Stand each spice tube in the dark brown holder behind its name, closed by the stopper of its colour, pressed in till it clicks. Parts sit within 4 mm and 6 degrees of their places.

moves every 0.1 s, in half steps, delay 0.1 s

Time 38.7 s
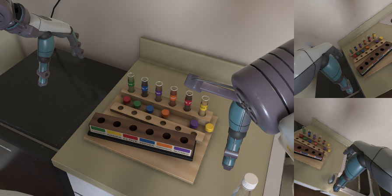C543 R550605336501600500548500588119t521486652i530630654m506630655e572564203 L447614400500600500451500413119t521513652i530370654m506370654e325575344

hold
R500498500
R500494500 L500502500
R499490498e499490498 Le498492501
R499486498e499484498 Le498486501
R499480498e497478499 Le498482501
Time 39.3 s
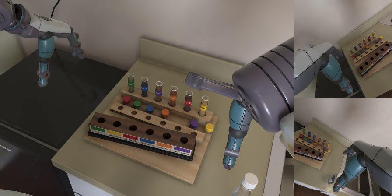C543 R550604336501600500548500588119t521486652i530630654m506630655e572563203 L447614400500600500451500413119t521513652i530370654m506370654e324574344

R500478500e497476499 Le499482503
R500472500e495470498 L501502502e496480502
R500468500e495466498 Le497476503
R500464500e497464497 Le497474503
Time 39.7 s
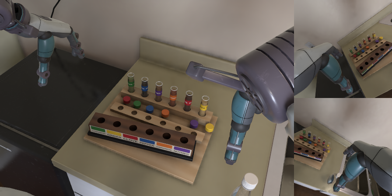C543 R550598336501600500548500588119t521486652i530630654m506630655e571557203 L448614400500600500451500413119t521513652i530370654m506370654e324570344

R500462500e497460497 Le496470502
R500460500e495458498 Le496468502
R500456500e495456498 L500502500e497466503
R500454500e495456498 Le497466503
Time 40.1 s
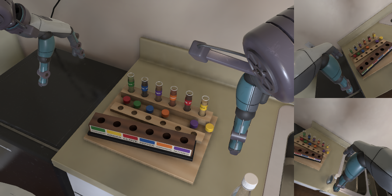C543 R550590335501600500548500588119t521486652i530630654m506630655e570548202 L448614400500600500451500413119t521513652i530370654m506370654e323563345

R500452500502500499500e494456496 Le497466503
R500452500e492454497 Le497466503
R500452500e493454499 Le500464504
R500452500e494452501 Le500464504
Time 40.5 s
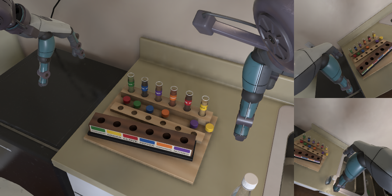C543 R550580335501600501548499588119t521486652i530630654m506630655e569539202 L447614400500600500451500413119t521513652i530370654m506370654e323556345

R500454500e493452499 Le500462504
R500454500e493452499 Le502460504
R500456500e493452499 Le502460504
R500458500e493452499 Le502460506
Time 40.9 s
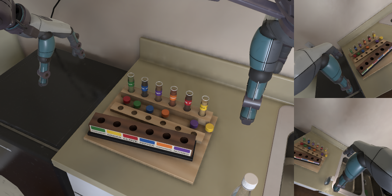C543 R550571335501600501548499588119t521486652i530630654m506630655e567529201 L447614400500600500451500413119t521513652i530370654m506370654e323548346

R500462500e495452498 Le504458505
R500466500e495452498 Le504456505
R500470500e495456498 Le506460504
R501474502e495464498 Le503468503
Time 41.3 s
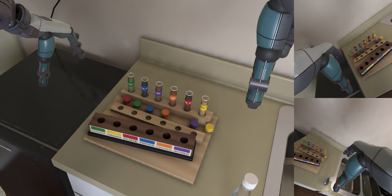C543 R550563335501600501548499588119t521486652i530630654m506630655e566520201 L448614400500600500451500413119t521513652i530370654m506370654e324539347

R501480502e496472500 L498500501e503476503
R501482502e497478499 Le503480501
R500486500500500500500e497484499 L500496500
R502492499e498490501 L499496498
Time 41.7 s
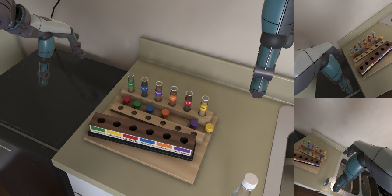C543 R550559336501600501548499588119t521486652i530630654m506630655e565515201 L447614400500600500451500413119t521513652i530370654m506370654e325534348

R502498499e501496502
R500498500500500500500 L500496500
hold
hold
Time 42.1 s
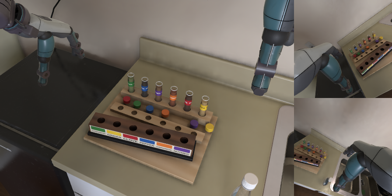C543 R550559336501600500548500588119t521486652i530630654m506630655e566514201 L447614400500600500451500413119t521513652i530370654m506370654e325534348

L500498500
R500498500
Li499500500m500506500
Li496500500m500535495
Li494500499m501565470
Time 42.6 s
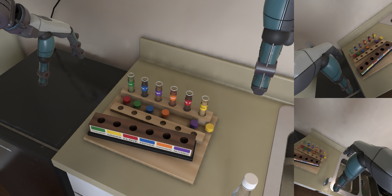C543 R550559336501600500548499588119t521486652i530630654m506630655e566514201 L447614400500600500451500413117t521514652i529371654m506382654e325534348

Li493500499m502562449
Lm503536447
Lm502512468
hold
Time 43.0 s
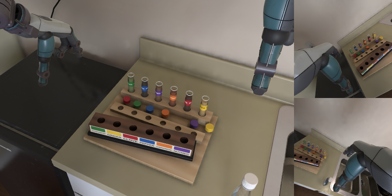C543 R550559336501600500548499588119t521486652i530630654m506630655e566514201 L447614400500600500451500413086t521514652i522370653m508444596e325534348

hold
Lm500500499
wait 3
L498498501
L493498503500498500500
L488498507
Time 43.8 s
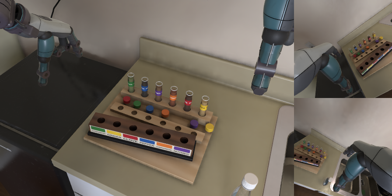C543 R550558336501600500548499588119t521486652i530630654m506630655e566514201 L447614400500600500451500413086t521514652i522370653m509445593e325534347

L482496510502496499500
L477494512502494499500
L471494514502494499500
L466492517504494498500
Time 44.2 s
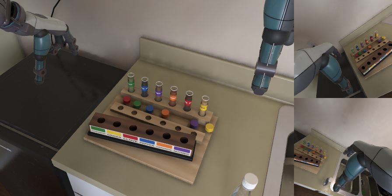C543 R550558336501600500548499588119t521486652i530630654m506630655e566514201 L443613402501600501454501411086t521514652i522370653m509445593e321537346

L462494518504492498500e471518482
L458494518502490499500e470518480
L454494520502490499500e468522481
L450494521504490498500e464530483
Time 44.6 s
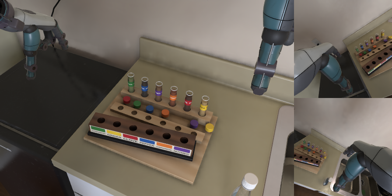C543 R550558336501600500548499588119t521486652i530630654m506630655e566514201 L435612406502600502459503409086t521514652i522370653m509445593e314542342

L449496522504488498500e462534482
L448500520501488497500e462540483
L446504521501488497500e462544483
L448504520501488497500
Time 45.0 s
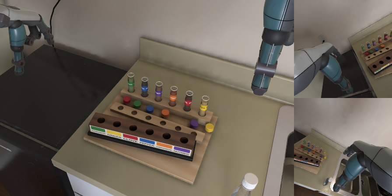C543 R550559336501600500548499588119t521486652i530630654m506630655e566514201 L425611411504600504466505406086t521514652i522370653m509445593e306550339

L449508518501488497500
L451512517501490497500
L454516515498490496500
L459518515498490496500e474562496
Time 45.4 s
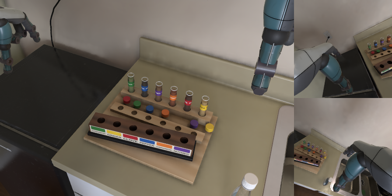C543 R550558336501600500548499588119t521486652i530630654m506630655e566514201 L415613414507600505474506404086t521514652i522370653m509445593e299562336

L465520515499492498500e477566501
R500500500 L471524513498494496500e479570502
L477526512497494497500e483570507
L484528509497494497500e493568514
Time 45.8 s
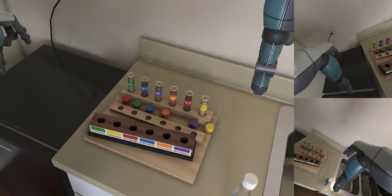C543 R550558336501600500548499588119t521486652i530630654m506630655e566514201 L409617417510599504479506402086t521514652i522370653m509445593e294577337

L493528509497496499500e494568518
L499528509497498499500e501572523
L506528508497498499500e505572526
L514528507497500499500e512570532
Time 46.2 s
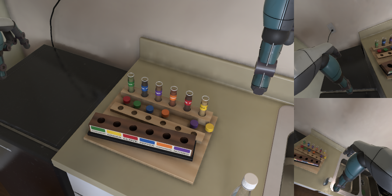C543 R550558336501600500548499588119t521486652i530630654m506630655e566514201 L408623419512599502482504402086t521514652i522370653m509445593e294591341

L522526506497502499500e517564534
L528522505e521562539
L532522504498504501500e526558541
L537516504499506503500e529550542
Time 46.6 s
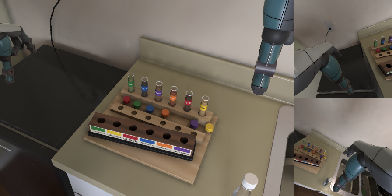C543 R550558336501600500548499588119t521486652i530630654m506630655e566514201 L412628420512599500481503402086t521514652i522370653m509445593e298603348

L540514502499506503500e534546544
L544510501501506502500e533538540
L544510501501506502500e537534541
L546506500502506504500e537526541
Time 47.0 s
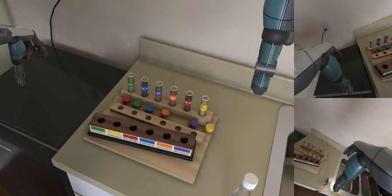C543 R550558336501600500548499588119t521486652i530630654m506630655e565514201 L420630421511599500476502403086t521514652i522371653m509445593e305611356

L546504500502506504500e540522542
L545500498502506506500e539516540
L542500497502506506500e538514538
L542494497503506503500e536508533
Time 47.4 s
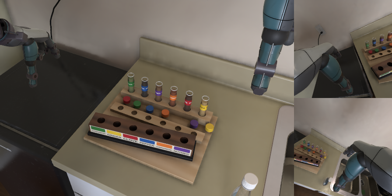C543 R550558336501600500548499588119t521486652i530630654m506630655e565514201 L429631420508600500472503404086t521514652i522371653m509445593e313615365

L538496497503506503500e535506531
L535494496504506505500e532502528
L533498495502506506500e532502528
L530492498503506503500e529498522
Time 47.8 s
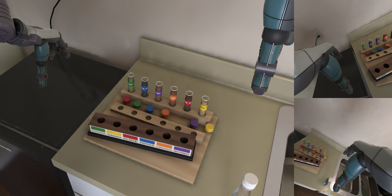C543 R550558336501600500548499588119t521486652i530630654m506630655e565514201 L437630420505600503468504405086t521514652i522371653m509445593e319616371

L525496498502504504500e524500520
L521494498503504503500e520496515
L518496497e519498514
L514496496501502502500e513498510
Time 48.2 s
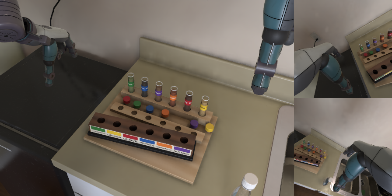C543 R550558336501600500548499588119t521486652i530630654m506630655e566514201 L442629419502600504465505406086t521514652i522371653m509445593e324615374

L510498498
hold
hold
hold
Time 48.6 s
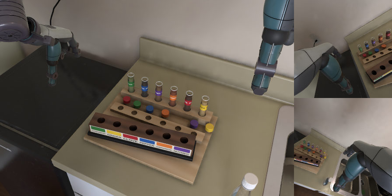C543 R550558336501600500548499588119t521486652i530630654m506630655e566514201 L444629419502600504465505407086t521514652i522371653m509445593e325615375

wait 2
L503500501i500503501
L509504505t500496501i500511502
L517508510t500493502i500514502
L534516523t500490501i500514501
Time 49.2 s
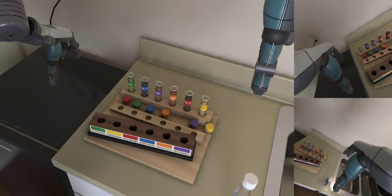C543 R550558336501600500548499588119t521486652i530630654m506630655e566514201 L445629420502600504465505407080t521512652i522378654m509445593e327616376

L551524533t500490500i500511500
L570532542503500501500t500489500i500510500
L580538550t500490500i500510500e574526540
L586540553t500490500i500511500
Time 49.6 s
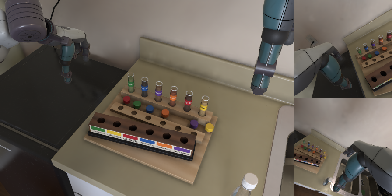C543 R550558336501600500548499588119t521486652i530630654m506630655e565514201 L456634427502600505465505407059t522499653i522393655m509445593e340621384

L586538553t500489500i500511500
L586538553t500490500i500511500
L584542553t500490500i501511500
L579546553t500490500i500505500e575522522
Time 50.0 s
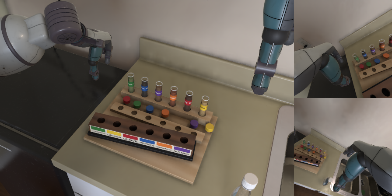C543 R550558336501600500548499588119t521486652i530630654m506630655e565514201 L473642437501600504465505407039t522486653i522407655m509445593e357627390

L573550554t500490500i501505500e566520517
L555552548t500490500i500504500e550520509
L539550540t500499500i500503500
L521538528t500491498i501513498m500500497
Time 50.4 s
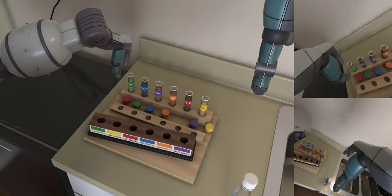C543 R551558336501600500548499588119t521486652i530630654m506630655e565514201 L487652448501600504465505407024t521474653i523414655m509445593e369630393

L510528518t500499500i500501500m500501500
L504514509i500499500
Lt500499501i499494501m500500501
hold
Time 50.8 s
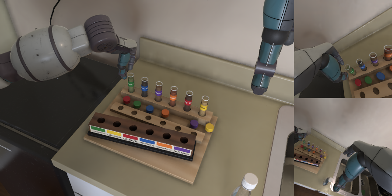C543 R550558336501600500548499588119t521486652i530630654m506630655e566514201 L489656451502600505465505407021t521472653i523416655m509446593e370632393

hold
hold
hold
L504504498
L510508498
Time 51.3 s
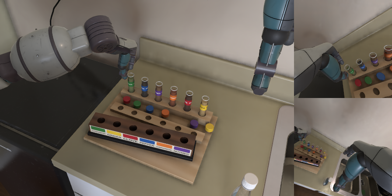C543 R550558336501600500548499588119t521486652i530630654m506630655e566514201 L489657451502600505465506407019t522470654i523415655m509446593e370632393

L514518498
L513526501t499497500i500502500
L509528501t500493500i501505500
L503520501i501506500
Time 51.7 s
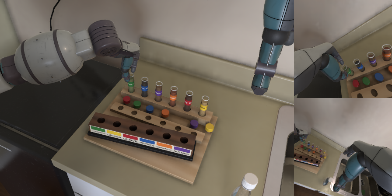C543 R550558336501600500548499588119t521486652i530630654m506630655e566514201 L492661451502600505465505407015t521467654i523417655m509446593e372635393

Lt500494500i501506500
L499502498t499495500i500505500
Lt500497499i500503499
Lt501491497i501509497m500500497
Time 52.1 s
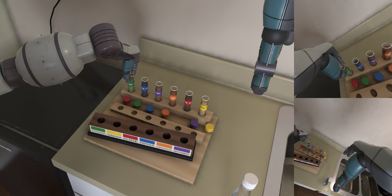C543 R550558336501600500548499588119t521486652i530630654m506630655e566514201 L492662450502600505465506407009t521463654i523421655m509446593e372635392

Lt502485495i502515495m500501496
Lt502484495i502515495
L500498500t502484495i502515495m500500496
L500488500m500500496
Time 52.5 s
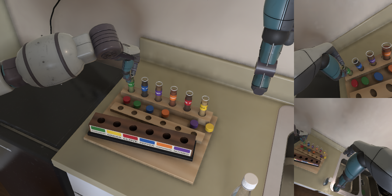C543 R550558336501600500548499588119t521486652i530630654m506630655e566514201 L492662451502600505465506407007t521461653i523422654m509446588e372635392

L500474500i502515496m500500496
L500448500m500500496e503474507
L498432494e502466510
L483436470m500500496e482472503
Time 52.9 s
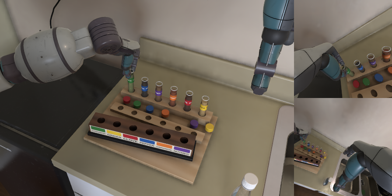C543 R550558336501600500548499588119t521486652i530630654m506630655e566514201 L492653450502600506465506407007t521461653i523422655m509446583e372631394

L465460439e458486494
L449478417t503485496m500499497e437496486
L441490408e431500482
L440498402498502501500e430500478
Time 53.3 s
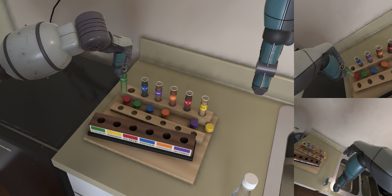C543 R550558336501600500548499588119t521486652i530630654m506630655e566514201 L483648436502600506465507407007t521461653i523422655m509445580e362629391

L440500402e433498476
L447498412e440494478
L454502424e451496482
L468500446e467496488
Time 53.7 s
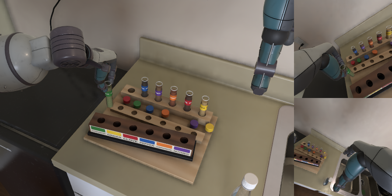C543 R550558336501600500548499588119t521486652i530630654m506630655e566514201 L472647418502600506464507407007t521461653i523422655m509445579e349628387

L481502465e477498492
L491500484
hold
hold
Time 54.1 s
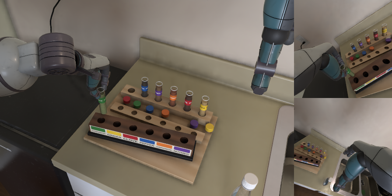C543 R550558336501600500548499588119t521486652i530630654m506630655e566514201 L469648413502600506464506407007t521461653i523422655m509445579e347628386

hold
hold
L497500493
L495500483
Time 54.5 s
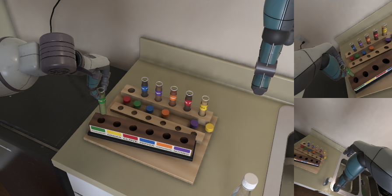C543 R550558336501600500548499588119t521486652i530630654m506630655e566514201 L469648413502600505464506407007t521461653i523422655m509445579e347628386

L491504473
L489510470
L493518479
L498526490
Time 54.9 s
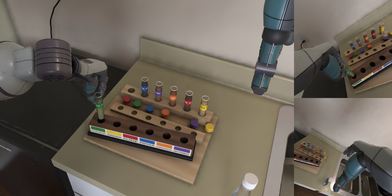C543 R550558336501600500548499588119t521486652i530630654m506630655e566514201 L467650407502600506464506407007t521461653i523422655m509445579e345629385

L499538498
L499546498
L500538500
L501524497
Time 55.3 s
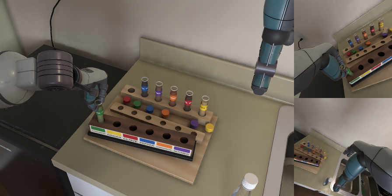C543 R550558336501600500548499588119t521486652i530630654m506630655e566514201 L467658407502600505464505407007t521461653i523422655m509445579e343632383

L501512497
hold
L500500500
hold
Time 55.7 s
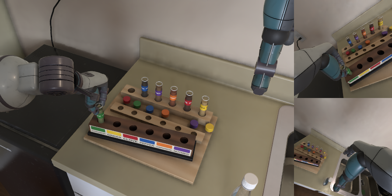C543 R550558336501600500548499588119t521486652i530630654m506630655e566514201 L467659407502600505464506407007t521461653i523422655m509445579e343633383

Lt503488497i502512497m500499499
L500502500t501496499i501504499m500500499
Lt500501500i500499500m500501500
L500502500m500501501
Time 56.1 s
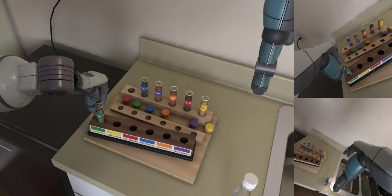C543 R550558336501600500548499588119t521486652i530630654m506630655e566514201 L467659407502600505464506407009t521462653i524421655m509445579e343633383

Lt500501500
Li500499500
Lt500503500i500497500
L500492500t500505500i499495500m500500504
L500480500t500505500m500500507
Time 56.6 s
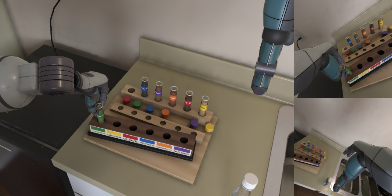C543 R550558336501600500548499588119t521486652i530630654m506630655e566514201 L467659407502600505464505407013t521465653i523418655m509445580e343633383

L503460503m500501509e507480510
L510448509m500500504
L531458532m500500503
L554482555m500500503
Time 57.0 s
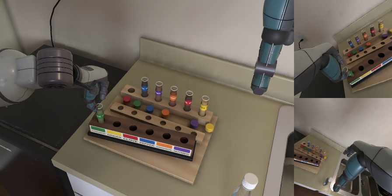C543 R550558336501600500548499588119t521486652i530630654m506630655e566514201 L469651408502600505464506407018t521469653i522415655m509446588e347630386

L570498572
L574502577m500500503e575504527
L574504577m499499503e574498525
L574504575
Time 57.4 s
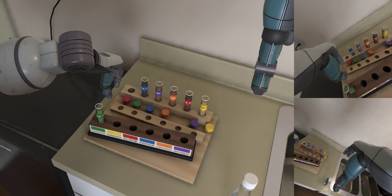C543 R550559336501600500548499588119t521486652i530630654m506630655e565514201 L482650422501600504464504407018t521469653i522415655m509446591e362631391

L573510573
L570516572
L562522565
L551524554e549504507
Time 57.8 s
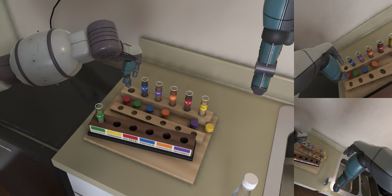C543 R550558336501600500548499588119t521486652i530630654m506630655e565514201 L497652437501600504464504407018t521469653i522415655m508446593e377632394

L534518538
L519510524
L508506509
hold
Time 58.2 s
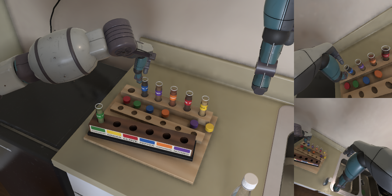C543 R550558336501600500548499588119t521486652i530630654m506630655e566514201 L504655444501600505464505407018t521469653i522415655m508446593e383633395

hold
hold
L503506501
L506514504
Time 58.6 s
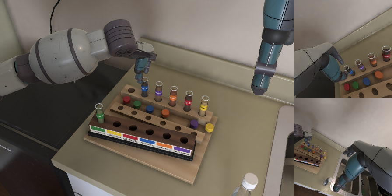C543 R550558336501600500548499588119t521486652i530630654m506630655e566514201 L504656444502600505464505407018t521469653i522415655m508446593e383633395

L508524503
L508532503t500499500i500503500
L505530502t501496500i501506500
L501522502i501506500
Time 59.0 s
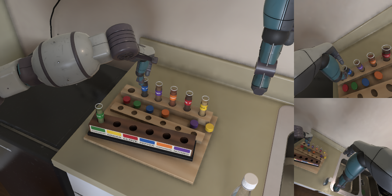C543 R550558336501600500548499588119t521486652i530630654m506630655e566514201 L505661445502600505464505407017t521468653i523416655m508446593e384636394

L500510500t500496500i501506500
Lt500497500i501506500
L500500500t500497500i501506500
Li500504499m500500499
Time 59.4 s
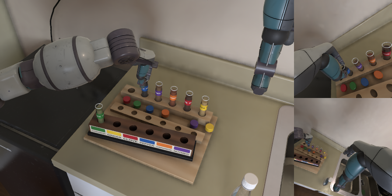C543 R550558336501600500548499588119t521486652i530630654m506630655e566514201 L505663445502600505464505407011t521465653i524422656m508445593e383636394

Lt501491498i501509497m501500496
Lt502485496i502514495
L500498500t501484495i502515495m500500496
L500488500t501482495i502516495m500500496
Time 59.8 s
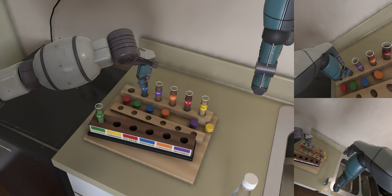C543 R550558336501600500548499588119t521486652i530630654m506630655e566514201 L505663445502600505464505407009t522464653i524424655m509445590e383636394

L500472500m500500496
L502448499t502483496m500500496e506472508
L501430493m500500496e507464510
L504436463e506472508
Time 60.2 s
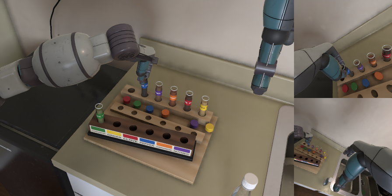C543 R550558336501600500548499588119t521486652i530630654m506630655e566514201 L505656445502600505464506407008t521463653i524424655m509445585e384632395

L511458428m500500496e506488504
L514482400e509502501
L516492389e513508499
L515500383m500499498e517512499
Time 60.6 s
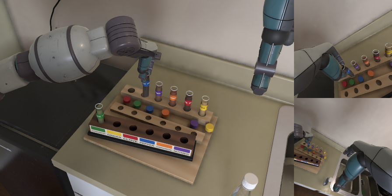C543 R550558336501600500548499588119t521486652i530630654m506630655e566514201 L507648430502600506464506407008t521463653i524424655m509445580e386631396

L516502384e523510499
L514500396
L512500410
L509502435
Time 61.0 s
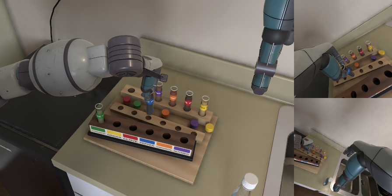C543 R550558336501600500548499588119t521486652i530630654m506630655e566514201 L510648408502600506464506407009t521463653i524424655m509444579e390633395

L505500461
L503498481
hold
hold
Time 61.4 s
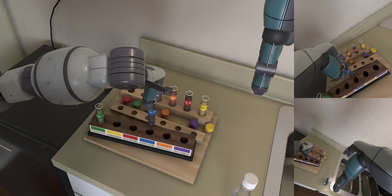C543 R550558336501600500548499588119t521486652i530630654m506630655e566514201 L511648400502600505464506407009t521463653i524424655m509444579e393634395

hold
L499500492
L498502479
L497504467
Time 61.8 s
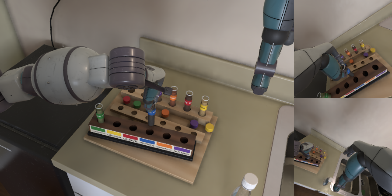C543 R550558336501600500548499588119t521486652i530630654m506630655e566514201 L510648399502600505464506407009t521463653i524424655m509444579e393634395

L495506463e502504499
L495516474e499506498
L497526488e495510498
L499540498e491518495
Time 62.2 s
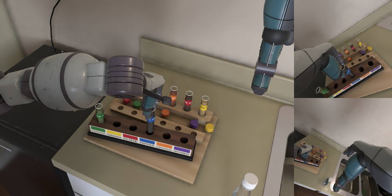C543 R550558336501600500548499588119t521486652i530630654m506630655e566514201 L510650393502600506464506407009t521463653i524424655m509444579e393636395

L498548501e486522493
L496556502
L497552503
hold
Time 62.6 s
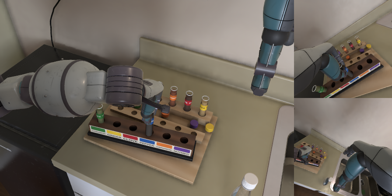C543 R550558335501600500548499588119t521486652i530630654m506630655e566514201 L509655393503600506464506407008t520462653i523423655m509444579e391638394

hold
L501526497
hold
L499524498
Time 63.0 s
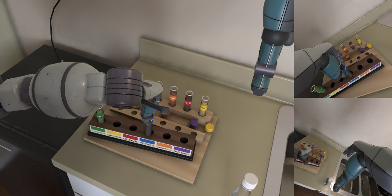C543 R550558336501600500548499588119t521486652i530630654m506630655e566514201 L509656393503600506464506407007t520461652i523422655m509444579e391639394

L500520500
L500512500
L500504500
L500494500
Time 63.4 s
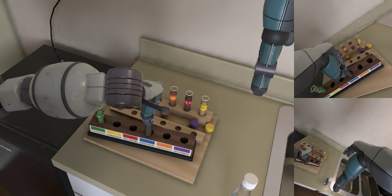C543 R550558336501600500548499588119t521486652i530630654m506630655e566514201 L509656393502600506464506407007t521461652i523423655m509444579e391639394

L502490499
L502486499
L500488500
hold
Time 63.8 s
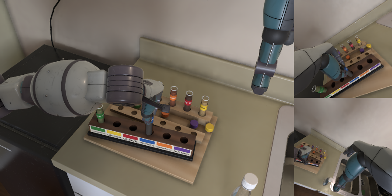C543 R550558336501600500548499588119t521486652i530630654m506630655e566514201 L509654393502600505464505407008t521462653i524424655m509444579e392638394

hold
hold
hold
hold
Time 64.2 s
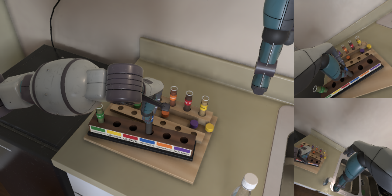C543 R550558336501600500548499588119t521486652i530630654m506630655e566514201 L509654393502600505464506407008t521462653i524424655m509444579e392638394

L503500501508500499500
L503500503516500497500
L503502501
L502502499506500499500
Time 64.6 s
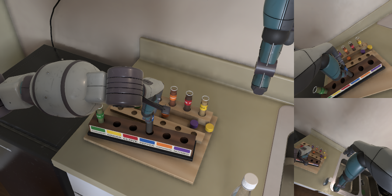C543 R550558336501600500548499588119t521486652i530630654m506630655e566514201 L510653394503599512464512408008t521462653i524424655m509444579e392638394

hold
hold
hold
L498508501
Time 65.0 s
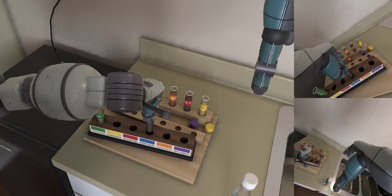C543 R550558336501600500548499588119t521486652i530630654m506630655e566514201 L510654394503599513464513408008t521462653i524424655m509444579e392638394

L498518501
L500524500e493506499
L500520500
L500512500
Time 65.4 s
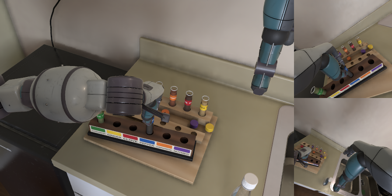C543 R550558336501600500548499588119t521486652i530630654m506630655e566514201 L510657394503599513464513408008t521462653i524424655m509444579e391639394

Lt501484495
hold
hold
L500506500
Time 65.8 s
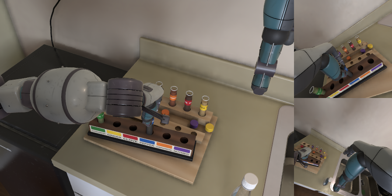C543 R550558336501600500548499588119t521486652i530630654m506630655e566514201 L510658394503599513464513408008t521462653i524424655m509444579e391639394

L500514500
L500524500
L500530500
L501526502
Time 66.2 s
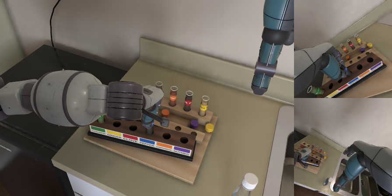C543 R550558336501600500548499588119t521486652i530630654m506630655e566514201 L510662394503599513464513408008t521462653i524424655m509444579e390641393

L501518502
L500508500
hold
hold
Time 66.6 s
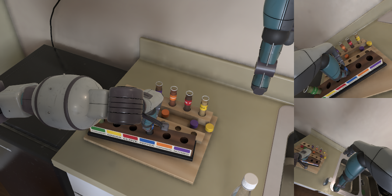C543 R550558336501600500548499588119t521486652i530630654m506630655e566514201 L510664394503599513464513408008t521462653i524424655m509444579e390643393

hold
L500504500t500492498i501508498
Lt500501500i500501500
Li500499500
hold
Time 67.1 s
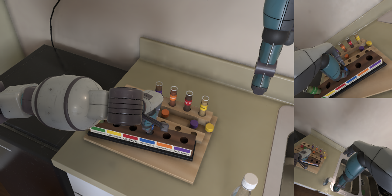C543 R550558336501600500548499588119t521486652i530630654m506630655e566514201 L510665394503599513464513408011t521464653i523422655m509444579e390643392

Lt501500500i500499500
Lt500501500i500499500
L500490500t500505500i499495500m500500501
L500476500t500507500i499492499m500499504
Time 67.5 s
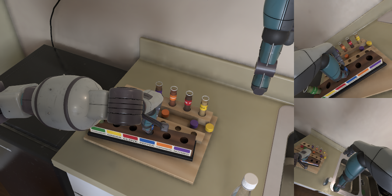C543 R550558336501600500548499588119t521486652i530630654m506630655e566514201 L510664394503599513464513408013t521466653i523420655m509444579e390643393

L502452499t500505500i499494499m500501508e509472511
L503432501t501501500i500498500m500504507e514462513
L505412507t500499500m500501507e520454515
L510412518498500501500m500498504e523456514
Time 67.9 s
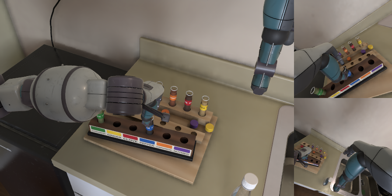C543 R550558336501600500548499588119t521486652i530630654m506630655e566514201 L510652395503599513464514408019t521470653i523415655m509447587e392636395

L525444548494500502500t500499500m500498504e524466509
L541478580492500501500e524480505
L551502600492500501500e528488503
L552510602493500499500m500501502e531494502
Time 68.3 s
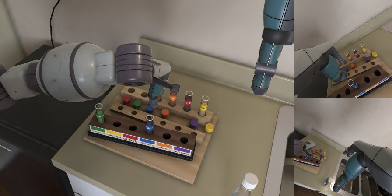C543 R550558336501600500548499588119t521486652i530630654m506630655e566514201 L517644408502600508464508407019t521469653i523415655m509445591e398630396

L551522598496500500500e530498500
L548534591497500499500e532504497
L539544575499500498500e526510495
L530546559
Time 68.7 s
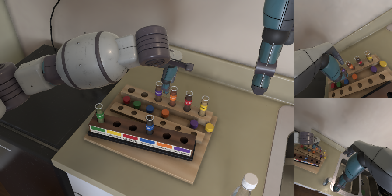C543 R550558336501600500548499588119t521486652i530630654m506630655e565514201 L527650426501600504464504407018t521469653i523415655m509446593e405630396

L519538540
L510528524
L507516510
hold
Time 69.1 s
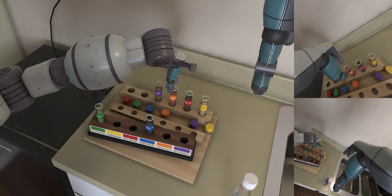C543 R550558336501600500548499588119t521486652i530630654m506630655e566514201 L530656432502600505464505407018t521469653i523415655m509446593e407633395

hold
hold
hold
L501506502
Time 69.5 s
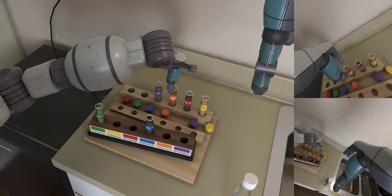C543 R550558336501600500548499588119t521486652i530630654m506630655e566514201 L530656432502600505464506407018t521469653i523415655m509446593e407633395

L505512502
L507524501
L507530501t500499500i500503500
L503528501t500496500i500506500
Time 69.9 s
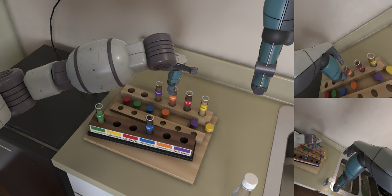C543 R550558336501600500548499588119t521486652i530630654m506630655e566514201 L531660432502600505464506407018t521469653i523416655m509446593e407635395

L500520500i500506500
Lt500496500i501506500
Lt500496500i501506500
Li501506500
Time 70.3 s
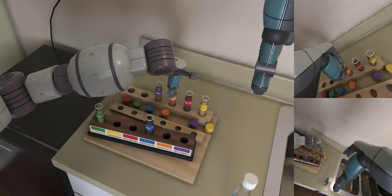C543 R550558336501600500548499588119t521486652i530630654m506630655e566514201 L531663432502600505464506407011t521465653i523422655m509446593e407636394

Lt500497499i500505498
Lt501491497i501510496m500500497
Lt502484496i503515495m500501496
Lt502483495
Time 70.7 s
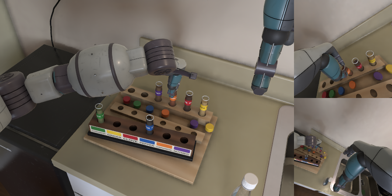C543 R550558336501600500548499588119t521486652i530630654m506630655e566514201 L531663432502600505464506407009t521464653i524425654m509446590e407636394

L500490500m500500496
L500478500t502484496i502515495m500500496
L500456500m500500496e505474507
L500440496m500500496e507466510
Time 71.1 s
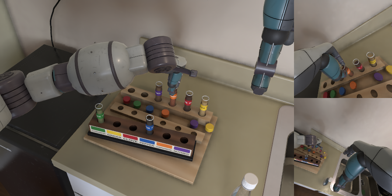C543 R550558336501600500548499588119t521486652i530630654m506630655e566514201 L531659432502600505464506407008t521463653i525424655m509446585e408634395

L497434477e504468509
L492446456i502516495m500500496e502478506
L486466428e494492502
L482486408t503485496m500499497e493506499
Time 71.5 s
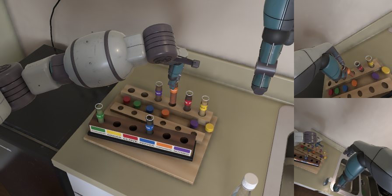C543 R550558336501600500548499588119t521486652i530630654m506630655e566514201 L530647424503600506464506407008t521463653i524425655m509446581e407629396

L482502397e494516496
L483500399e498512496
L485502409e503510497
L487504423
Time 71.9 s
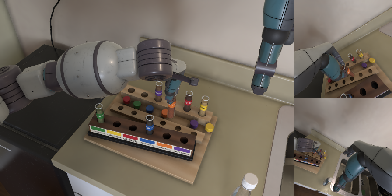C543 R550558336501600500548499588119t521486652i530630654m506630655e566514201 L526648404503600506464507407008t521463653i524425655m509445579e406632395

L491502449
L496502469
L498500486
hold
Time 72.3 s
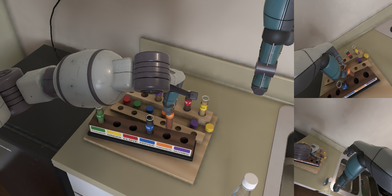C543 R550558336501600500548499588119t521486652i530630654m506630655e566514201 L525648396503600506464506407008t521463653i524425655m509445579e407634395

L499500498
hold
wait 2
L497500493t504484496i502515495m500499499
L495502483
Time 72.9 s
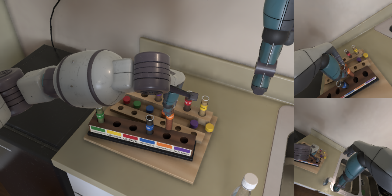C543 R550558336501600500548499588119t521486652i530630654m506630655e566514201 L524648396502600505464506407008t521463653i524425655m509445579e407634395

L492506475
L490510472
L493518479
L498528490
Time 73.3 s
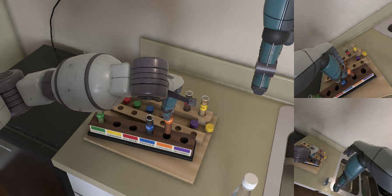C543 R550558336501600500548499588119t521486652i530630654m506630655e566514201 L523649391503600505464506407009t522464653i524425655m509444579e407636394

L502538499e492512497
L503544501
L501536502
L499526498
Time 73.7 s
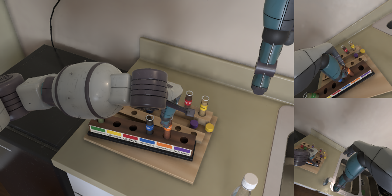C543 R550558336501600500548499588119t521486652i530630654m506630655e566514201 L523657391502600505464506407009t523464653i524425655m509444579e405639393

L500512500
hold
hold
hold
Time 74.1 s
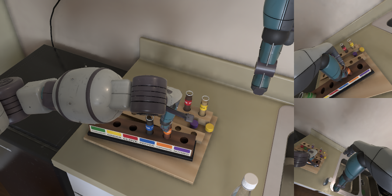C543 R550558336501600500548499588119t521486652i530630654m506630655e566514201 L523659391502600505464506407009t523464653i524425655m509444579e405640393

L500500500t501492498i501508498
L500502500t501500500i500501500
Lt500501500i500499500
hold
Lt500501500i500499500
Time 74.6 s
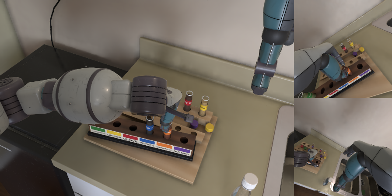C543 R550558336501600500548499588119t521486652i530630654m506630655e566514201 L523660391502600505464506407012t523466653i524423655m509444579e405640393

hold
L500490500t500505500i499495500m500500501
L500478500t500505500i499492499m500500502
L503460501t499504500m500501509
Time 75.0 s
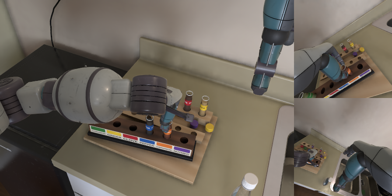C543 R550558336501600500548499588119t521486652i530630654m506630655e566514201 L523658391503600505464506407018t522469653i523418655m509444579e405640393

L506452508t499500500i499497500m500500507
L522462536m500500507e517470508
L537482567e520472507
L548496586e526480504
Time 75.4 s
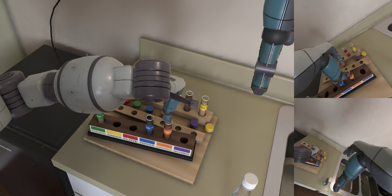C543 R550558336501600500548499588119t521486652i530630654m506630655e566514201 L527650397502600505464506407020t522470653i522415655m509445588e409634395

L550502592m499500503e529486501
L552508591e530488498
L550514587e532492497
L543522575m500500502e529498496
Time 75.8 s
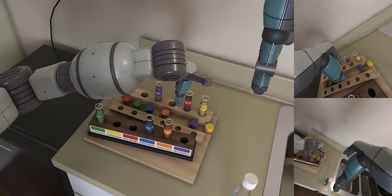C543 R550558336501600500548499588119t521486652i530630654m506630655e565514201 L537652415501600504464505407019t522470653i522415655m508445591e415631395

L535526561
L523518544m500501502
L514514527
L506508513
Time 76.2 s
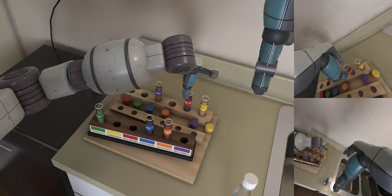C543 R550558336501600500548499588119t521486652i530630654m506630655e566514201 L543656425502600505464505407019t522470653i522415655m508446593e419632394

hold
hold
hold
hold
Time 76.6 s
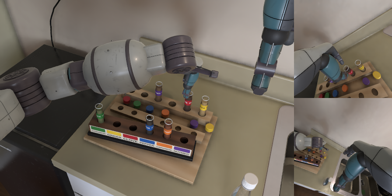C543 R550558336501600500548499588119t521486652i530630654m506630655e566514201 L543656425502600505464506407019t522470653i522415655m508446593e419632394

L503506501
L505514502
L505524502
L506530504t500498500i501503500
L503528503t500495500i501506500
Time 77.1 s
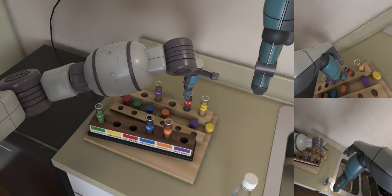C543 R550558336501600500548499588119t521486652i530630654m506630655e566514201 L544659426502600505464506407019t522469653i522415655m508446593e420634393

L501522502i501506500
Lt499495500i500506500
Lt499496500i500506500
Lt500501500i500502500
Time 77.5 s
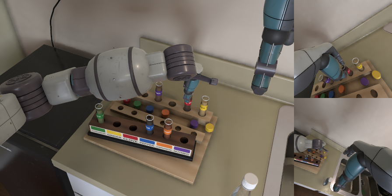C543 R550558336501600500548499588119t521486652i530630654m506630655e566514201 L544663426502600505464506407010t521464653i523422655m508446593e420636393

Lt501495499i501507498m500500499
Lt502488497i502512496m500501496
Lt502482495i503515495
L500498500t502483495m500500496
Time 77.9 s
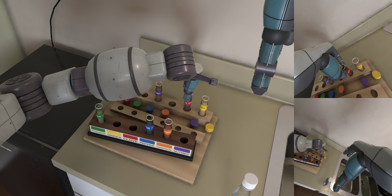C543 R550558336501600500548499588119t521486652i530630654m506630655e566514201 L544663426502600505464506407008t521464653i524425655m508446591e420636393

L500490500t502482495i502515495m500500496
L500478500i502516495m500500496
L502458499m500500496e505472507
L500440496
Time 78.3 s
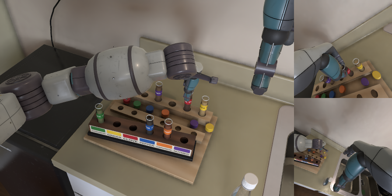C543 R550558336501600500548499588119t521486652i530630654m506630655e566514201 L544660426502600505464506407007t521463653i524424655m508446586e420633393

L491436478m500500496
L477448457
L454468444m500500496
L434484441e445504508
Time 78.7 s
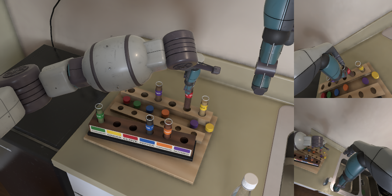C543 R551559336501600500548499588119t521486652i530630654m506630655e566514201 L541649421503600506464506407007t521463653i524424655m508446582e417630395

L412498457m500499498e423508509
L399500478e410508508
L393502489t503483496m500498499e401508503
L393500489e400506499
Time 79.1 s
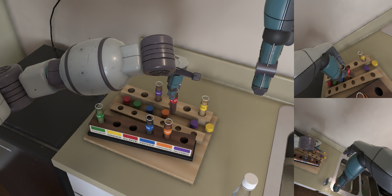C543 R550558336501600500548499588119t521486652i530630654m506630655e566514201 L523648413503600506464507407008t521463653i524424655m508445579e400632396

L395498488e398504496
L400502484e405504493
L421502477e425502493
L444502470
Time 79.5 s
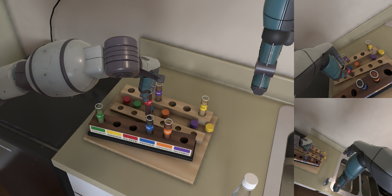C543 R550558336501600500548499588119t521486652i530630654m506630655e566514201 L503648410503600506464507407008t521463653i524424655m508444578e381633395

L470502470
L486502478
L497502488
L499502494
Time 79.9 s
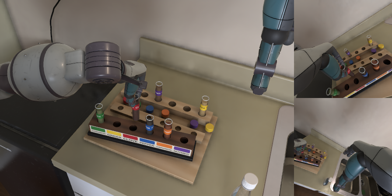C543 R550558336501600500548499588119t521486652i530630654m506630655e566514201 L497648405503600506464506407008t521463653i524424655m508444578e377633394

L499500498
L498500501498500501500
hold
hold
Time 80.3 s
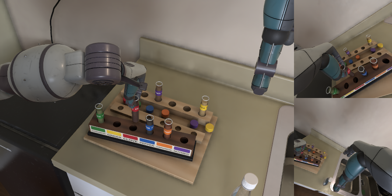C543 R550558336501600500548499588119t521486652i530630654m506630655e566514201 L497648405502600505464505407008t521463653i524424655m508444578e377633394

hold
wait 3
L499500492t504483495i502516495
L497500482
L492504471
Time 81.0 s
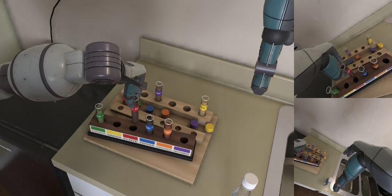C543 R550558336501600500548499588119t521486652i530630654m506630655e566514201 L496648404502600505464505407008t522463653i524424655m508444578e377633394

L491508469
L493518479
L499526492
L500538500e491512493
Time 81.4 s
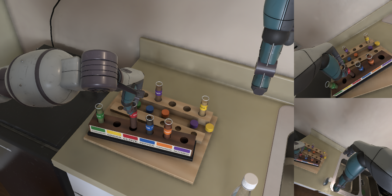C543 R550558336501600500548499588119t521486652i530630654m506630655e566514201 L495651399502600505464505407008t523463653i524424655m508444578e376636393

L501544502e489514494
L501538502e489514494
L500528500
L500510500
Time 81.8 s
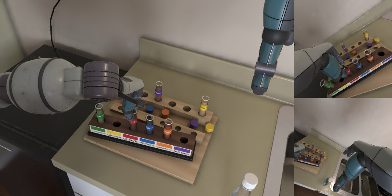C543 R550559336501600500548499588119t521486652i530630654m506630655e566514201 L495659399502600505464505407008t523463653i524424655m508444578e375638392

hold
L500500500
hold
Lt501488496i502512496
L500502500t500496499i500504499
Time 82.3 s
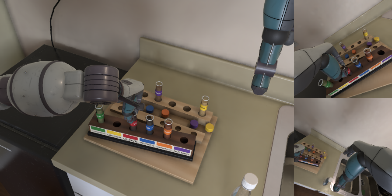C543 R550558336501600500548499588119t521486652i530630654m506630655e566514201 L495660399502600505464505407008t523463653i524424655m508444578e374639392

Lt500501500i500499500
L500502500
Li500499500
Lt500501500
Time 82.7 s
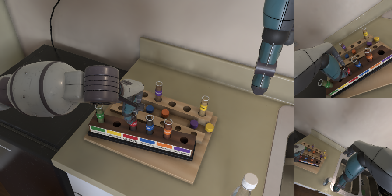C543 R550558336501600500548499588119t521486652i530630654m506630655e566514201 L495660399502600505464505407011t522465653i523422655m508444578e374639392

L500498500t500503500i499498500
L500490500t500507500i499492499m500502503
L500476500m500500505
L502456504t499502500i499495500m500501510
L508444514i500499500m500501509
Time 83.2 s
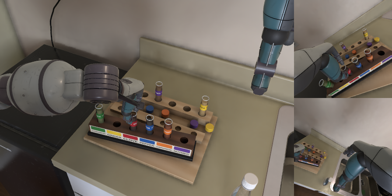C543 R550558336501600500548499588119t521486652i530630654m506630655e566514201 L495657399502600505464505407021t522471653i522415654m509445582e375637393

L525458544m500502505e524472511
L543482575t500499500i500501500m500500504e533480510
L552498595t500499500e539488509
L554504601e543494508
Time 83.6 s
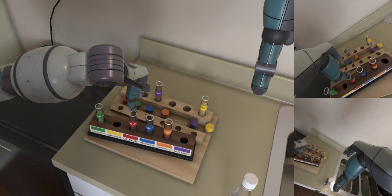C543 R550558336501600500548499588119t521486652i530630654m506630655e565514201 L501650409502600504464505407019t522470653i523414655m509447590e382633395

L554512601m500499502e542496506
L552516597e543496503
L544524583
L538526569
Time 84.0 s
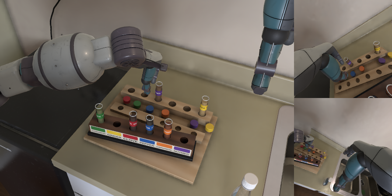C543 R550558336501600500548499588119t521486652i530630654m506630655e565514201 L512652429501600504464504407019t522469653i522414655m509446593e391632396

L525526548504500498500
L515518530
L506510515
hold
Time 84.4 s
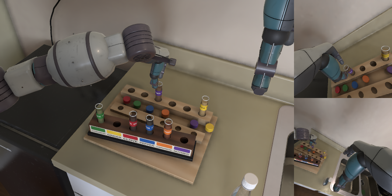C543 R550559336501600500548499588119t521486652i530630654m506630655e566514201 L517656438502600505464505407019t522469653i522414655m509445593e395633396

hold
hold
hold
L503506501
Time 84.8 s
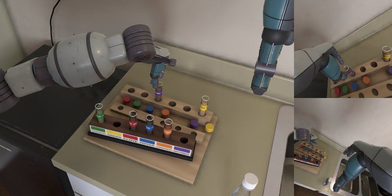C543 R550558336501600500548499588119t521486652i530630654m506630655e566514201 L517656438502600505464506407019t522469653i522414655m509445593e395633395

L504512500
L506522499
L506528499t500498500i500502500
L504528500t500495500i501505500
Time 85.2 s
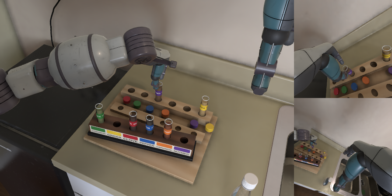C543 R550558336501600500548499588119t521486652i530630654m506630655e566514201 L518659438502600505464506407019t522469653i522414655m509445593e395635395

L500520500i501505500
Lt500495500i501505500
Lt499496500i500505500
L500500500t499496500i500505500
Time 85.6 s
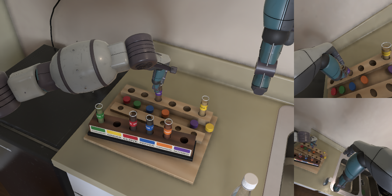C543 R550558336501600500548499588119t521486652i530630654m506630655e566514201 L518663438502600505464506407011t522464653i524420655m509445593e395637395

Lt500497499i500503499
Lt501491497i501508497m500500497
Lt502485495i502514495m500501496
L500498500t502484495i503515495
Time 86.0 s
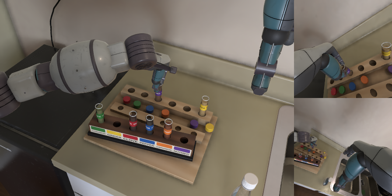C543 R550558336501600500548499588119t521486652i530630654m506630655e566514201 L518663438502600505464506407008t521462653i523422655m509445591e395637394

L500488500m500500496e500488504
L500472500i502515496m500500496e501480506
L500446500m500500496e506472508
L499426494m500500496e506468508
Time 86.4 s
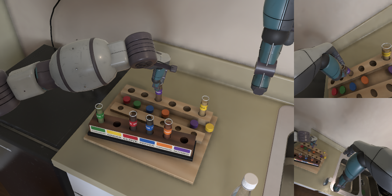C543 R550558336501600500548499588119t521486652i530630654m506630655e566514201 L518659438502600505464506407007t522461653i524422655m509446586e395634396

L487434464e494474507
L479458431m500500496e482488503
L501482410e502502499
L534492407m500499497e539504499
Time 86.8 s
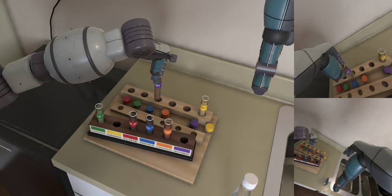C543 R550559336501600500548500588119t521486652i530630654m506630655e566514201 L516648429502600506464506407007t522461653i523422655m509446582e394631396

L565498407e568504497
L579502410e585504496
L585502414e593502493
L579502416e591502489
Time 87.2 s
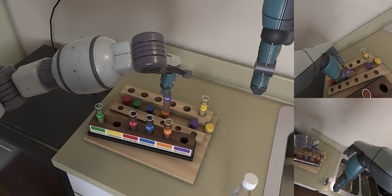C543 R550559336501600500548499588119t521486652i530630654m506630655e566514201 L528648411502600505464506407007t522461653i523422655m509445580e410632395

L559498420e573502488
L537498428e552504489
L514500446e527506493
L501500467
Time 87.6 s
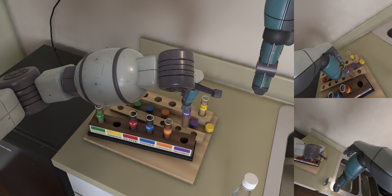C543 R550558336501600500548499588119t521486652i530630654m506630655e565514201 L539648395502600505464506407007t522461653i523422655m509445580e421632393

L496502485
hold
L499500498
hold
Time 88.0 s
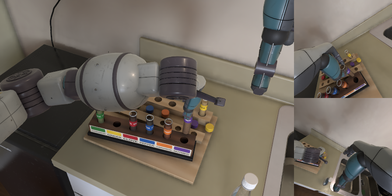C543 R550558336501600500548499588119t521486652i530630654m506630655e566514201 L538648392502600505464506407007t522461653i523422655m509445580e421633393

hold
L498500490
L497502482
L494506472
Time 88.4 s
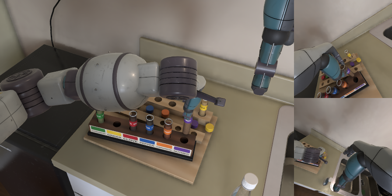C543 R550558336501600500548499588119t521486652i530630654m506630655e566514201 L538648391502600505464506407007t522461653i523422655m509445580e422633393

L494510470
L494518476
L498528490
L498538496e490514498
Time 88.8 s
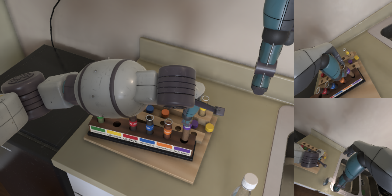C543 R550558336501600500548499588119t521486652i530630654m506630655e566514201 L537651386502600505464506407007t522461653i523422655m509445580e422636392

L497544499
L497538499
L497528499
L499512498
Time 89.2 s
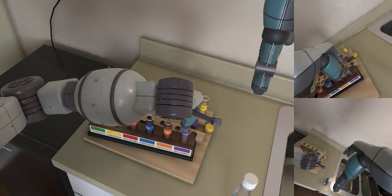C543 R550559336501600500548499588119t521486652i530630654m506630655e566514201 L537659385502600505464506407007t522461653i523422655m509445580e420639391

hold
hold
hold
L500502500t500493499i501508498
Lt500499500i500501500
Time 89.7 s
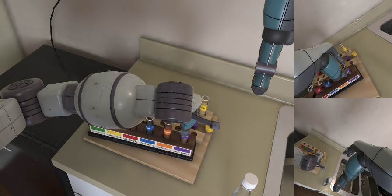C543 R550558336501600500548499588119t521486652i530630654m506630655e566514201 L537660385502600505464506407007t522461653i523422655m509445580e420640391

Lt500501500i500499500
hold
L500502500i500499500
L500500500t500501500i500499500
L500492500t500505500i499495500m500500501
L500480500t500507500i499494500m500501506
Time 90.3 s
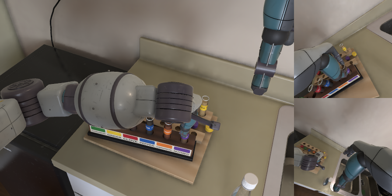C543 R550558336501600500548499588119t521486652i530630654m506630655e566514201 L537660385502600505464506407011t521463653i523419655m509445580e420640391

L501462502t500505500i499496500m500502509
L506450508t500502500i500499500m500501509
L521460534m500500506e514468507
L536480563e517472504
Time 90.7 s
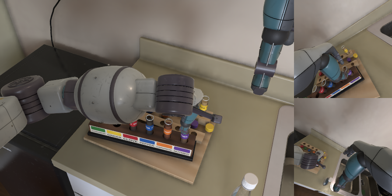C543 R550558336501600500548499588119t521486652i530630654m506630655e566514201 L537652386502600505464506407018t521469653i522414655m509447589e422635392

L547496584m500499503e520478502
L551502589e523482499
L549510590e525488498
L548512586e526490495
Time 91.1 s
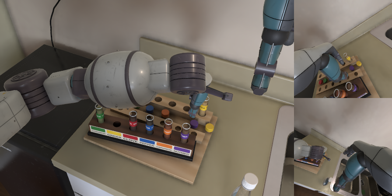C543 R550559336501600500548499588119t521486652i530630654m506630655e565514201 L547651403501600504464505407019t521469653i523414655m509446592e427631392

L540522574e524498494
L533522562e519500494
L524522540e513504494
L515516526
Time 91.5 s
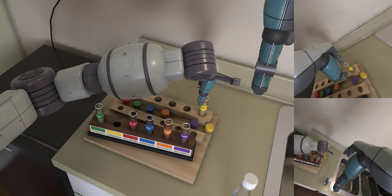C543 R550558336501600500548499588119t521486652i530630654m506630655e565514201 L555655417501600504464504407019t521469653i523414655m509446593e432630391

hold
hold
hold
hold
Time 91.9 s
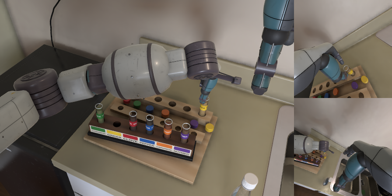C543 R550558336501600500548499588119t521486652i530630654m506630655e566514201 L556656419502600505464505407019t521469653i523414655m509446593e432631391

hold
hold
L503506501
L503512503
L505524502
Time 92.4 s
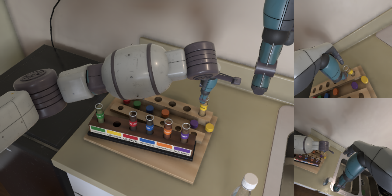C543 R550558336501600500548499588119t521486652i530630654m506630655e566514201 L557657419502600505464506407019t521469653i523414655m509446593e432631391

L505530502t500499501i500503500
L503528501t500496500i500506500
L501518502t500495500i500506500
L501508502t500495500i501506500
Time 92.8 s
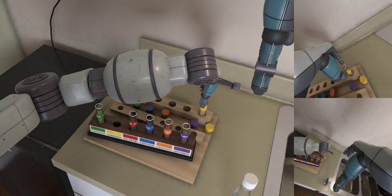C543 R550558336501600500548499588119t521486652i530630654m506630655e566514201 L557662420502600505464505407015t521467653i523418655m509446593e432634390

L500504500t500496500i501506500
Lt500496500i501506500
Lt500497499i500504499
Lt501491497i501510496m500500497
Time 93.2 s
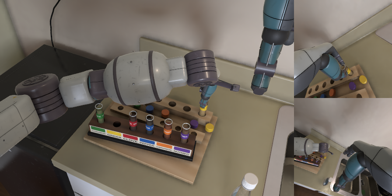C543 R550558336501600500548499588119t521486652i530630654m506630655e566514201 L557663420502600505464506407010t521464654i524423656m509445593e432634390

Lt502484495i503515494m500501496
L500498500t502483495i503515495
L500488500m500500496
L500474500m500500496
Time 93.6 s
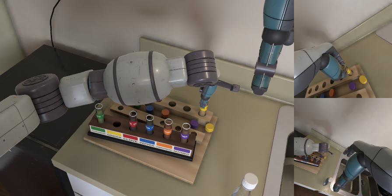C543 R550558336501600500548499588119t521486652i530630654m506630655e566514201 L557663420502600505464505407007t521463653i524424655m509446589e432634390

L502450499i502515495m500500496e505470507
L500432496m500500496e506460508
L491426478
L476438458m500500496
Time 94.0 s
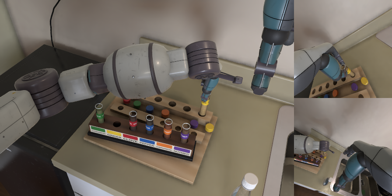C543 R550558336501600500548499588119t521486652i530630654m506630655e566514201 L557652419502600505464506407007t521463653i525424655m509446584e433628391

L451462447
L427484451m500499497
L404498474e416514518
L390500497e401508518
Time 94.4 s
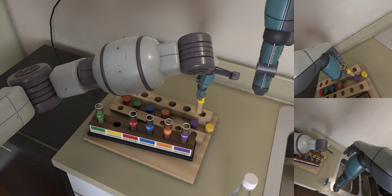C543 R551559336501600500548499588119t521486652i530630654m506630655e566514201 L546645409503600506464506407008t521463653i525424655m509445580e422629394

L385500510e392508516
L385502510e391510510
L385504512e391508505
L387500511e390504502
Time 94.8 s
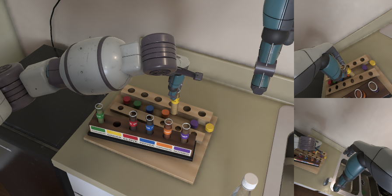C543 R550558336501600500548499588119t521486652i530630654m506630655e566514201 L523645411503600506464507407008t521463653i525424655m509445579e400631396

L385502510e387504496
L385502512e388502492
L385498512e385496486
L390504508e390496482
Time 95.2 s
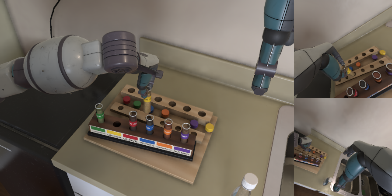C543 R550558336501600500548499588119t521486652i530630654m506630655e566514201 L501645413503600506464506407008t521463653i525424655m509445579e377631395

L411506495t503484496m500499499
L437514479
L467512475
L486510478
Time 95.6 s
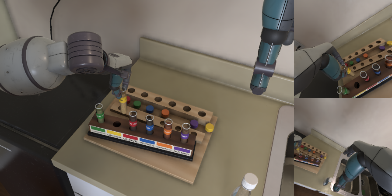C543 R550558336501600500548499588119t521486652i530630654m506630655e566514201 L484647411503600506464506407008t522463653i524424655m509444579e362631391

L496508486
L499504494
hold
hold
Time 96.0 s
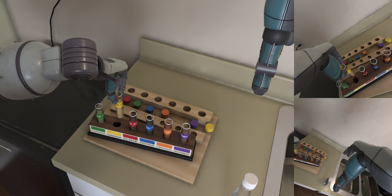C543 R550558336501600500548499588119t521486652i530630654m506630655e566514201 L483648409502600505464506407008t522463653i524424655m509444578e362632391

hold
L500500500
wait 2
L497500493
L493502483
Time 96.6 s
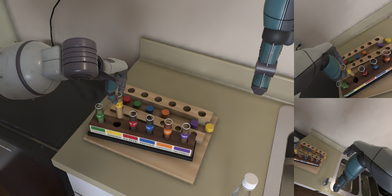C543 R550558336501600500548499588119t521486652i530630654m506630655e566514201 L483648409502600505464506407008t522463653i524424655m509444578e362632391

L488504472
L487508469
L491516480
L496526491t504484496
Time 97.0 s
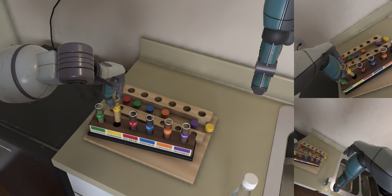C543 R550558336501600500548499588119t521486652i530630654m506630655e566514201 L481649403502600506464506407008t522463653i524424655m509444578e360633390

L500540500e491510493
L501544502
L501538502
L500526500
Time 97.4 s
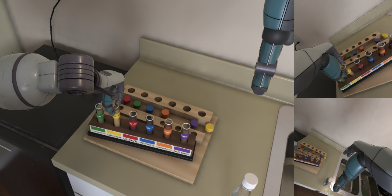C543 R550558336501600500548499588119t521486652i530630654m506630655e566514201 L481657403502600505464506407008t523463653i524424655m509444578e358636388

L500514500
hold
hold
L500498500
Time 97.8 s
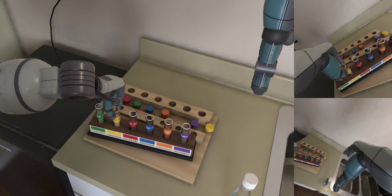C543 R550558336501600500548499588119t521486652i530630654m506630655e566514201 L481660403502600505464506407008t523463653i524424655m509444578e358637388

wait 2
L500502500t501492498i501508498
Lt500501500i500501500
L500502500i500499500
hold
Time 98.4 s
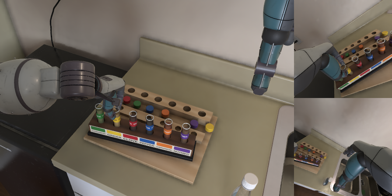C543 R550558336501600500548499588119t521486652i530630654m506630655e566514201 L481660403502600505464506407011t523464653i524423655m509444578e358637388

Lt501500500i500499500
Lt500501500i500499500
L500490500t500505500i499495500m500500501
L500474500t499505500i499494500m500501506
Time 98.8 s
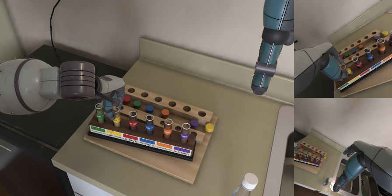C543 R550558336501600500548499588119t521486652i530630654m506630655e566514201 L481660403502600505464506407013t523465653i524421655m509444578e358637388

L500452500t499502500i499496500m500500507
L502440499500502500500t499500500m500500507
L506450504500508500500t499499500m500500507
L510468509500516500500m500501503e496478506
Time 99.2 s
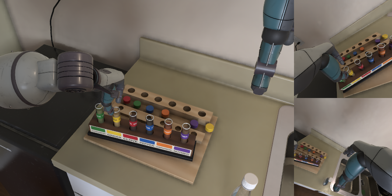C543 R550558336501600500548499588119t521486652i530630654m506630655e566514201 L481650403502600505463506407018t522469653i523416655m509444586e360633390

L515488515498528501500m500500503
L517494519500536500500m499500502
L519500520499540498500
L520502522499540498500m500500502
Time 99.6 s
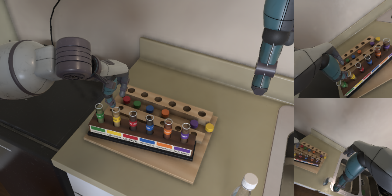C543 R550558336501600500548499588119t521486652i530630654m506630655e566514201 L484647406502600505445505417017t522468653i523416655m508445590e357631390

L522502521499540498500
L522502521499540498500m500501502
L521506519499540498500
L519508520499540498500
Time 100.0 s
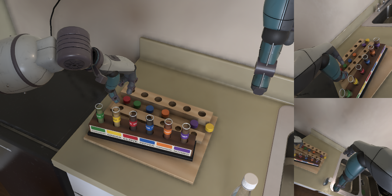C543 R550558336501600500548499588119t521486652i530630654m506630655e566514201 L489648410504600503424505436017t522468653i523416655m509446593e356631389

L519512520499538498500e502500499
L522516521499536498500e507502501
L525526524499536498500e514508503
L528538525500538500500
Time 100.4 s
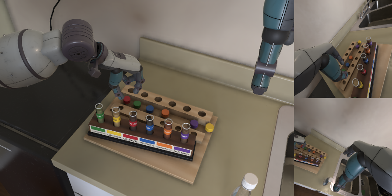C543 R550558336501600500548499588119t521486652i530630654m506630655e566514201 L493650414505600502409505458017t522468653i523416655m508446593e358632389

L529542527500540500500
L529544527500540500500
L529546527501540497500
L526546526501538497500
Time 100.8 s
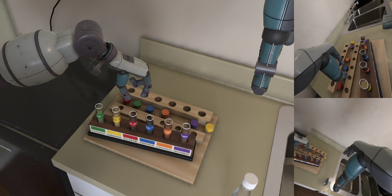C543 R550558336501600500548499588119t521486652i530630654m506630655e566514201 L499659420505600501401505485017t522468653i523416655m508446593e365636390

L526546526500538500500
L528546525500538500500
L528548525500530500500
L525548524500520500500
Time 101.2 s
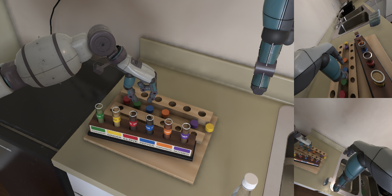C543 R550558336501600500548499588119t521486652i530630654m506630655e565514201 L505668425506600499401506512017t522468653i523416655m508446593e375640391

L519538518500510500500
L512528512
L507514506
L503506503
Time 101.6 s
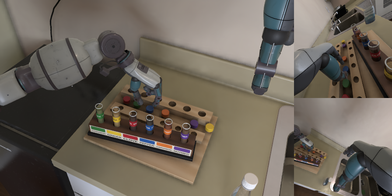C543 R550558336501600500548499588119t521486652i530630654m506630655e566514201 L508676428505600498402506519017t522468653i523416655m508446593e380643391

hold
hold
hold
L504506498500498500500e498496501
L506512499500496500500
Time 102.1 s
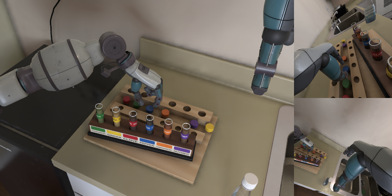C543 R550558336501600500548499588119t521486652i530630654m506630655e566514201 L509676428505600499402506518017t522468653i523416655m508446593e380643391

L508520499500496500500
L506526498500496500500t500498500i500502500
L504526498t499495500i500506500
L500518500t499495500
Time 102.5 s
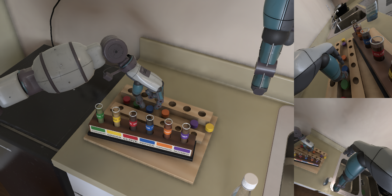C543 R550558336501600500548499588119t521486652i530630654m506630655e566514201 L510680428505600499401506515015t522467653i523417655m508446593e380644391

L500510500t499495500i500506500
Lt501495498i501506498m500500499
Lt501489497i502512496m500500496
L500506500501500502500t502483495i503517494
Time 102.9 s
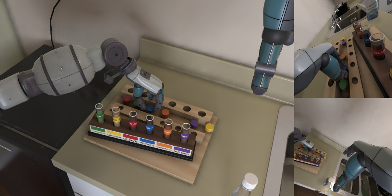C543 R550558336501600500548499588119t521486652i530630654m506630655e566514201 L510682428506600499401506515012t521465653i523420655m508446593e380645391

Lm500500496
Lm500500496
L498502501i502515496m500500496
L498494501m500500496
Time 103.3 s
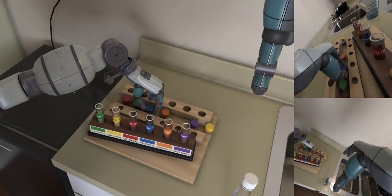C543 R550558336501600500548499588119t521486652i530630654m506630655e566514201 L510682428505600499401505515011t521465653i524421654m508446587e380645391

L500482500
L500458500m500500496
L500438496500498500500
L504422479500490500500t502484496m500500496
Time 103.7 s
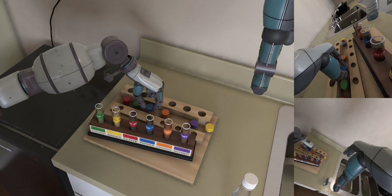C543 R550558336501600500548499588119t521486652i530630654m506630655e566514201 L510676428505600499401505515011t521464653i523420655m509446582e380642392

L505418456500482500500e480466509
L506420439500474500500m500499498e475466508
L509424429500470500500e476468506
L509430424500468500500
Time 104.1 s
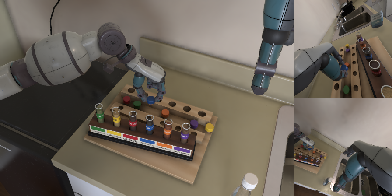C543 R550558336501600500548499588119t521486652i530630654m506630655e566514201 L511660419505600500400505501011t521464653i523420655m509445579e376636393

L507434425499468498500
L500458428497478499500
L495478437498488501500
L492492456
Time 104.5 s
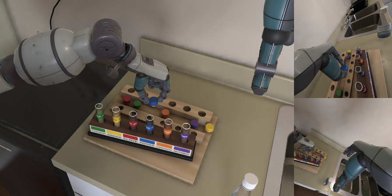C543 R550558336501600500548499588119t521486652i530630654m506630655e566514201 L511649404505600501402506482012t521464653i523420655m509445579e374632394

L493500475
L495502489
L498502494
hold
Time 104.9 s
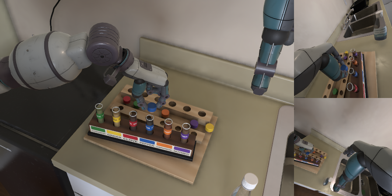C543 R550558336501600500548499588119t521486652i530630654m506630655e566514201 L510649399505600501402505481011t521464653i523420655m509445579e373632393

hold
hold
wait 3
L499502492
L497502484
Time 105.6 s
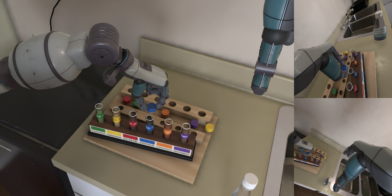C543 R550558336501600500548499588119t521486652i530630654m506630655e566514201 L510649398505600501402505481011t521464653i523420655m509445579e373633393

L495506478
L493508479
L494516487
L498518496
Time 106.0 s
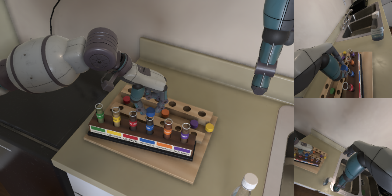C543 R550558336501600500548499588119t521486652i530630654m506630655e566514201 L509651394505600501402505481011t521464653i523420655m509445579e372634393

L502520499500500500500
L503518501
L502512499
L500504500
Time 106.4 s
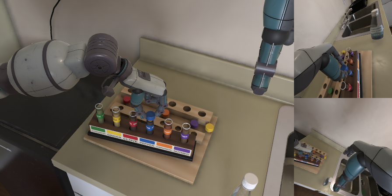C543 R550558336501600500548499588119t521486652i530630654m506630655e566514201 L509654394505600501402505481011t521464653i523420655m509445579e372635392

hold
hold
Lt504481494i503519494
L501506502t504473491i504526491
L501510502t505472491i505527490
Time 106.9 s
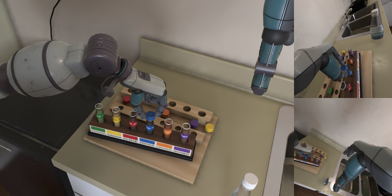C543 R550558336501600500548499588119t521486652i530630654m506630655e566514201 L509654394505600501402505481011t522464653i523420655m509445579e371635392

L500516500t504472491i505528490
L500522500
L500526500e493504499
hold
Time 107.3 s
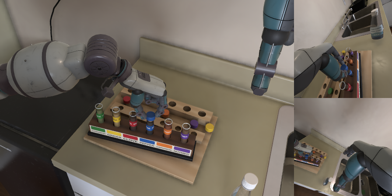C543 R550558335501600500548499588119t521486652i530630654m506630655e566514201 L509654394506600501402506481010t522463653i524421655m509445579e371636392

Lt502472491
L500524504
hold
L500522504t503475492i504527491
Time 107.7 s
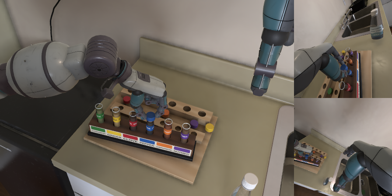C543 R550558335501600500548499588119t521486652i530630654m506630655e566514201 L509654394506600501402506481010t521463653i524420655m509445579e371635392

L501514502t502478493i503523492
L501504502t502481495i503521494
L501494502t502482495i503519494
L501488502t502483496i503518495
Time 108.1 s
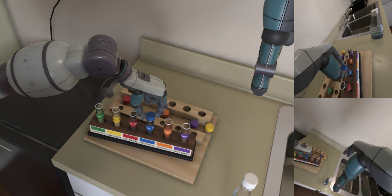C543 R550558336501600500548499588119t521486652i530630654m506630655e566514201 L509654394505600501402505481011t521464653i523420655m509445579e371635393

L500488500t502484496i502517495
Lt502485496i502516495
Li502515496
Lt502485496
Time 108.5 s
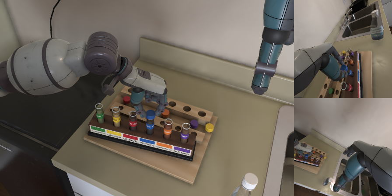C543 R550558336501600500548499588119t521486652i530630654m506630655e566514201 L509652394505600501402505481011t521464653i523420655m509445579e372634393

L501500502
hold
Li502515496
hold
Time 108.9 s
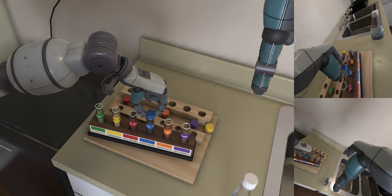C543 R550558336501600500548499588119t521486652i530630654m506630655e566514201 L509652394505600501402505481011t521464653i523420655m509445579e372634393

Lt501486496
hold
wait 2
L500508500t501493498i501507498
L500512500t501500500i500500501
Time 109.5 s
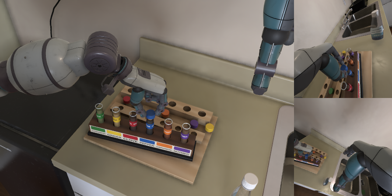C543 R550558336501600500548499588119t521486652i530630654m506630655e566514201 L509652394505600501402505481012t521464653i523420655m509445579e372634393

L500512500t500501500i500499500
hold
Lt500501500i500500499
L500498500t500501500i500499500
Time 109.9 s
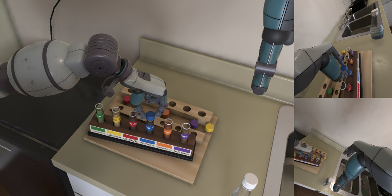C543 R550558336501600500548499588119t521486652i530630654m506630655e566514201 L509654394505600501402505481015t521466653i523418655m509445579e371635393

L500490500t500504500i500496500
L501478502t500504500i499496500
L506468515500506500500t500502500m500501503
L513468531500516500500m500500507
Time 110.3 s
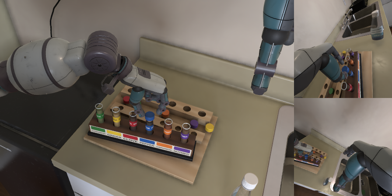C543 R550558336501600500548499588119t521486652i530630654m506630655e566514201 L510650395505600501402505483020t521470653i522414655m509445580e372633393

L524484551500528500500m500500507
L529508564500534500500m500500504
L532538569500532500500i500501500m500500503
L530560565500528500500m500500503e539520501
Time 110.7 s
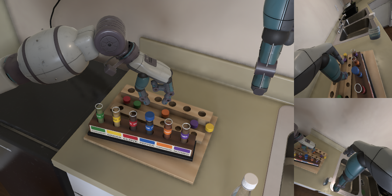C543 R550558336501600500548499588119t521486652i530630654m506630655e565514201 L515651407505600500400505504020t521470653i522414655m509445586e380633395

L529582562500526500500e540526496
L526588561500524500500m500500503e543530494
L523586553502520499500m500500503e541532493
L519578544502514499500e534528494
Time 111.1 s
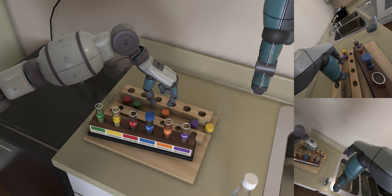C543 R550558336501600500548499588119t521486652i530630654m506630655e566514201 L521667419505600499402505521019t521470653i522415655m509446590e389639394

L513554529m500500503
L509530516
L503514507
L501508502
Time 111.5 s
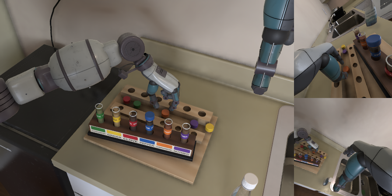C543 R550558336501600500548499588119t521486652i530630654m506630655e566514201 L523676423505600499403505524019t521470653i522415655m509446593e393642393

hold
L500502500
hold
hold
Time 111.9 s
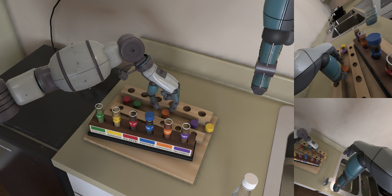C543 R550558336501600500548499588119t521486652i530630654m506630655e566514201 L523676423505600499403505524019t521470653i522415655m509446593e393642393

hold
L504504498
L507512497
L507522497
L506526499t500499500i500503500
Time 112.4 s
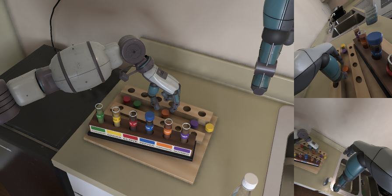C543 R550558336501600500548499588119t521486652i530630654m506630655e566514201 L524678423505600499403505524019t521470653i522415655m509446593e393643392

L504524500t501496500i501506500
L502518499i501506500
Lt500496500i501506500
Lt500501500i500502499
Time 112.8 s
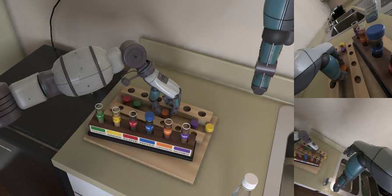C543 R550558336501600500548499588119t521486652i530630654m506630655e566514201 L524682423505600499403505524014t521467653i523420655m509446593e394645392

L500502500t501495499i501508498m500500498
Lt501488497i502513496m500501496
Lt501483496i502515496
Lm500500496
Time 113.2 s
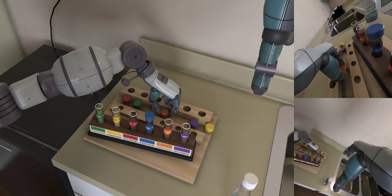C543 R550558336501600500548499588119t521486652i530630654m506630655e566514201 L524682423505600499403505524012t521466653i523422655m509446590e394645392

L500498500t502484496i503515495m500500496
L500490500m500500496
L500476500m500500496
L500452500m500500496
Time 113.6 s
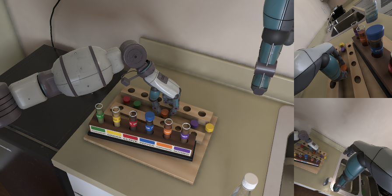C543 R550558336501600500548499588119t521486652i530630654m506630655e566514201 L524680423505600499403505524011t521466653i525422654m509446585e394644392

L500432496500498500500
L503422477500488500500i501515496m500500496e488464512
L503424457500476500500
L505426441500468500500
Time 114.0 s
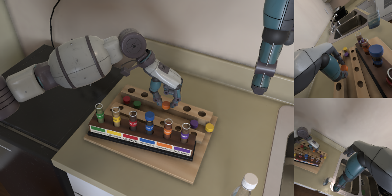C543 R550558336501600500548499588119t521486652i530630654m506630655e566514201 L525666419505600500401505515012t521466653i523422655m509446580e392638394

L506430437500464500500m500498498
L508434431498462501500
L506440432497464499500
L501456432499472498500
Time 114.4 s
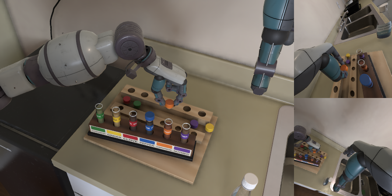C543 R550558336501600500548499588119t521486652i530630654m506630655e566514201 L526652405505600501401505490012t521466653i523422655m509444578e389633395

L494474435500482500500
L492490451
L493498468
L496502485498500501500e494496501
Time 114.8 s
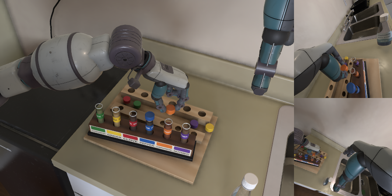C543 R550558336501600500548499588119t521486652i530630654m506630655e566514201 L524648395505600502402506482012t521466653i523422655m509444578e387633396

hold
L499500498
hold
hold
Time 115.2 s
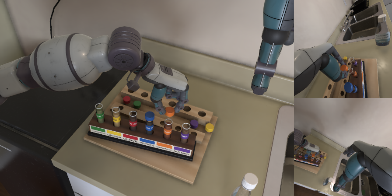C543 R550558336501600500548499588119t521486652i530630654m506630655e566514201 L524649394505600501402505481012t521466653i523422655m509444578e387632396

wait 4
L499502494
L498504486
L498510479
L497512482
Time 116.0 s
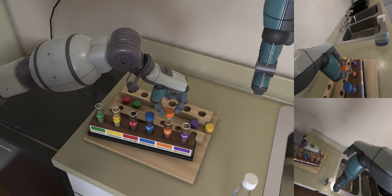C543 R550558336501600500548499588119t521486652i530630654m506630655e566514201 L524649392505600501402505481012t521466653i523422655m509444578e387633395

L498516490
L499516498
L500518500
L500518500
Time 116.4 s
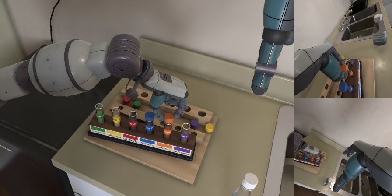C543 R550558336501600500548499588119t521486652i530630654m506630655e566514201 L524653390505600501402505481012t521466653i523422655m509444578e386634395

hold
hold
L498504501
hold
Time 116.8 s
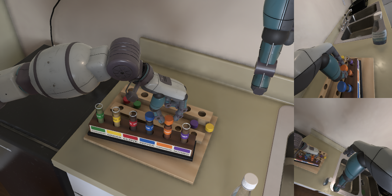C543 R550558336501600500548499588119t521486652i530630654m506630655e566514201 L523654390505600501402505481012t521465653i523421655m509444578e386635395

Lt503481495i503519494m500500501
Lt504473491i505526490
L500506500t504472491i505527490
L500510500t504472491i505528490
L500516500m500500499
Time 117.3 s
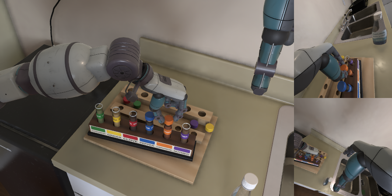C543 R550558336501600500548499588119t521486652i530630654m506630655e566514201 L523654390505600501402505481011t522465653i525422655m509444579e385635395

L500522500
L500526500
L501526502t503473491i501529488
hold
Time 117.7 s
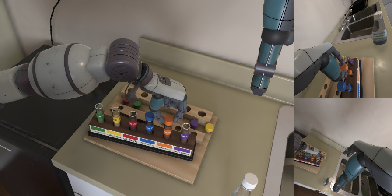C543 R550558335501600500548499588119t521486652i530630654m506630655e566514201 L523655390506600501402506481011t521464652i527422655m509444578e385636394

hold
L501514502t505475493i505527491
L501504502t505478494i504523492
L501494502t504481495i503521493
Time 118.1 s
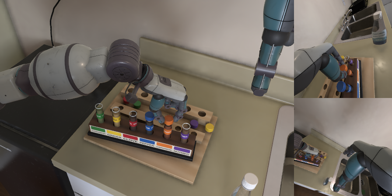C543 R550558336501600500548499588119t521486652i530630654m506630655e566514201 L523655390506600501402506482011t519465652i524422655m509444578e386636395

L501486502t504482496i502519494
L500486500t504483496i503518495
Lt503484496i503517495
Li502516495
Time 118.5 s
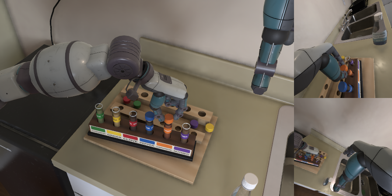C543 R550558336501600500548499588119t521486652i530630654m506630655e566514201 L523653390505600501402505481012t520466653i524422655m509444578e386635395

Lt502485496
Li502515495
Lt501486497
hold
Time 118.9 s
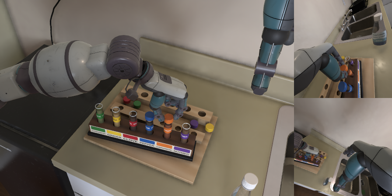C543 R550558336501600500548499588119t521486652i530630654m506630655e566514201 L523653390505600501402505481012t520466653i523422655m509444578e386635395

Li502514496
hold
hold
hold
L500506500t501493498i501507498
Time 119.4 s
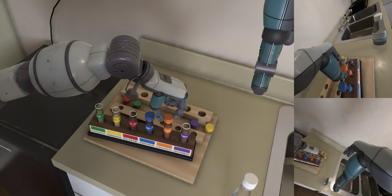C543 R550558336501600500548499588119t521486652i530630654m506630655e566514201 L523653390505600501402505481013t520466653i523422655m509444578e386635395

L500512500t500501500i500501500
Li500499500
L500504500
Lt500501500i500499500
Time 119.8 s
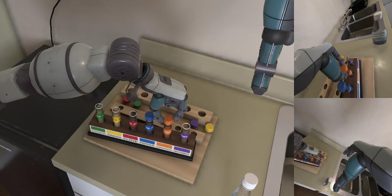C543 R550558336501600500548499588119t521486652i530630654m506630655e566514201 L523654390505600501402505481016t519468653i523420655m509444578e386635395

L500500500i500499500
L500492500t500504500i499496500
L501480502
L503468503500502500500t501502500i500496500m500501504e505478507
L508466508500506500500t502499500i500498500m500501507
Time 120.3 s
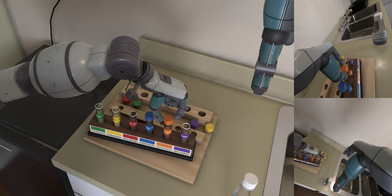C543 R550558336501600500548499588119t521486652i530630654m506630655e566514201 L524652390505600501402505481021t519471653i523416655m509444578e386633395

L517476514502518499500m500500507
L526490519500530500500t501498500m500500508
L531500526500536500500m500501507
L532502528500536500500
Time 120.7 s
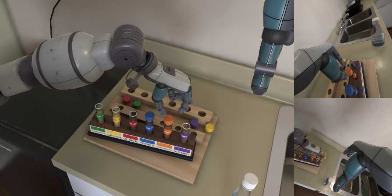C543 R550558336501600500548499588119t521486652i530630654m506630655e565514201 L527647393505600501400505496019t521470653i523415655m509445588e392631396

L531506526499536498500m500500503
L530510524499536498500
L528516525500532500500m500500502
L529526527501528502500
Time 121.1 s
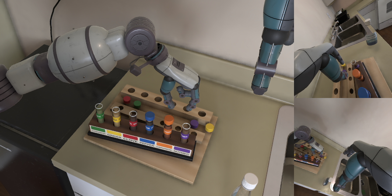C543 R550558336501600500548499588119t521486652i530630654m506630655e566514201 L534649399506600499403506522019t521469653i523415655m509446592e401632396

L533544527500530500500
L537564530500532500500e557516491
L538578534500534500500e563518488
L538580534502534499500e570516485
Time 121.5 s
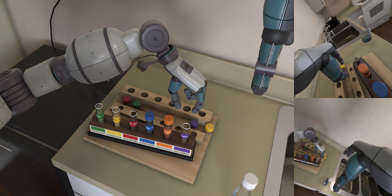C543 R550558336501600500548499588119t521486652i530630654m506630655e566514201 L540659404505600498410505543019t521469653i523415655m509446593e412635394

L534576529502526499500
L529564522502516499500
L517546514
L510526509
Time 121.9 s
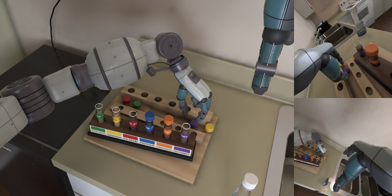C543 R551558336501600500548499588119t521486652i530630654m506630655e566514201 L547673410505600496418506557019t521469653i523415655m509446593e423639391

L505510507
hold
hold
L500500500
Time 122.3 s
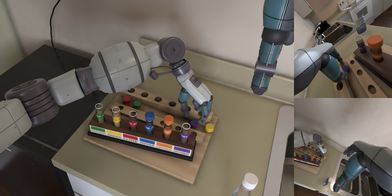C543 R550558336501600500548499588119t521486652i530630654m506630655e566514201 L548676411505600497418506557019t521469653i523415655m509446593e424639390

hold
hold
L504506498500504500500
L508512494500510500500
L510520493501512502500
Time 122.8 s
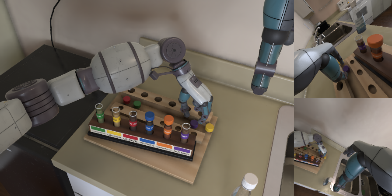C543 R550558336501600500548499588119t521486652i530630654m506630655e566514201 L549677411505600497420506559019t521469653i523415655m509446593e425640390

L509526496501508502500t500499500i500503500
L504526498500504500500t500495500i500506500
L500520500i500506500
L498510501t500496500i501506500
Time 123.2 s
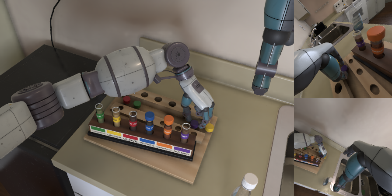C543 R551558336501600500548499588119t521486652i530630654m506630655e566514201 L550682410504600497422505563013t521466653i523419655m509446593e428641389

Lt501498500i501505499
Lt501493498i502511497m500500497
Lt501486496i502516495m500501496
Lt501484496i502516495m500501496
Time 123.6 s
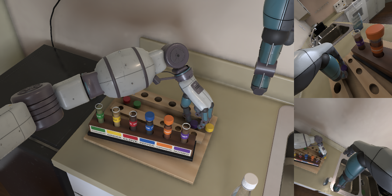C543 R550558336501600500548499588119t521486652i530630654m506630655e566514201 L550682410505600497422505563012t521466653i523421655m509446591e428642389

Lt502483496i503516495m500500496
L500500500m500500496
L500492500m500500496
L500480500m500500496
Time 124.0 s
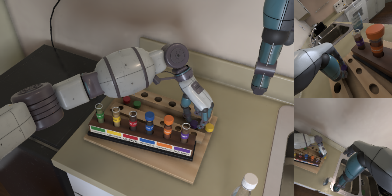C543 R550558336501600500548499588119t521486652i530630654m506630655e566514201 L550681410504600497422505562011t521465653i524421655m509446586e428641389

L500456500
L499440498m500500496e498468512
L498440494500494500500e488470514
L494450492500486500500
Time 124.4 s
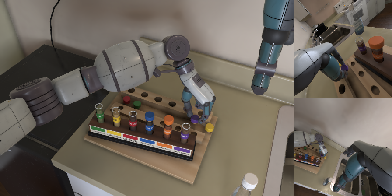C543 R550558336501600500548499588119t521486652i530630654m506630655e566514201 L550671410505600497421505561011t521465653i524421655m509446581e427636391

L490460487498476501500m500499498
L487462486500468500500
L486466482500464500500
L485468480499462498500m500499499
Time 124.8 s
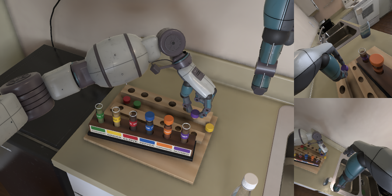C543 R550558336501600500548499588119t521486652i530630654m506630655e566514201 L547664407504600498410505544012t521465653i524421655m509445579e418635393

L485468480499462498500
L485468480500464500500
L487468480500464500500e460482508
L488468481499462498500e463480509
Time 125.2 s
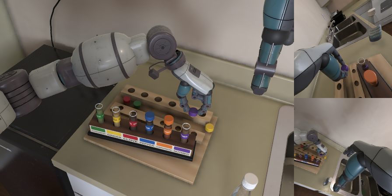C543 R550558336501600500548499588119t521486652i530630654m506630655e566514201 L544657403505600500402505519012t521465653i524421655m509445579e409634395

L485468480499462498500
L485470480500464500500
L486472478500464500500
L487478475500466500500
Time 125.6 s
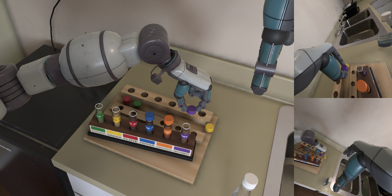C543 R550558336501600500548499588119t521486652i530630654m506630655e566514201 L541651399506600501400506493012t521465653i524421655m509445579e403630396

L486486467500476500500
L486488462500488500500
L488496466t503483496
L492500475
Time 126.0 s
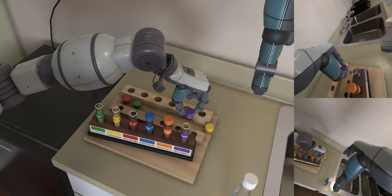C543 R550558336501600500548499588119t521486652i530630654m506630655e566514201 L539648392506600502402506481012t522465653i524421655m509445579e401630396

L494502487
L498502494499500503500
hold
hold
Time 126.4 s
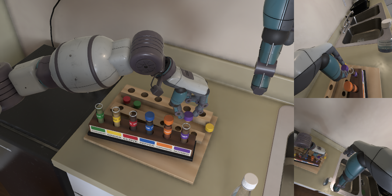C543 R550558336501600500548499588119t521486652i530630654m506630655e566514201 L538649390505600501402505481012t522465653i524421655m509445579e400630396

hold
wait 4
L499502492
L496504486
L495510483
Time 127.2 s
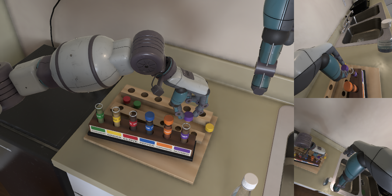C543 R550558336501600500548499588119t521486652i530630654m506630655e566514201 L538649389505600501402505481012t522465653i524421655m509445579e400630396

L496514485
L498518490
L498518496e493504499
L500518500e493504499
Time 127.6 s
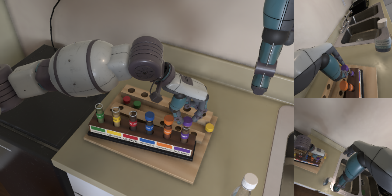C543 R550558336501600500548499588119t521486652i530630654m506630655e566514201 L537652386505600501402505481012t522465653i524421655m509445579e399632396

L501516502e496504500
hold
L500504500
hold
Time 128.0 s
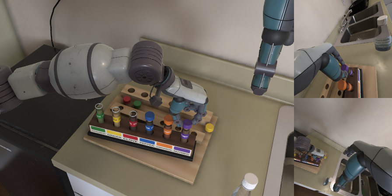C543 R550558336501600500548499588119t521486652i530630654m506630655e566514201 L537654386505600501402505481012t522465653i524421655m509445579e399632396

hold
Lt503480494i502519494
L501506502t504472491i504526491
L500512500t504471490i504527490
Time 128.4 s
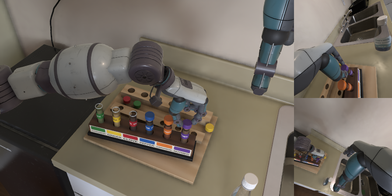C543 R550558336501600500548499588119t521486652i530630654m506630655e566514201 L537654386505600501402505481011t523465653i524421655m509445579e399632396

L500516500i504528489
L500522500i504529489
L501526502
L501526502t502472491
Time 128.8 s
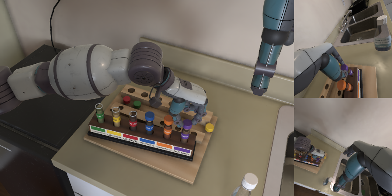C543 R550558335501600500548499588119t521486652i530630654m506630655e566514201 L537654386506600501402506481011t523464653i524421655m509445579e399633396

hold
hold
L501514502t501477493i503526491
L501504502t501480494i502523492
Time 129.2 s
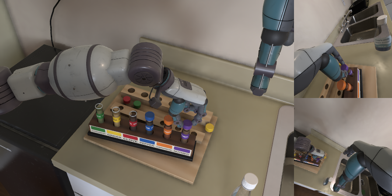C543 R550558336501600500548499588119t521486652i530630654m506630655e566514201 L537654386505600501402506481011t522464653i524421655m509445579e399633396

L501496502t501482495i502521493
L501488502t501483495i503519494
L500486500t502483496i503518495
Lt502484496i503517495
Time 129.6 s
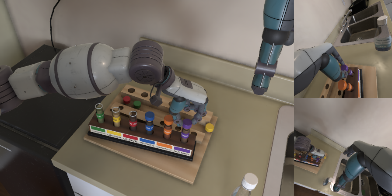C543 R550558336501600500548499588119t521486652i530630654m506630655e566514201 L537653387505600501402505481012t522465653i523421655m509445579e399632396

Lt501485496
L500500500i502516495
hold
hold
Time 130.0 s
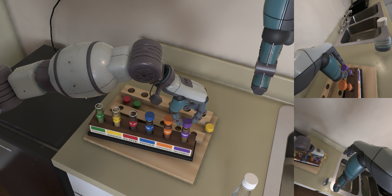C543 R550558336501600500548499588119t521486652i530630654m506630655e566514201 L537652386505600501402505481012t522465653i523421655m509445579e399632396

Lt501485497i503515496
hold
Li502515496
Lt501485496
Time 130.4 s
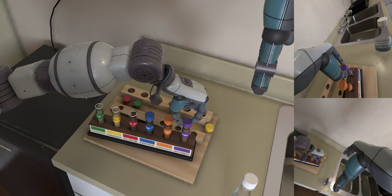C543 R550558336501600500548499588119t521486652i530630654m506630655e566514201 L537652386505600501402505481012t522465653i524421655m509445579e399632396

hold
hold
L500506500t501490497i502511497
L500512500t500497499i500503499
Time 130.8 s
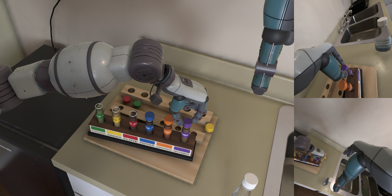C543 R550558336501600500548499588119t521486652i530630654m506630655e566514201 L537653386505600501402505481012t522465653i523421655m509445579e399632396

L500512500t500501500i500499500
hold
Lt500501500i500499500
L500498500t500501500
L500490500t500503500i499497500
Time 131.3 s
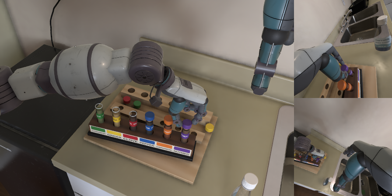C543 R550558336501600500548499588119t521486652i530630654m506630655e566514201 L537654386505600501402505481015t521467653i523419655m509445579e399633396

L501476502t500505500i499494499m500501505
L507458506t500503500i499496500m500500507
L516450513t501500500i500498500m500500507
L543470534500504500500t500498500m499500508e540476502
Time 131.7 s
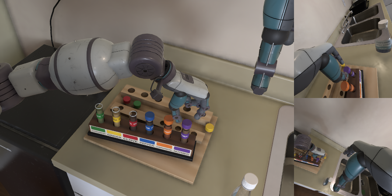C543 R550558336501600500548499588119t521486652i530630654m506630655e566514201 L538647388505600501402505481021t521471653i522414655m509445585e402629397

L567504556500508500500e558488497
L574546560i500501500m500501505e558510493
L564574553500504500500m500500503e547528488
L551592543502504499500e538540486
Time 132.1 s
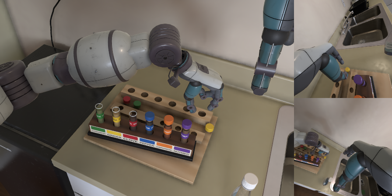C543 R551559336501600500548500588119t521486652i530630654m506630655e566514201 L552653398504600500401504485019t521469653i523414655m509446592e413630395

L542594537e530542485
L533594527501502497500e523542483
L527582523
L518558516
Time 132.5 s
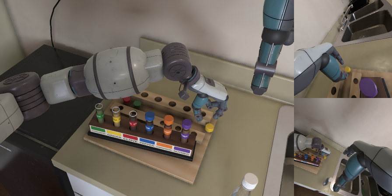C543 R550558336501600500548499588119t521486652i530630654m506630655e565514201 L559670405505600500401505487019t521469653i523414655m508446592e419637392

L509538507502500499500
L503516503
L501506502
hold
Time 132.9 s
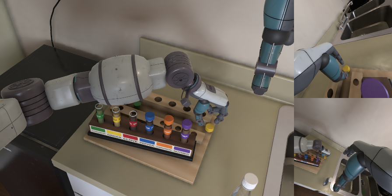C543 R550558336501600500548499588119t521486652i530630654m506630655e566514201 L561675406505600501401505487019t521469653i523414655m508446592e420640391

hold
hold
hold
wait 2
L504506500
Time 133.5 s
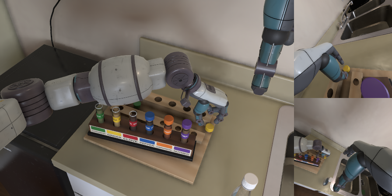C543 R550558336501600500548499588119t521486652i530630654m506630655e566514201 L561676406506600501401506487019t521469653i523414655m508446592e420640391

L509514501
L511524500
L508526499t500498500i500503500
L504526498t500495500i501506500
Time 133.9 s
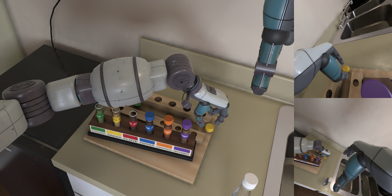C543 R550558336501600500548499588119t521486652i530630654m506630655e566514201 L562679406505600501401505487019t521469653i523415655m508446592e421641390

L502520499i501506500
Lt500496500i501507500
L500504500i500505499
Lt501491498i501510497m500500497
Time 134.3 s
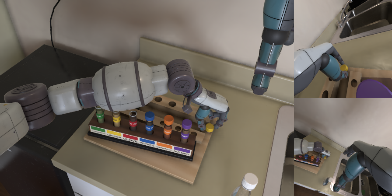C543 R550558336501600500548499588119t521486652i530630654m506630655e566514201 L563682406506600501401506487013t521466654i523419656m508446592e421643390

Lt501485496i502515495m500501496
Lt502483495i503516495
Lt502482495i503517495m500500496
L500500500m500500496
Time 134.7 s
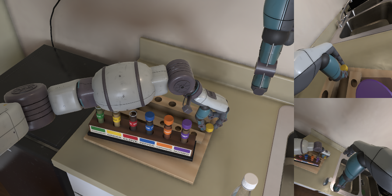C543 R550558336501600500548499588119t521486652i530630654m506630655e566514201 L563682406506600501401506487011t521465653i524421655m508446589e421643390

L500490500t502484496m500500496
L500476500m500500496
L499452503
L492436501t502483495m500500496e495464513
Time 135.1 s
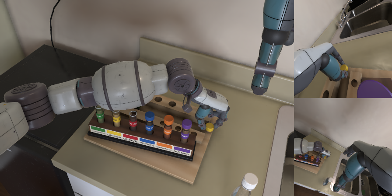C543 R550558336501600500548499588119t521486652i530630654m506630655e566514201 L563679406506600501401506487011t522465653i524421655m509446583e422641391

L464434502500498500500
L433444505500496500500m500499497
L404460510498494501500
L394466513498494501500
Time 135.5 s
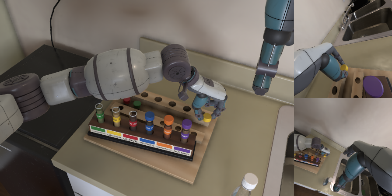C543 R551559336501600500548499588119t521486652i530630654m506630655e566514201 L554667407506600502401506485012t522465653i524421655m509445580e410636394

L392470512498494501500
L394470511498496501500e398486507
L394470511498496501500e397480503
L392470512498494501500
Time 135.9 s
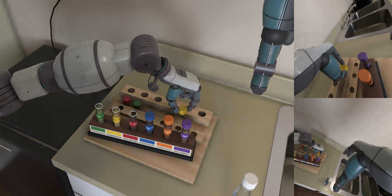C543 R550558336501600500548499588119t521486652i530630654m506630655e566514201 L532660409506600502402506482012t522465653i524421655m509445579e389634395

L392470512499494503500
L390470512499494503500
L392470512498494501500
L392472512498494501500
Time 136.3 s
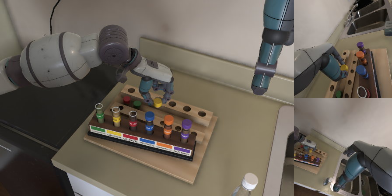C543 R550558336501600500548499588119t521486652i530630654m506630655e566514201 L510654411505600502403506477012t522465653i524421655m509445579e369631393

L393472509498494501500e401474477
L396472505500494500500e404470474
L417482490
L441492475499498503500
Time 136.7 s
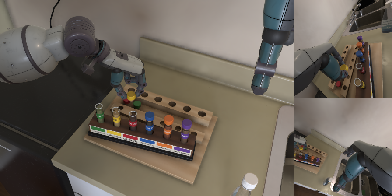C543 R550558336501600500548499588119t521486652i530630654m506630655e566514201 L489649413506600502404506473012t522465653i524421655m509445579e350626388

L470500470
L486502478
L496504486
L498502494
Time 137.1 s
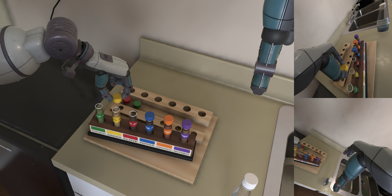C543 R550558336501600500548499588119t521486652i530630654m506630655e566514201 L483649407505600502404505473012t522465653i524421655m509445579e345626386

hold
hold
hold
hold
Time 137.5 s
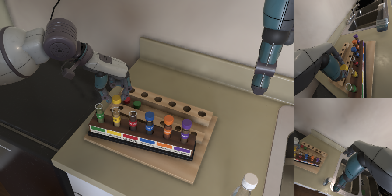C543 R550558336501600500548499588119t521486652i530630654m506630655e566514201 L482649407505600502404505473012t522465653i524421655m509445579e345626386

hold
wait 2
L499502492
L497504484
L496508480
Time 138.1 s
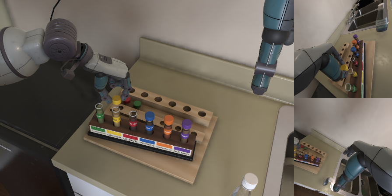C543 R550558336501600500548499588119t521486652i530630654m506630655e566514201 L482649405505600502404505473012t522465653i524421655m509445579e344626385

L497512482
L497516488
L498518496
L500518500
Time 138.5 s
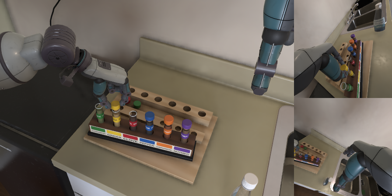C543 R550558336501600500548499588119t521486652i530630654m506630655e566514201 L481652403505600502404505473012t522465653i524421655m509445579e343627384

L500518500
L500512500
hold
hold
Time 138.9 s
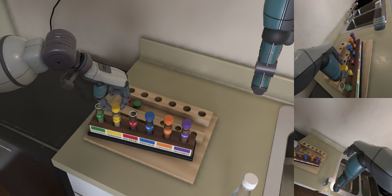C543 R550558336501600500548499588119t521486652i530630654m506630655e566514201 L482654403505600502404505473012t522465653i524421655m509445579e343628384

hold
Lt503480495i503520494m500499500
L500504500t504472491i504527490
L500510500t504471491i504528490
L500516500
L500520500m500500499
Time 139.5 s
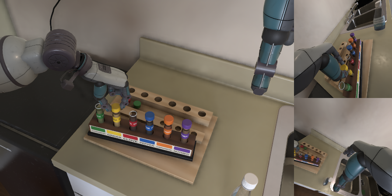C543 R550558336501600500548499588119t521486652i530630654m506630655e566514201 L482654403505600502404505473011t522464653i523421655m509444579e343628384

L498526501
Lt502472490i505529489
L501526502
L501524502
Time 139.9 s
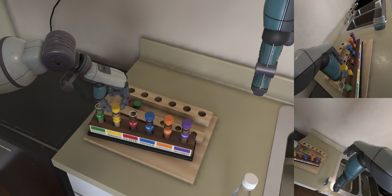C543 R550558335501600500548499588119t521486652i530630654m506630655e566514201 L481655403505600502404506473011t522464653i523421655m509444578e343628384

hold
Lt502474492i505527490
L500514500t502478494i504524492
L500504500t502480495i504521494
L501494502t501482495i503519494
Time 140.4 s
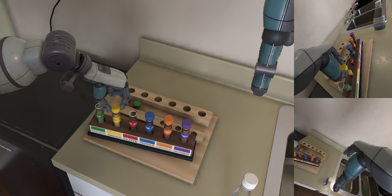C543 R550558336501600500548499588119t521486652i530630654m506630655e566514201 L482655403505600502404505472012t522465653i524421655m509444578e343628384

L501488502t501483496i502518495
L500486500i502517495e496488502
Lt501484496
Li502516495
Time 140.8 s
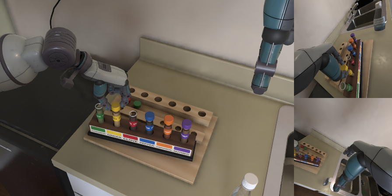C543 R550558336501600500548499588119t521486652i530630654m506630655e566514201 L482653403505600502404505473012t522465653i523421655m509444578e343626384

Lt501485496
hold
Li502515496
hold
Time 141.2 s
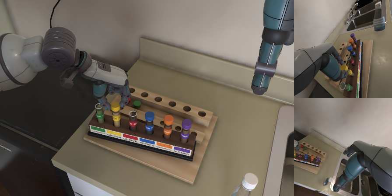C543 R550558336501600500548499588119t521486652i530630654m506630655e566514201 L482653403505600502404505473012t522465653i523421655m509444578e343627384

hold
hold
hold
hold
L500508500t500493498i501508498
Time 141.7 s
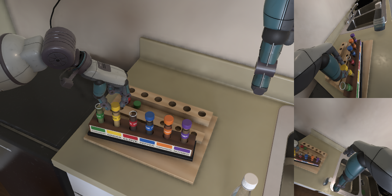C543 R550558336501600500548499588119t521486652i530630654m506630655e566514201 L481653403505600502404505473012t522465653i523420655m509444578e343626384

L500512500t500501500i500501500
L500510500i500499500
L500504500
Lt500500499i500499500
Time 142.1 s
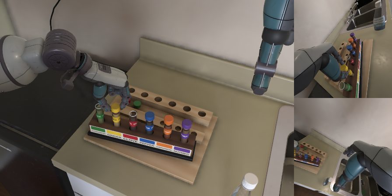C543 R550558336501600500548499588119t521486652i530630654m506630655e566514201 L482654403505600502404505473015t522467653i523419655m509444578e343627384

L500500500t500501500i500499500
L500492500t500503500i499497500
L501480502
L501464506500502500500t500501500m500501504
L503458516500506500500t500499500m500501507
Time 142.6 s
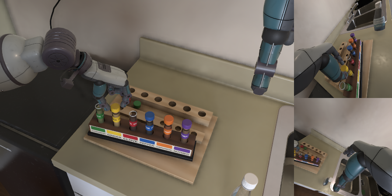C543 R550558336501600500548499588119t521486652i530630654m506630655e566514201 L482652403505600502404505473019t521469653i522416655m509444578e343626385

L506470543499518498500i500500499m500500507
L508496570499528498500m500503506
L509526583500530500500m500502505
L509546583500528500500m500501505
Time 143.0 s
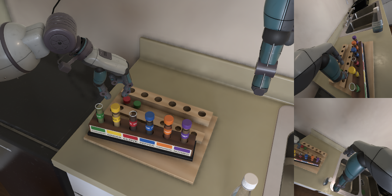C543 R550558336501600500548499588119t521486652i530630654m506630655e566514201 L483648413506600501401506486017t522468653i523416654m509447587e348627387

L510562579500526500500e537522510
L508570575500524500500m500499502
L508572570502522499500m500499502
L509576566502520499500m500499502
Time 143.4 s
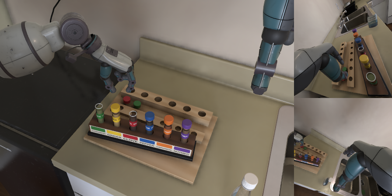C543 R550558336501600500548499588119t521486652i530630654m506630655e566514201 L485660429506600499400506505017t522468653i523415654m509447591e357632389

L507570558503514501500
L506560545
L503540527501502502500
L499526513
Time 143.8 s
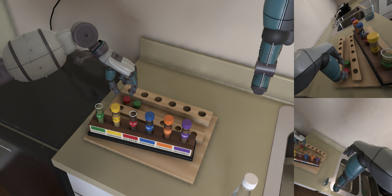C543 R550558336501600500548499588119t521486652i530630654m506630655e566514201 L486673440505600499401505513017t522468653i523415654m509446592e363637390

L500510504
L501504502502500499500
L501502502
hold
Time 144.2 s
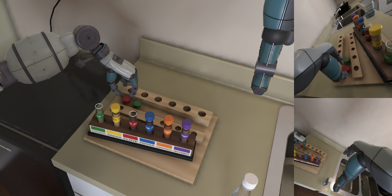C543 R550558336501600500548499588119t521486652i530630654m506630655e566514201 L486676441505600499401505514017t522468653i523415654m509446592e364638389

hold
hold
hold
L504508498
L507516497e503500501
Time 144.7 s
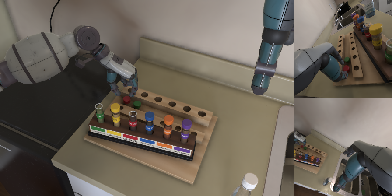C543 R550558336501600500548499588119t521486652i530630654m506630655e566514201 L486676441505600500401505514017t522468653i523415654m509446592e364638389

L507524497
L504522500t500499500
L500522500t500496500i501504500
L500516500
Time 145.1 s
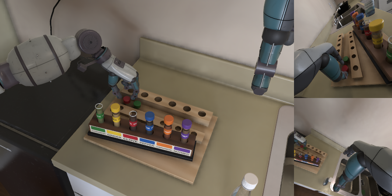C543 R550558336501600500548499588119t521486652i530630654m506630655e566514201 L488681441505600499401505514017t522468653i523415654m509446592e365639389

L498510501t499496500
Lt500499500i500501500
Lt501493498i501507498m500500498
Lt502487496i502513496m500501496
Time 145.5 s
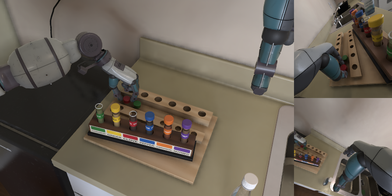C543 R550558336501600500548499588119t521486652i530630654m506630655e566514201 L487682441505600500401505514013t521465653i523418655m509446592e364640389

Lt502485496i502515496
Lm500500496
L500498500t501489498i501510498m500500496
L500488500t501495499i500505499m500500496
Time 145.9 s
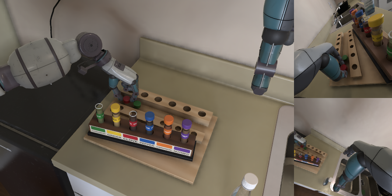C543 R550558336501600500548499588119t521486652i530630654m506630655e566514201 L487682441505600500401505514011t521464653i524419654m509446587e364640389

L502474499m500500496
L501448497m500500496
L504428489500498500500m500500496
L514418466500490500500e485466506
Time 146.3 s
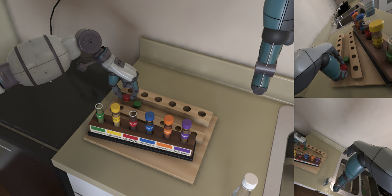C543 R550558336501600500548499588119t521486652i530630654m506630655e566514201 L488675441505600500401505513012t522465653i523419654m509446582e364637390

L524424435500480500500m500499498
L530428418500474500500t501493499i501506499
L533432410500472500500t501492498i501508498m500498499
L534436407498472501500t501490498i501510498m500499499
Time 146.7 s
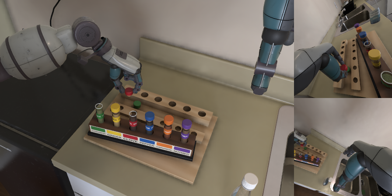C543 R550558336501600500548499588119t521486652i530630654m506630655e566514201 L492660427505600501400505499012t522464653i523419654m509445580e360631391

L532442408497474499500t501489497i501511497m500499499
L520456415499480498500t502487497i502513497
L506474423499488498500t502485496i502514496e491486499
L496492445498494501500
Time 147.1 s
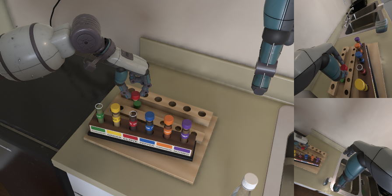C543 R551558336501600500548499588119t521486652i530630654m506630655e566514201 L497649409505600502402506483012t522464653i523419654m509444579e359627391

L494498466t501484496i502515496
L496502485
L499502494t501490498i501510498
Lt501494499i501506499
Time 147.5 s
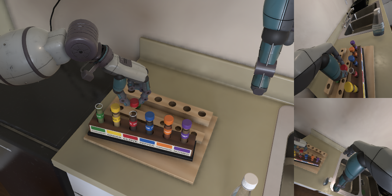C543 R550558336501600500548499588119t521486652i530630654m506630655e566514201 L496649403505600501402505481012t521464653i523419654m509444579e358627391

hold
hold
hold
L497502493
L495504483
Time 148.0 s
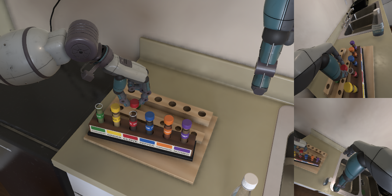C543 R550558336501600500548499588119t521486652i530630654m506630655e566514201 L496649402505600501402505481013t521464653i523419655m509444579e358627391

L494508476
L495512478
L498518486
L498520494
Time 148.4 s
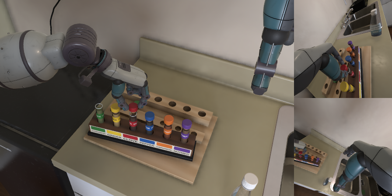C543 R550558336501600500548499588119t521486652i530630654m506630655e566514201 L495651398505600501402505481013t521464653i523419655m509444579e357628390

L500520500
L499518503
hold
hold
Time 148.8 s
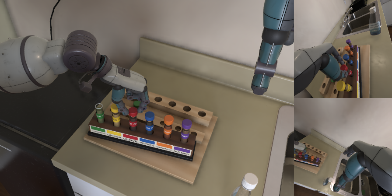C543 R550558336501600500548499588119t521486652i530630654m506630655e566514201 L495654398505600501402505481013t521464653i523419655m509444579e356630389

Lt502492498i501508498
L500506500t502490498i501510498
Lt502486496i502514496
L500504500500500500500t503478493i504522493m500500501
L500506500t504472490i505527490
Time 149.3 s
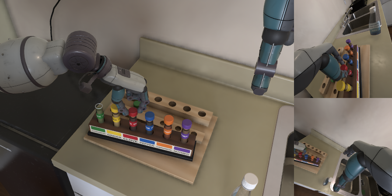C543 R550558336501600500548499588119t521486652i530630654m506630655e566514201 L495654398505600501402505481011t522463653i523419654m509444579e356630389

L500510500t503473491
L500516500t503473491i504528490m500500499
L500520500
L500524500
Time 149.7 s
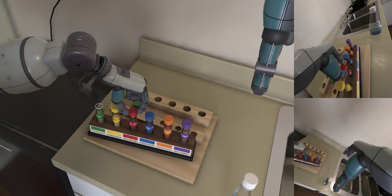C543 R550558336501600500548499588119t521486652i530630654m506630655e566514201 L495655398506600501402506481010t521463653i524420654m509444579e356630389

L501526502
hold
hold
L501514502t503477493i503523492
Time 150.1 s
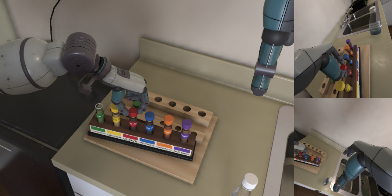C543 R550558335501600500548499588119t521486652i530630654m506630655e566514201 L495655398506600502402506481010t521463652i524420654m509444578e356630389

L500504500t502480494i502521494
L500496500t502482495i502519495
L500488500t502483495i502517495
L500488500t502485496i502517495
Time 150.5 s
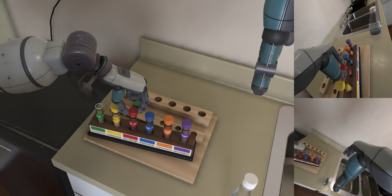C543 R550559336501600500548499588119t521486652i530630654m506630655e566514201 L495654398505600501402505481011t521463653i523419655m509444578e356630389

Lt502490498i502511497
Lt501495499i501507498
Li501506499
hold
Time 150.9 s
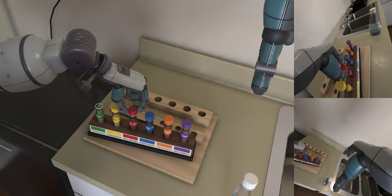C543 R550558336501600500548499588119t521486652i530630654m506630655e566514201 L495653398505600501402505481012t521464653i523419655m509444578e356629389

hold
hold
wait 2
L500506500t500490498i501510498m500500501
L500514500t501487497i502513497
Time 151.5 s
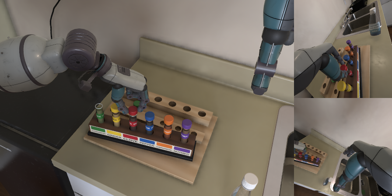C543 R550558336501600500548499588119t521486652i530630654m506630655e566514201 L495653398505600501402505481012t521464653i523419655m509444579e356629389

L498520501e495502498
L498522501t501486496i502514496e495502498
L500526500t501485496i502515496e497506497
L500530500t502482495i503518494m500500499
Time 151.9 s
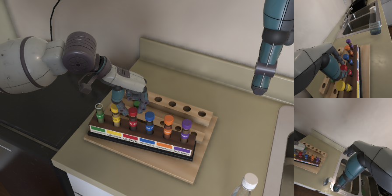C543 R550558335501600500548499588119t521486652i530630654m506630655e566514201 L495655398506600502402506481011t520463653i523419655m509444579e355630389

Lt503479494i503521493
L499528503t504477493i504524492
Lt504474492i504526492
Lt505472491i505529490
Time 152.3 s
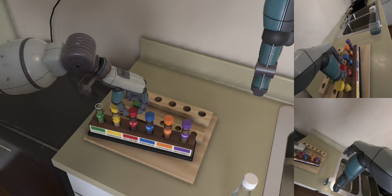C543 R550558335501600500548499588119t521486652i530630654m506630655e566514201 L495655398506600502402506481010t520462652i523420654m509444578e355630389

Lt504474492i504527491
L500516500t504478494i504524493
L501506502t503480495i503521494
L501496502t503482495i503519495
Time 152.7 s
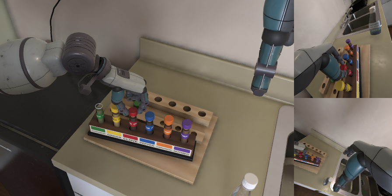C543 R550558336501600500548499588119t521486652i530630654m506630655e566514201 L495655398506600502402506481010t520463653i523419655m509444578e356630389

L501488502t503483495i503518495
L500488500i503517495
Lt502489497i501512497
Lt502493499i501508499
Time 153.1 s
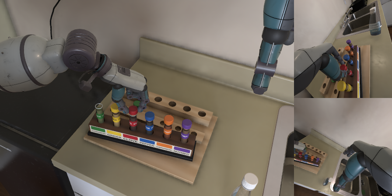C543 R550558336501600500548499588119t521486652i530630654m506630655e566514201 L495653398505600501402505481011t520463653i523419655m509444578e356629390

Lt502493499
Li501508498
Lm500500501
hold
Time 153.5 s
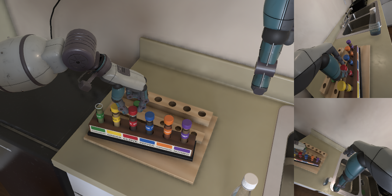C543 R550558336501600500548499588119t521486652i530630654m506630655e566514201 L495653398505600501402505481012t521464653i523419655m509444578e356629390

hold
hold
hold
hold
L500508500t500491498i501508498m500500501
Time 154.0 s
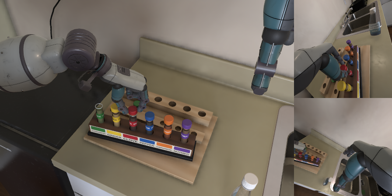C543 R550558336501600500548499588119t521486652i530630654m506630655e566514201 L495653398505600501402505481012t521464653i523419655m509444579e356629390

L500516500t500486497i502512497
L500524500t500485496i502514496
L500526500t501485496m500500499
L500530500t502483495i503517495
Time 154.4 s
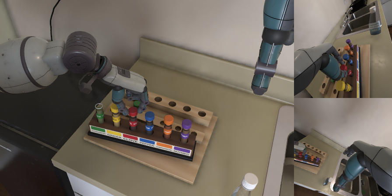C543 R550558336501600500548499588119t521486652i530630654m506630655e566514201 L495655398506600501402506481011t520463653i523419655m509444580e356630389

L498536501t503481494i503520494
Lt504478494i504523493
Lt504476493i504526492
Lt505474491i505528490
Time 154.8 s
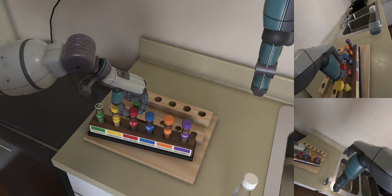C543 R550558335501600500548499588119t521486652i530630654m506630655e566514201 L495656398506600502402507481010t519462652i523419655m509444579e355631389

Lt505472491i505530490
Lt505475492i504528491
L501520502t504478494i502524493
L501508502t504481495i502522494
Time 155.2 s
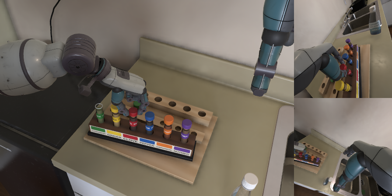C543 R550558335501600500548499588119t521486652i530630654m506630655e566514201 L495656398506600502402507481009t519461652i524419655m509444579e355631389

L502496504t504482495i503520494
L501488502t504483496i503518495
L500488500t503483496i502517495
Lt502489497i501512497m500500499
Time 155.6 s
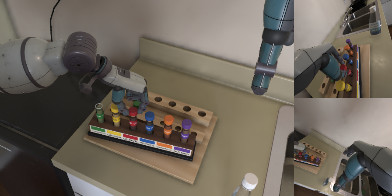C543 R551559336501600500548499588119t521486652i530630654m506630655e566514201 L495654398505600501402505481011t520463653i524420655m509444579e356630389

Lt502493498i501507498
hold
Lm500500501
hold
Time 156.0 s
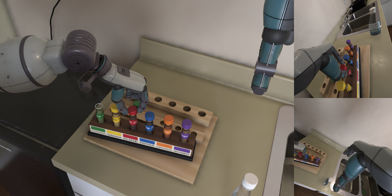C543 R550558336501600500548499588119t521486652i530630654m506630655e566514201 L495653398505600501402505481012t520464653i524419655m509444578e356630389

hold
hold
hold
hold
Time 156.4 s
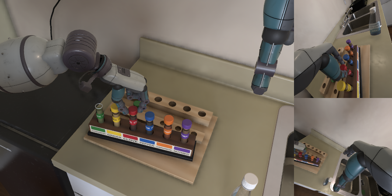C543 R550558336501600500548499588119t521486652i530630654m506630655e566514201 L495653398505600501402505481012t520464653i524419655m509444579e356630389

hold
L500506500t500494499i500505499
L500512500t500498500i500502500
Lt500501500i500499500
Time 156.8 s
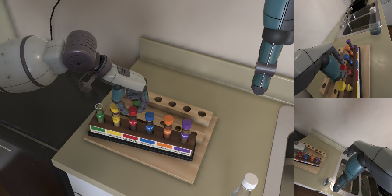C543 R550558336501600500548499588119t521486652i530630654m506630655e566514201 L495654398505600501402505481012t520464653i523418655m509444579e356630389

L500504500
Lt500501500i500499500
Lt500501500
L500492500t501503500i500497500e499490503
L501482502
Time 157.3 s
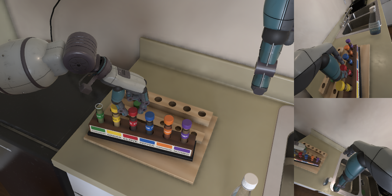C543 R550558336501600500548499588119t521486652i530630654m506630655e566514201 L495655398505600501402505481015t520466653i523417655m509444579e356630389

L500464504m500501503
L501456513500504500500t500502500i499500500m500501507
L501466543500516500500t500501500m500502509
L502492571500526500500m500501509
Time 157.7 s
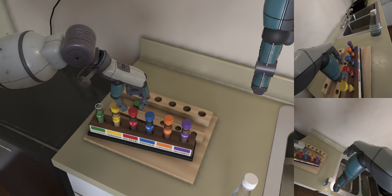C543 R550558336501600500548499588119t521486652i530630654m506630655e566514201 L495648400505600501402505483018t521469653i523415655m509446584e358627391

L502520586500530500500m500500503
L504542585500528500500m500500503
L503562577500524500500m500499503e525520502
L502572571500522500500
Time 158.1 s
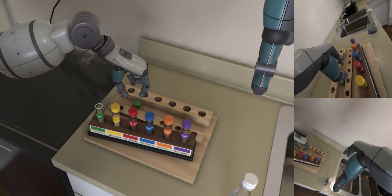C543 R550558336501600500548499588119t521486652i530630654m506630655e566514201 L496652417505600500400505503018t521469653i522415655m509447590e363630392

L500578565502520499500
L501578563502518499500
L501572552500512500500
L500558541501506502500
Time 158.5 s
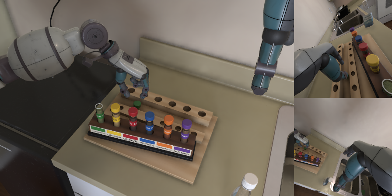C543 R550558336501600500548499588119t521486652i530630654m506630655e566514201 L496668430506600499402506517018t521469653i522415655m509446593e369636391

L500542526
L500524515
L501510506
L501504502
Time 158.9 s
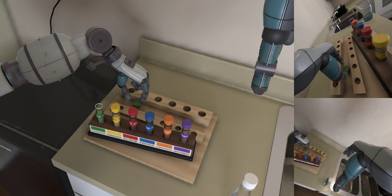C543 R550558336501600500548499588119t521486652i530630654m506630655e566514201 L496676435505600499402505519018t521469653i522415655m509446593e371638391

hold
L500502500
hold
hold
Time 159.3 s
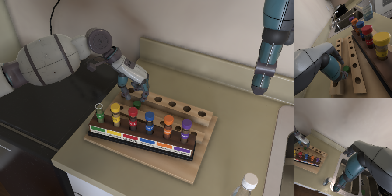C543 R550558336501600500548499588119t521486652i530630654m506630655e566514201 L497676435505600499402505519018t521469653i522415655m509446593e371638391

hold
L504506498
L507512497
L507522497e502504499
L506526498t500498500i500503500e499504498
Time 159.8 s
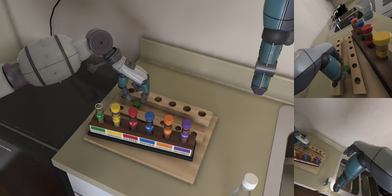C543 R550558336501600500548499588119t521486652i530630654m506630655e566514201 L497677434505600499402505519018t521469653i522415655m509446593e372639391

L504526498t501495500i501506500
L502520499i501506500
Lt500496500i501506500
Li500505499
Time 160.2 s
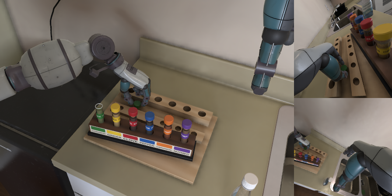C543 R550558336501600500548499588119t521486652i530630654m506630655e566514201 L498682434505600499402505519014t521466653i523419655m509446593e372640391

Lt501491498i501510497m500500497
Lt502489497i502512496m500501496
Lt501493498i501507498
Lm500500496
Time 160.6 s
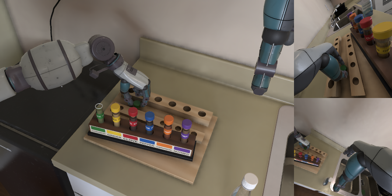C543 R550558336501600500548499588119t521486652i530630654m506630655e566514201 L498682434505600499402505519012t521466653i523421655m509446590e372640391

Lm500500496
L500490500m500500496
L500474500m500500496
L497448499
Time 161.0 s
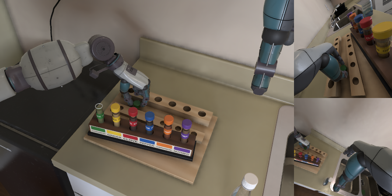C543 R550558336501600500548499588119t521486652i530630654m506630655e566514201 L498681434505600499402505519012t521466653i523421655m509446585e372640391

L493430494500498500500m500500496
L471420482500488500500
L445422467500478500500m500499497e422462490
L425428456499470498500t501492498e395460479
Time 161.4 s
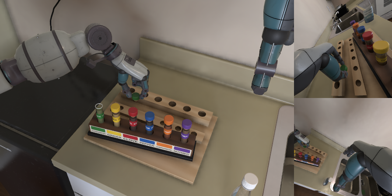C543 R551559336501600500548500588119t521486652i530630654m506630655e566514201 L494667432505600500401505513012t521466653i523421655m509446581e364634391

L419430452499468498500t501490498i501509498m500498498
L418434450499468498500t501488497i501510497m500499499
L422438451498470501500t501487497i502512497
L438456446498476501500t501486496i502514496
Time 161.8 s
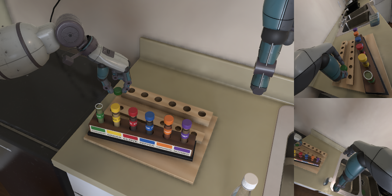C543 R550558336501600500548499588119t521486652i530630654m506630655e566514201 L478653422506600502401506491013t521466653i523421655m509444579e342626384

L455476445498484501500t502484496i503515496
L472492455
L486498471
L494504485
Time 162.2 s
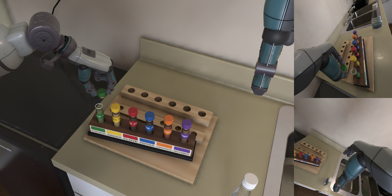C543 R550558336501600500548499588119t521486652i530630654m506630655e566514201 L469648412506600502402506481012t521465653i524421655m509444579e333623380

L498504494t501490498i500510497
Lt501494499i499506498
L500500500
hold
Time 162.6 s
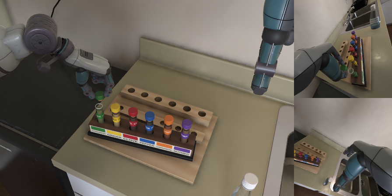C543 R550558336501600500548499588119t521486652i530630654m506630655e566514201 L469649411505600501402505481013t521466653i523420655m509444579e333623379

Li501507499
hold
hold
L499502492
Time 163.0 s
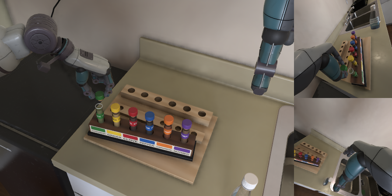C543 R550558336501600500548499588119t521486652i530630654m506630655e566514201 L468649411505600501402505481013t521466653i523420655m509444579e333623379

L497504482
L494508476e485492491
L494510476
L497514484
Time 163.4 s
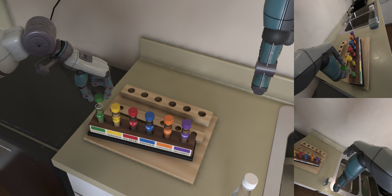C543 R550558336501600500548499588119t521486652i530630654m506630655e566514201 L468650407505600501402505481013t521466653i523420655m509444579e331622378

L499520494
L500520500
L499518503
L500512500
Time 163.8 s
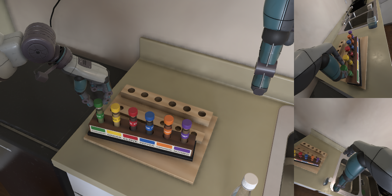C543 R550558336501600500548499588119t521486652i530630654m506630655e566514201 L467654406505600501402505481013t521466653i523420655m509444579e330623377

L500504500
Lt502491498i501508498
Lt502490498i502510497
Lt502486497i502514496
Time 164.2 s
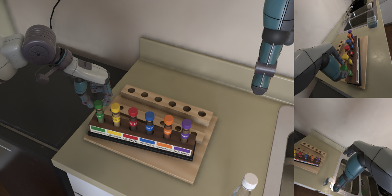C543 R550558336501600500548499588119t521486652i530630654m506630655e566514201 L467654406505600501402505481013t522466653i523421655m509444579e330623377

Lt503478493i504522492m500500501
L500504500t503472491i504527490
L500508500
L500514500t503474492i504525491m500500499
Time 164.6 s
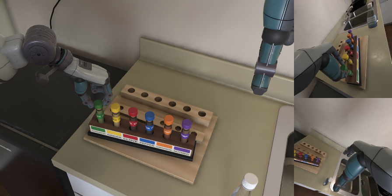C543 R550558336501600500548499588119t521486652i530630654m506630655e566514201 L468655406505600501402506481011t521464653i523421655m509444579e330623377

L500520500t504472491i505528490
L499526503
hold
hold
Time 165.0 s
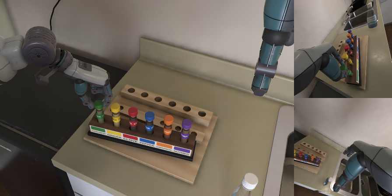C543 R550558335501600500548499588119t521486652i530630654m506630655e566514201 L467655406506600502402506481011t521464653i524421655m509444578e330624377

hold
L501514502t502477493i503525492
L501504502t502480494i503522493
L501494502t502482495i503520494
L501488502t502483495i503518494
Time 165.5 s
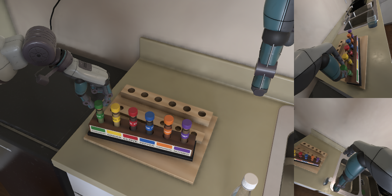C543 R550559336501600500548499588119t521486652i530630654m506630655e566514201 L468655406505600501402505481011t521464653i523421655m509444578e330624377

L500488500t502486497i502515496
Lt501492499i501509498
L499496498t501494499i501507498
hold
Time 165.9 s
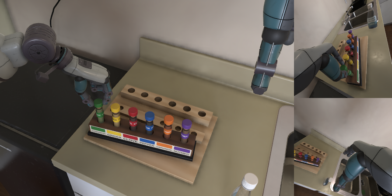C543 R550558336501600500548499588119t521486652i530630654m506630655e566514201 L467653406505600501402505481013t521465653i523421655m509444578e330623377

hold
hold
hold
hold
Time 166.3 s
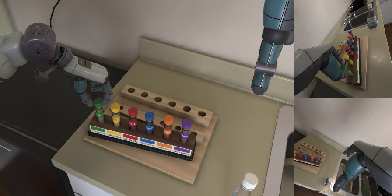C543 R550558336501600500548499588119t521486652i530630654m506630655e566514201 L467653406505600501402505481013t521466653i523421655m509444578e330623377

Li501506499m500500501
hold
hold
L500508500t501497499i501504499
L500512500t500501500i500501500m500500499
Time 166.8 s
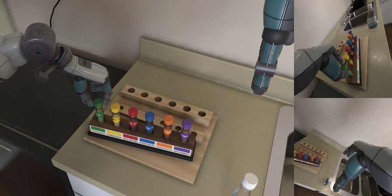C543 R550558336501600500548499588119t521486652i530630654m506630655e566514201 L467653406505600501402505481013t521466653i523420655m509444579e330623377

L500510500i500500499
Li500499500
Lt500501500i500499500
Li500499500
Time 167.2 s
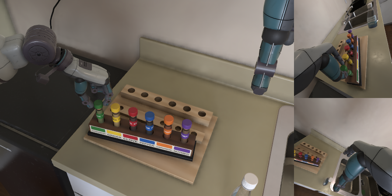C543 R550558336501600500548499588119t521486652i530630654m506630655e566514201 L467655406505600501402505481016t521467653i523419655m509444578e330624377

L500492500t500505500i499495500m500500501
L500480500t501505500i499494500m500501507
L500458500t501503500
L495440498m499500507
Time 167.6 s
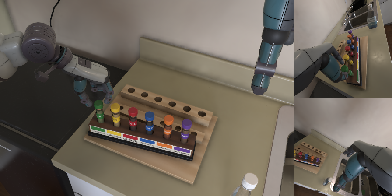C543 R550558336501600500548499588119t521486652i530630654m506630655e566514201 L467651406505600501402505481022t521472653i522413655m509445584e331623378

L475432491m499500507e485470496
L451432486m500500503e461462480
L428440479m500500503e440462462
L418448476m500500503e431460451
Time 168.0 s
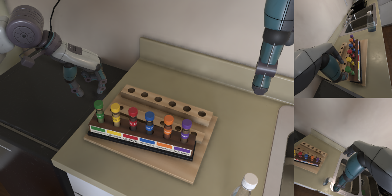C543 R551558336501600500548499588119t521486652i530630654m506630655e566514201 L459637404505600502402506481023t521472653i522412655m509445589e324616374

L421460477
L434466483
L456478488m500500501
L473486494m500500501
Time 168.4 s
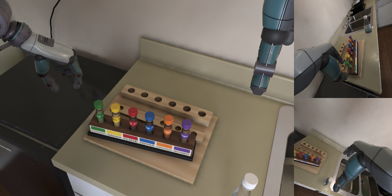C543 R550558336501600500548499588119t521486652i530630654m506630655e566514201 L445630400505600502402506481023t521472653i522412655m508446592e312609365

hold
hold
L500500500
hold
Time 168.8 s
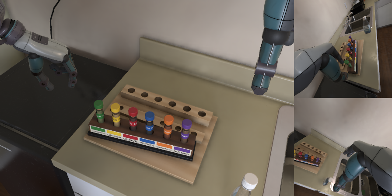C543 R550558336501600500548499588119t521486652i530630654m506630655e566514201 L444629399505600501402505481022t521472653i522412655m509446593e311609364

hold
hold
hold
hold
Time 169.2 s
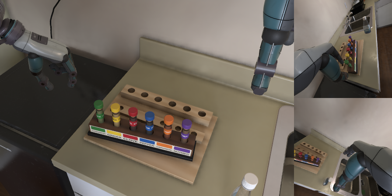C543 R550558336501600500548499588119t521486652i530630654m506630655e566514201 L444629399505600501402505481022t521472653i522412655m509446593e311609364

hold
hold
hold
hold
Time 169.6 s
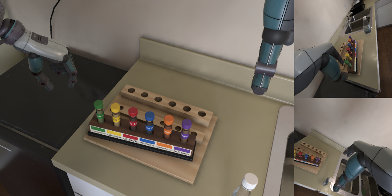C543 R550558336501600500548499588119t521486652i530630654m506630655e566514201 L444629399505600501402505481022t521472653i522412655m509446593e311609364

done
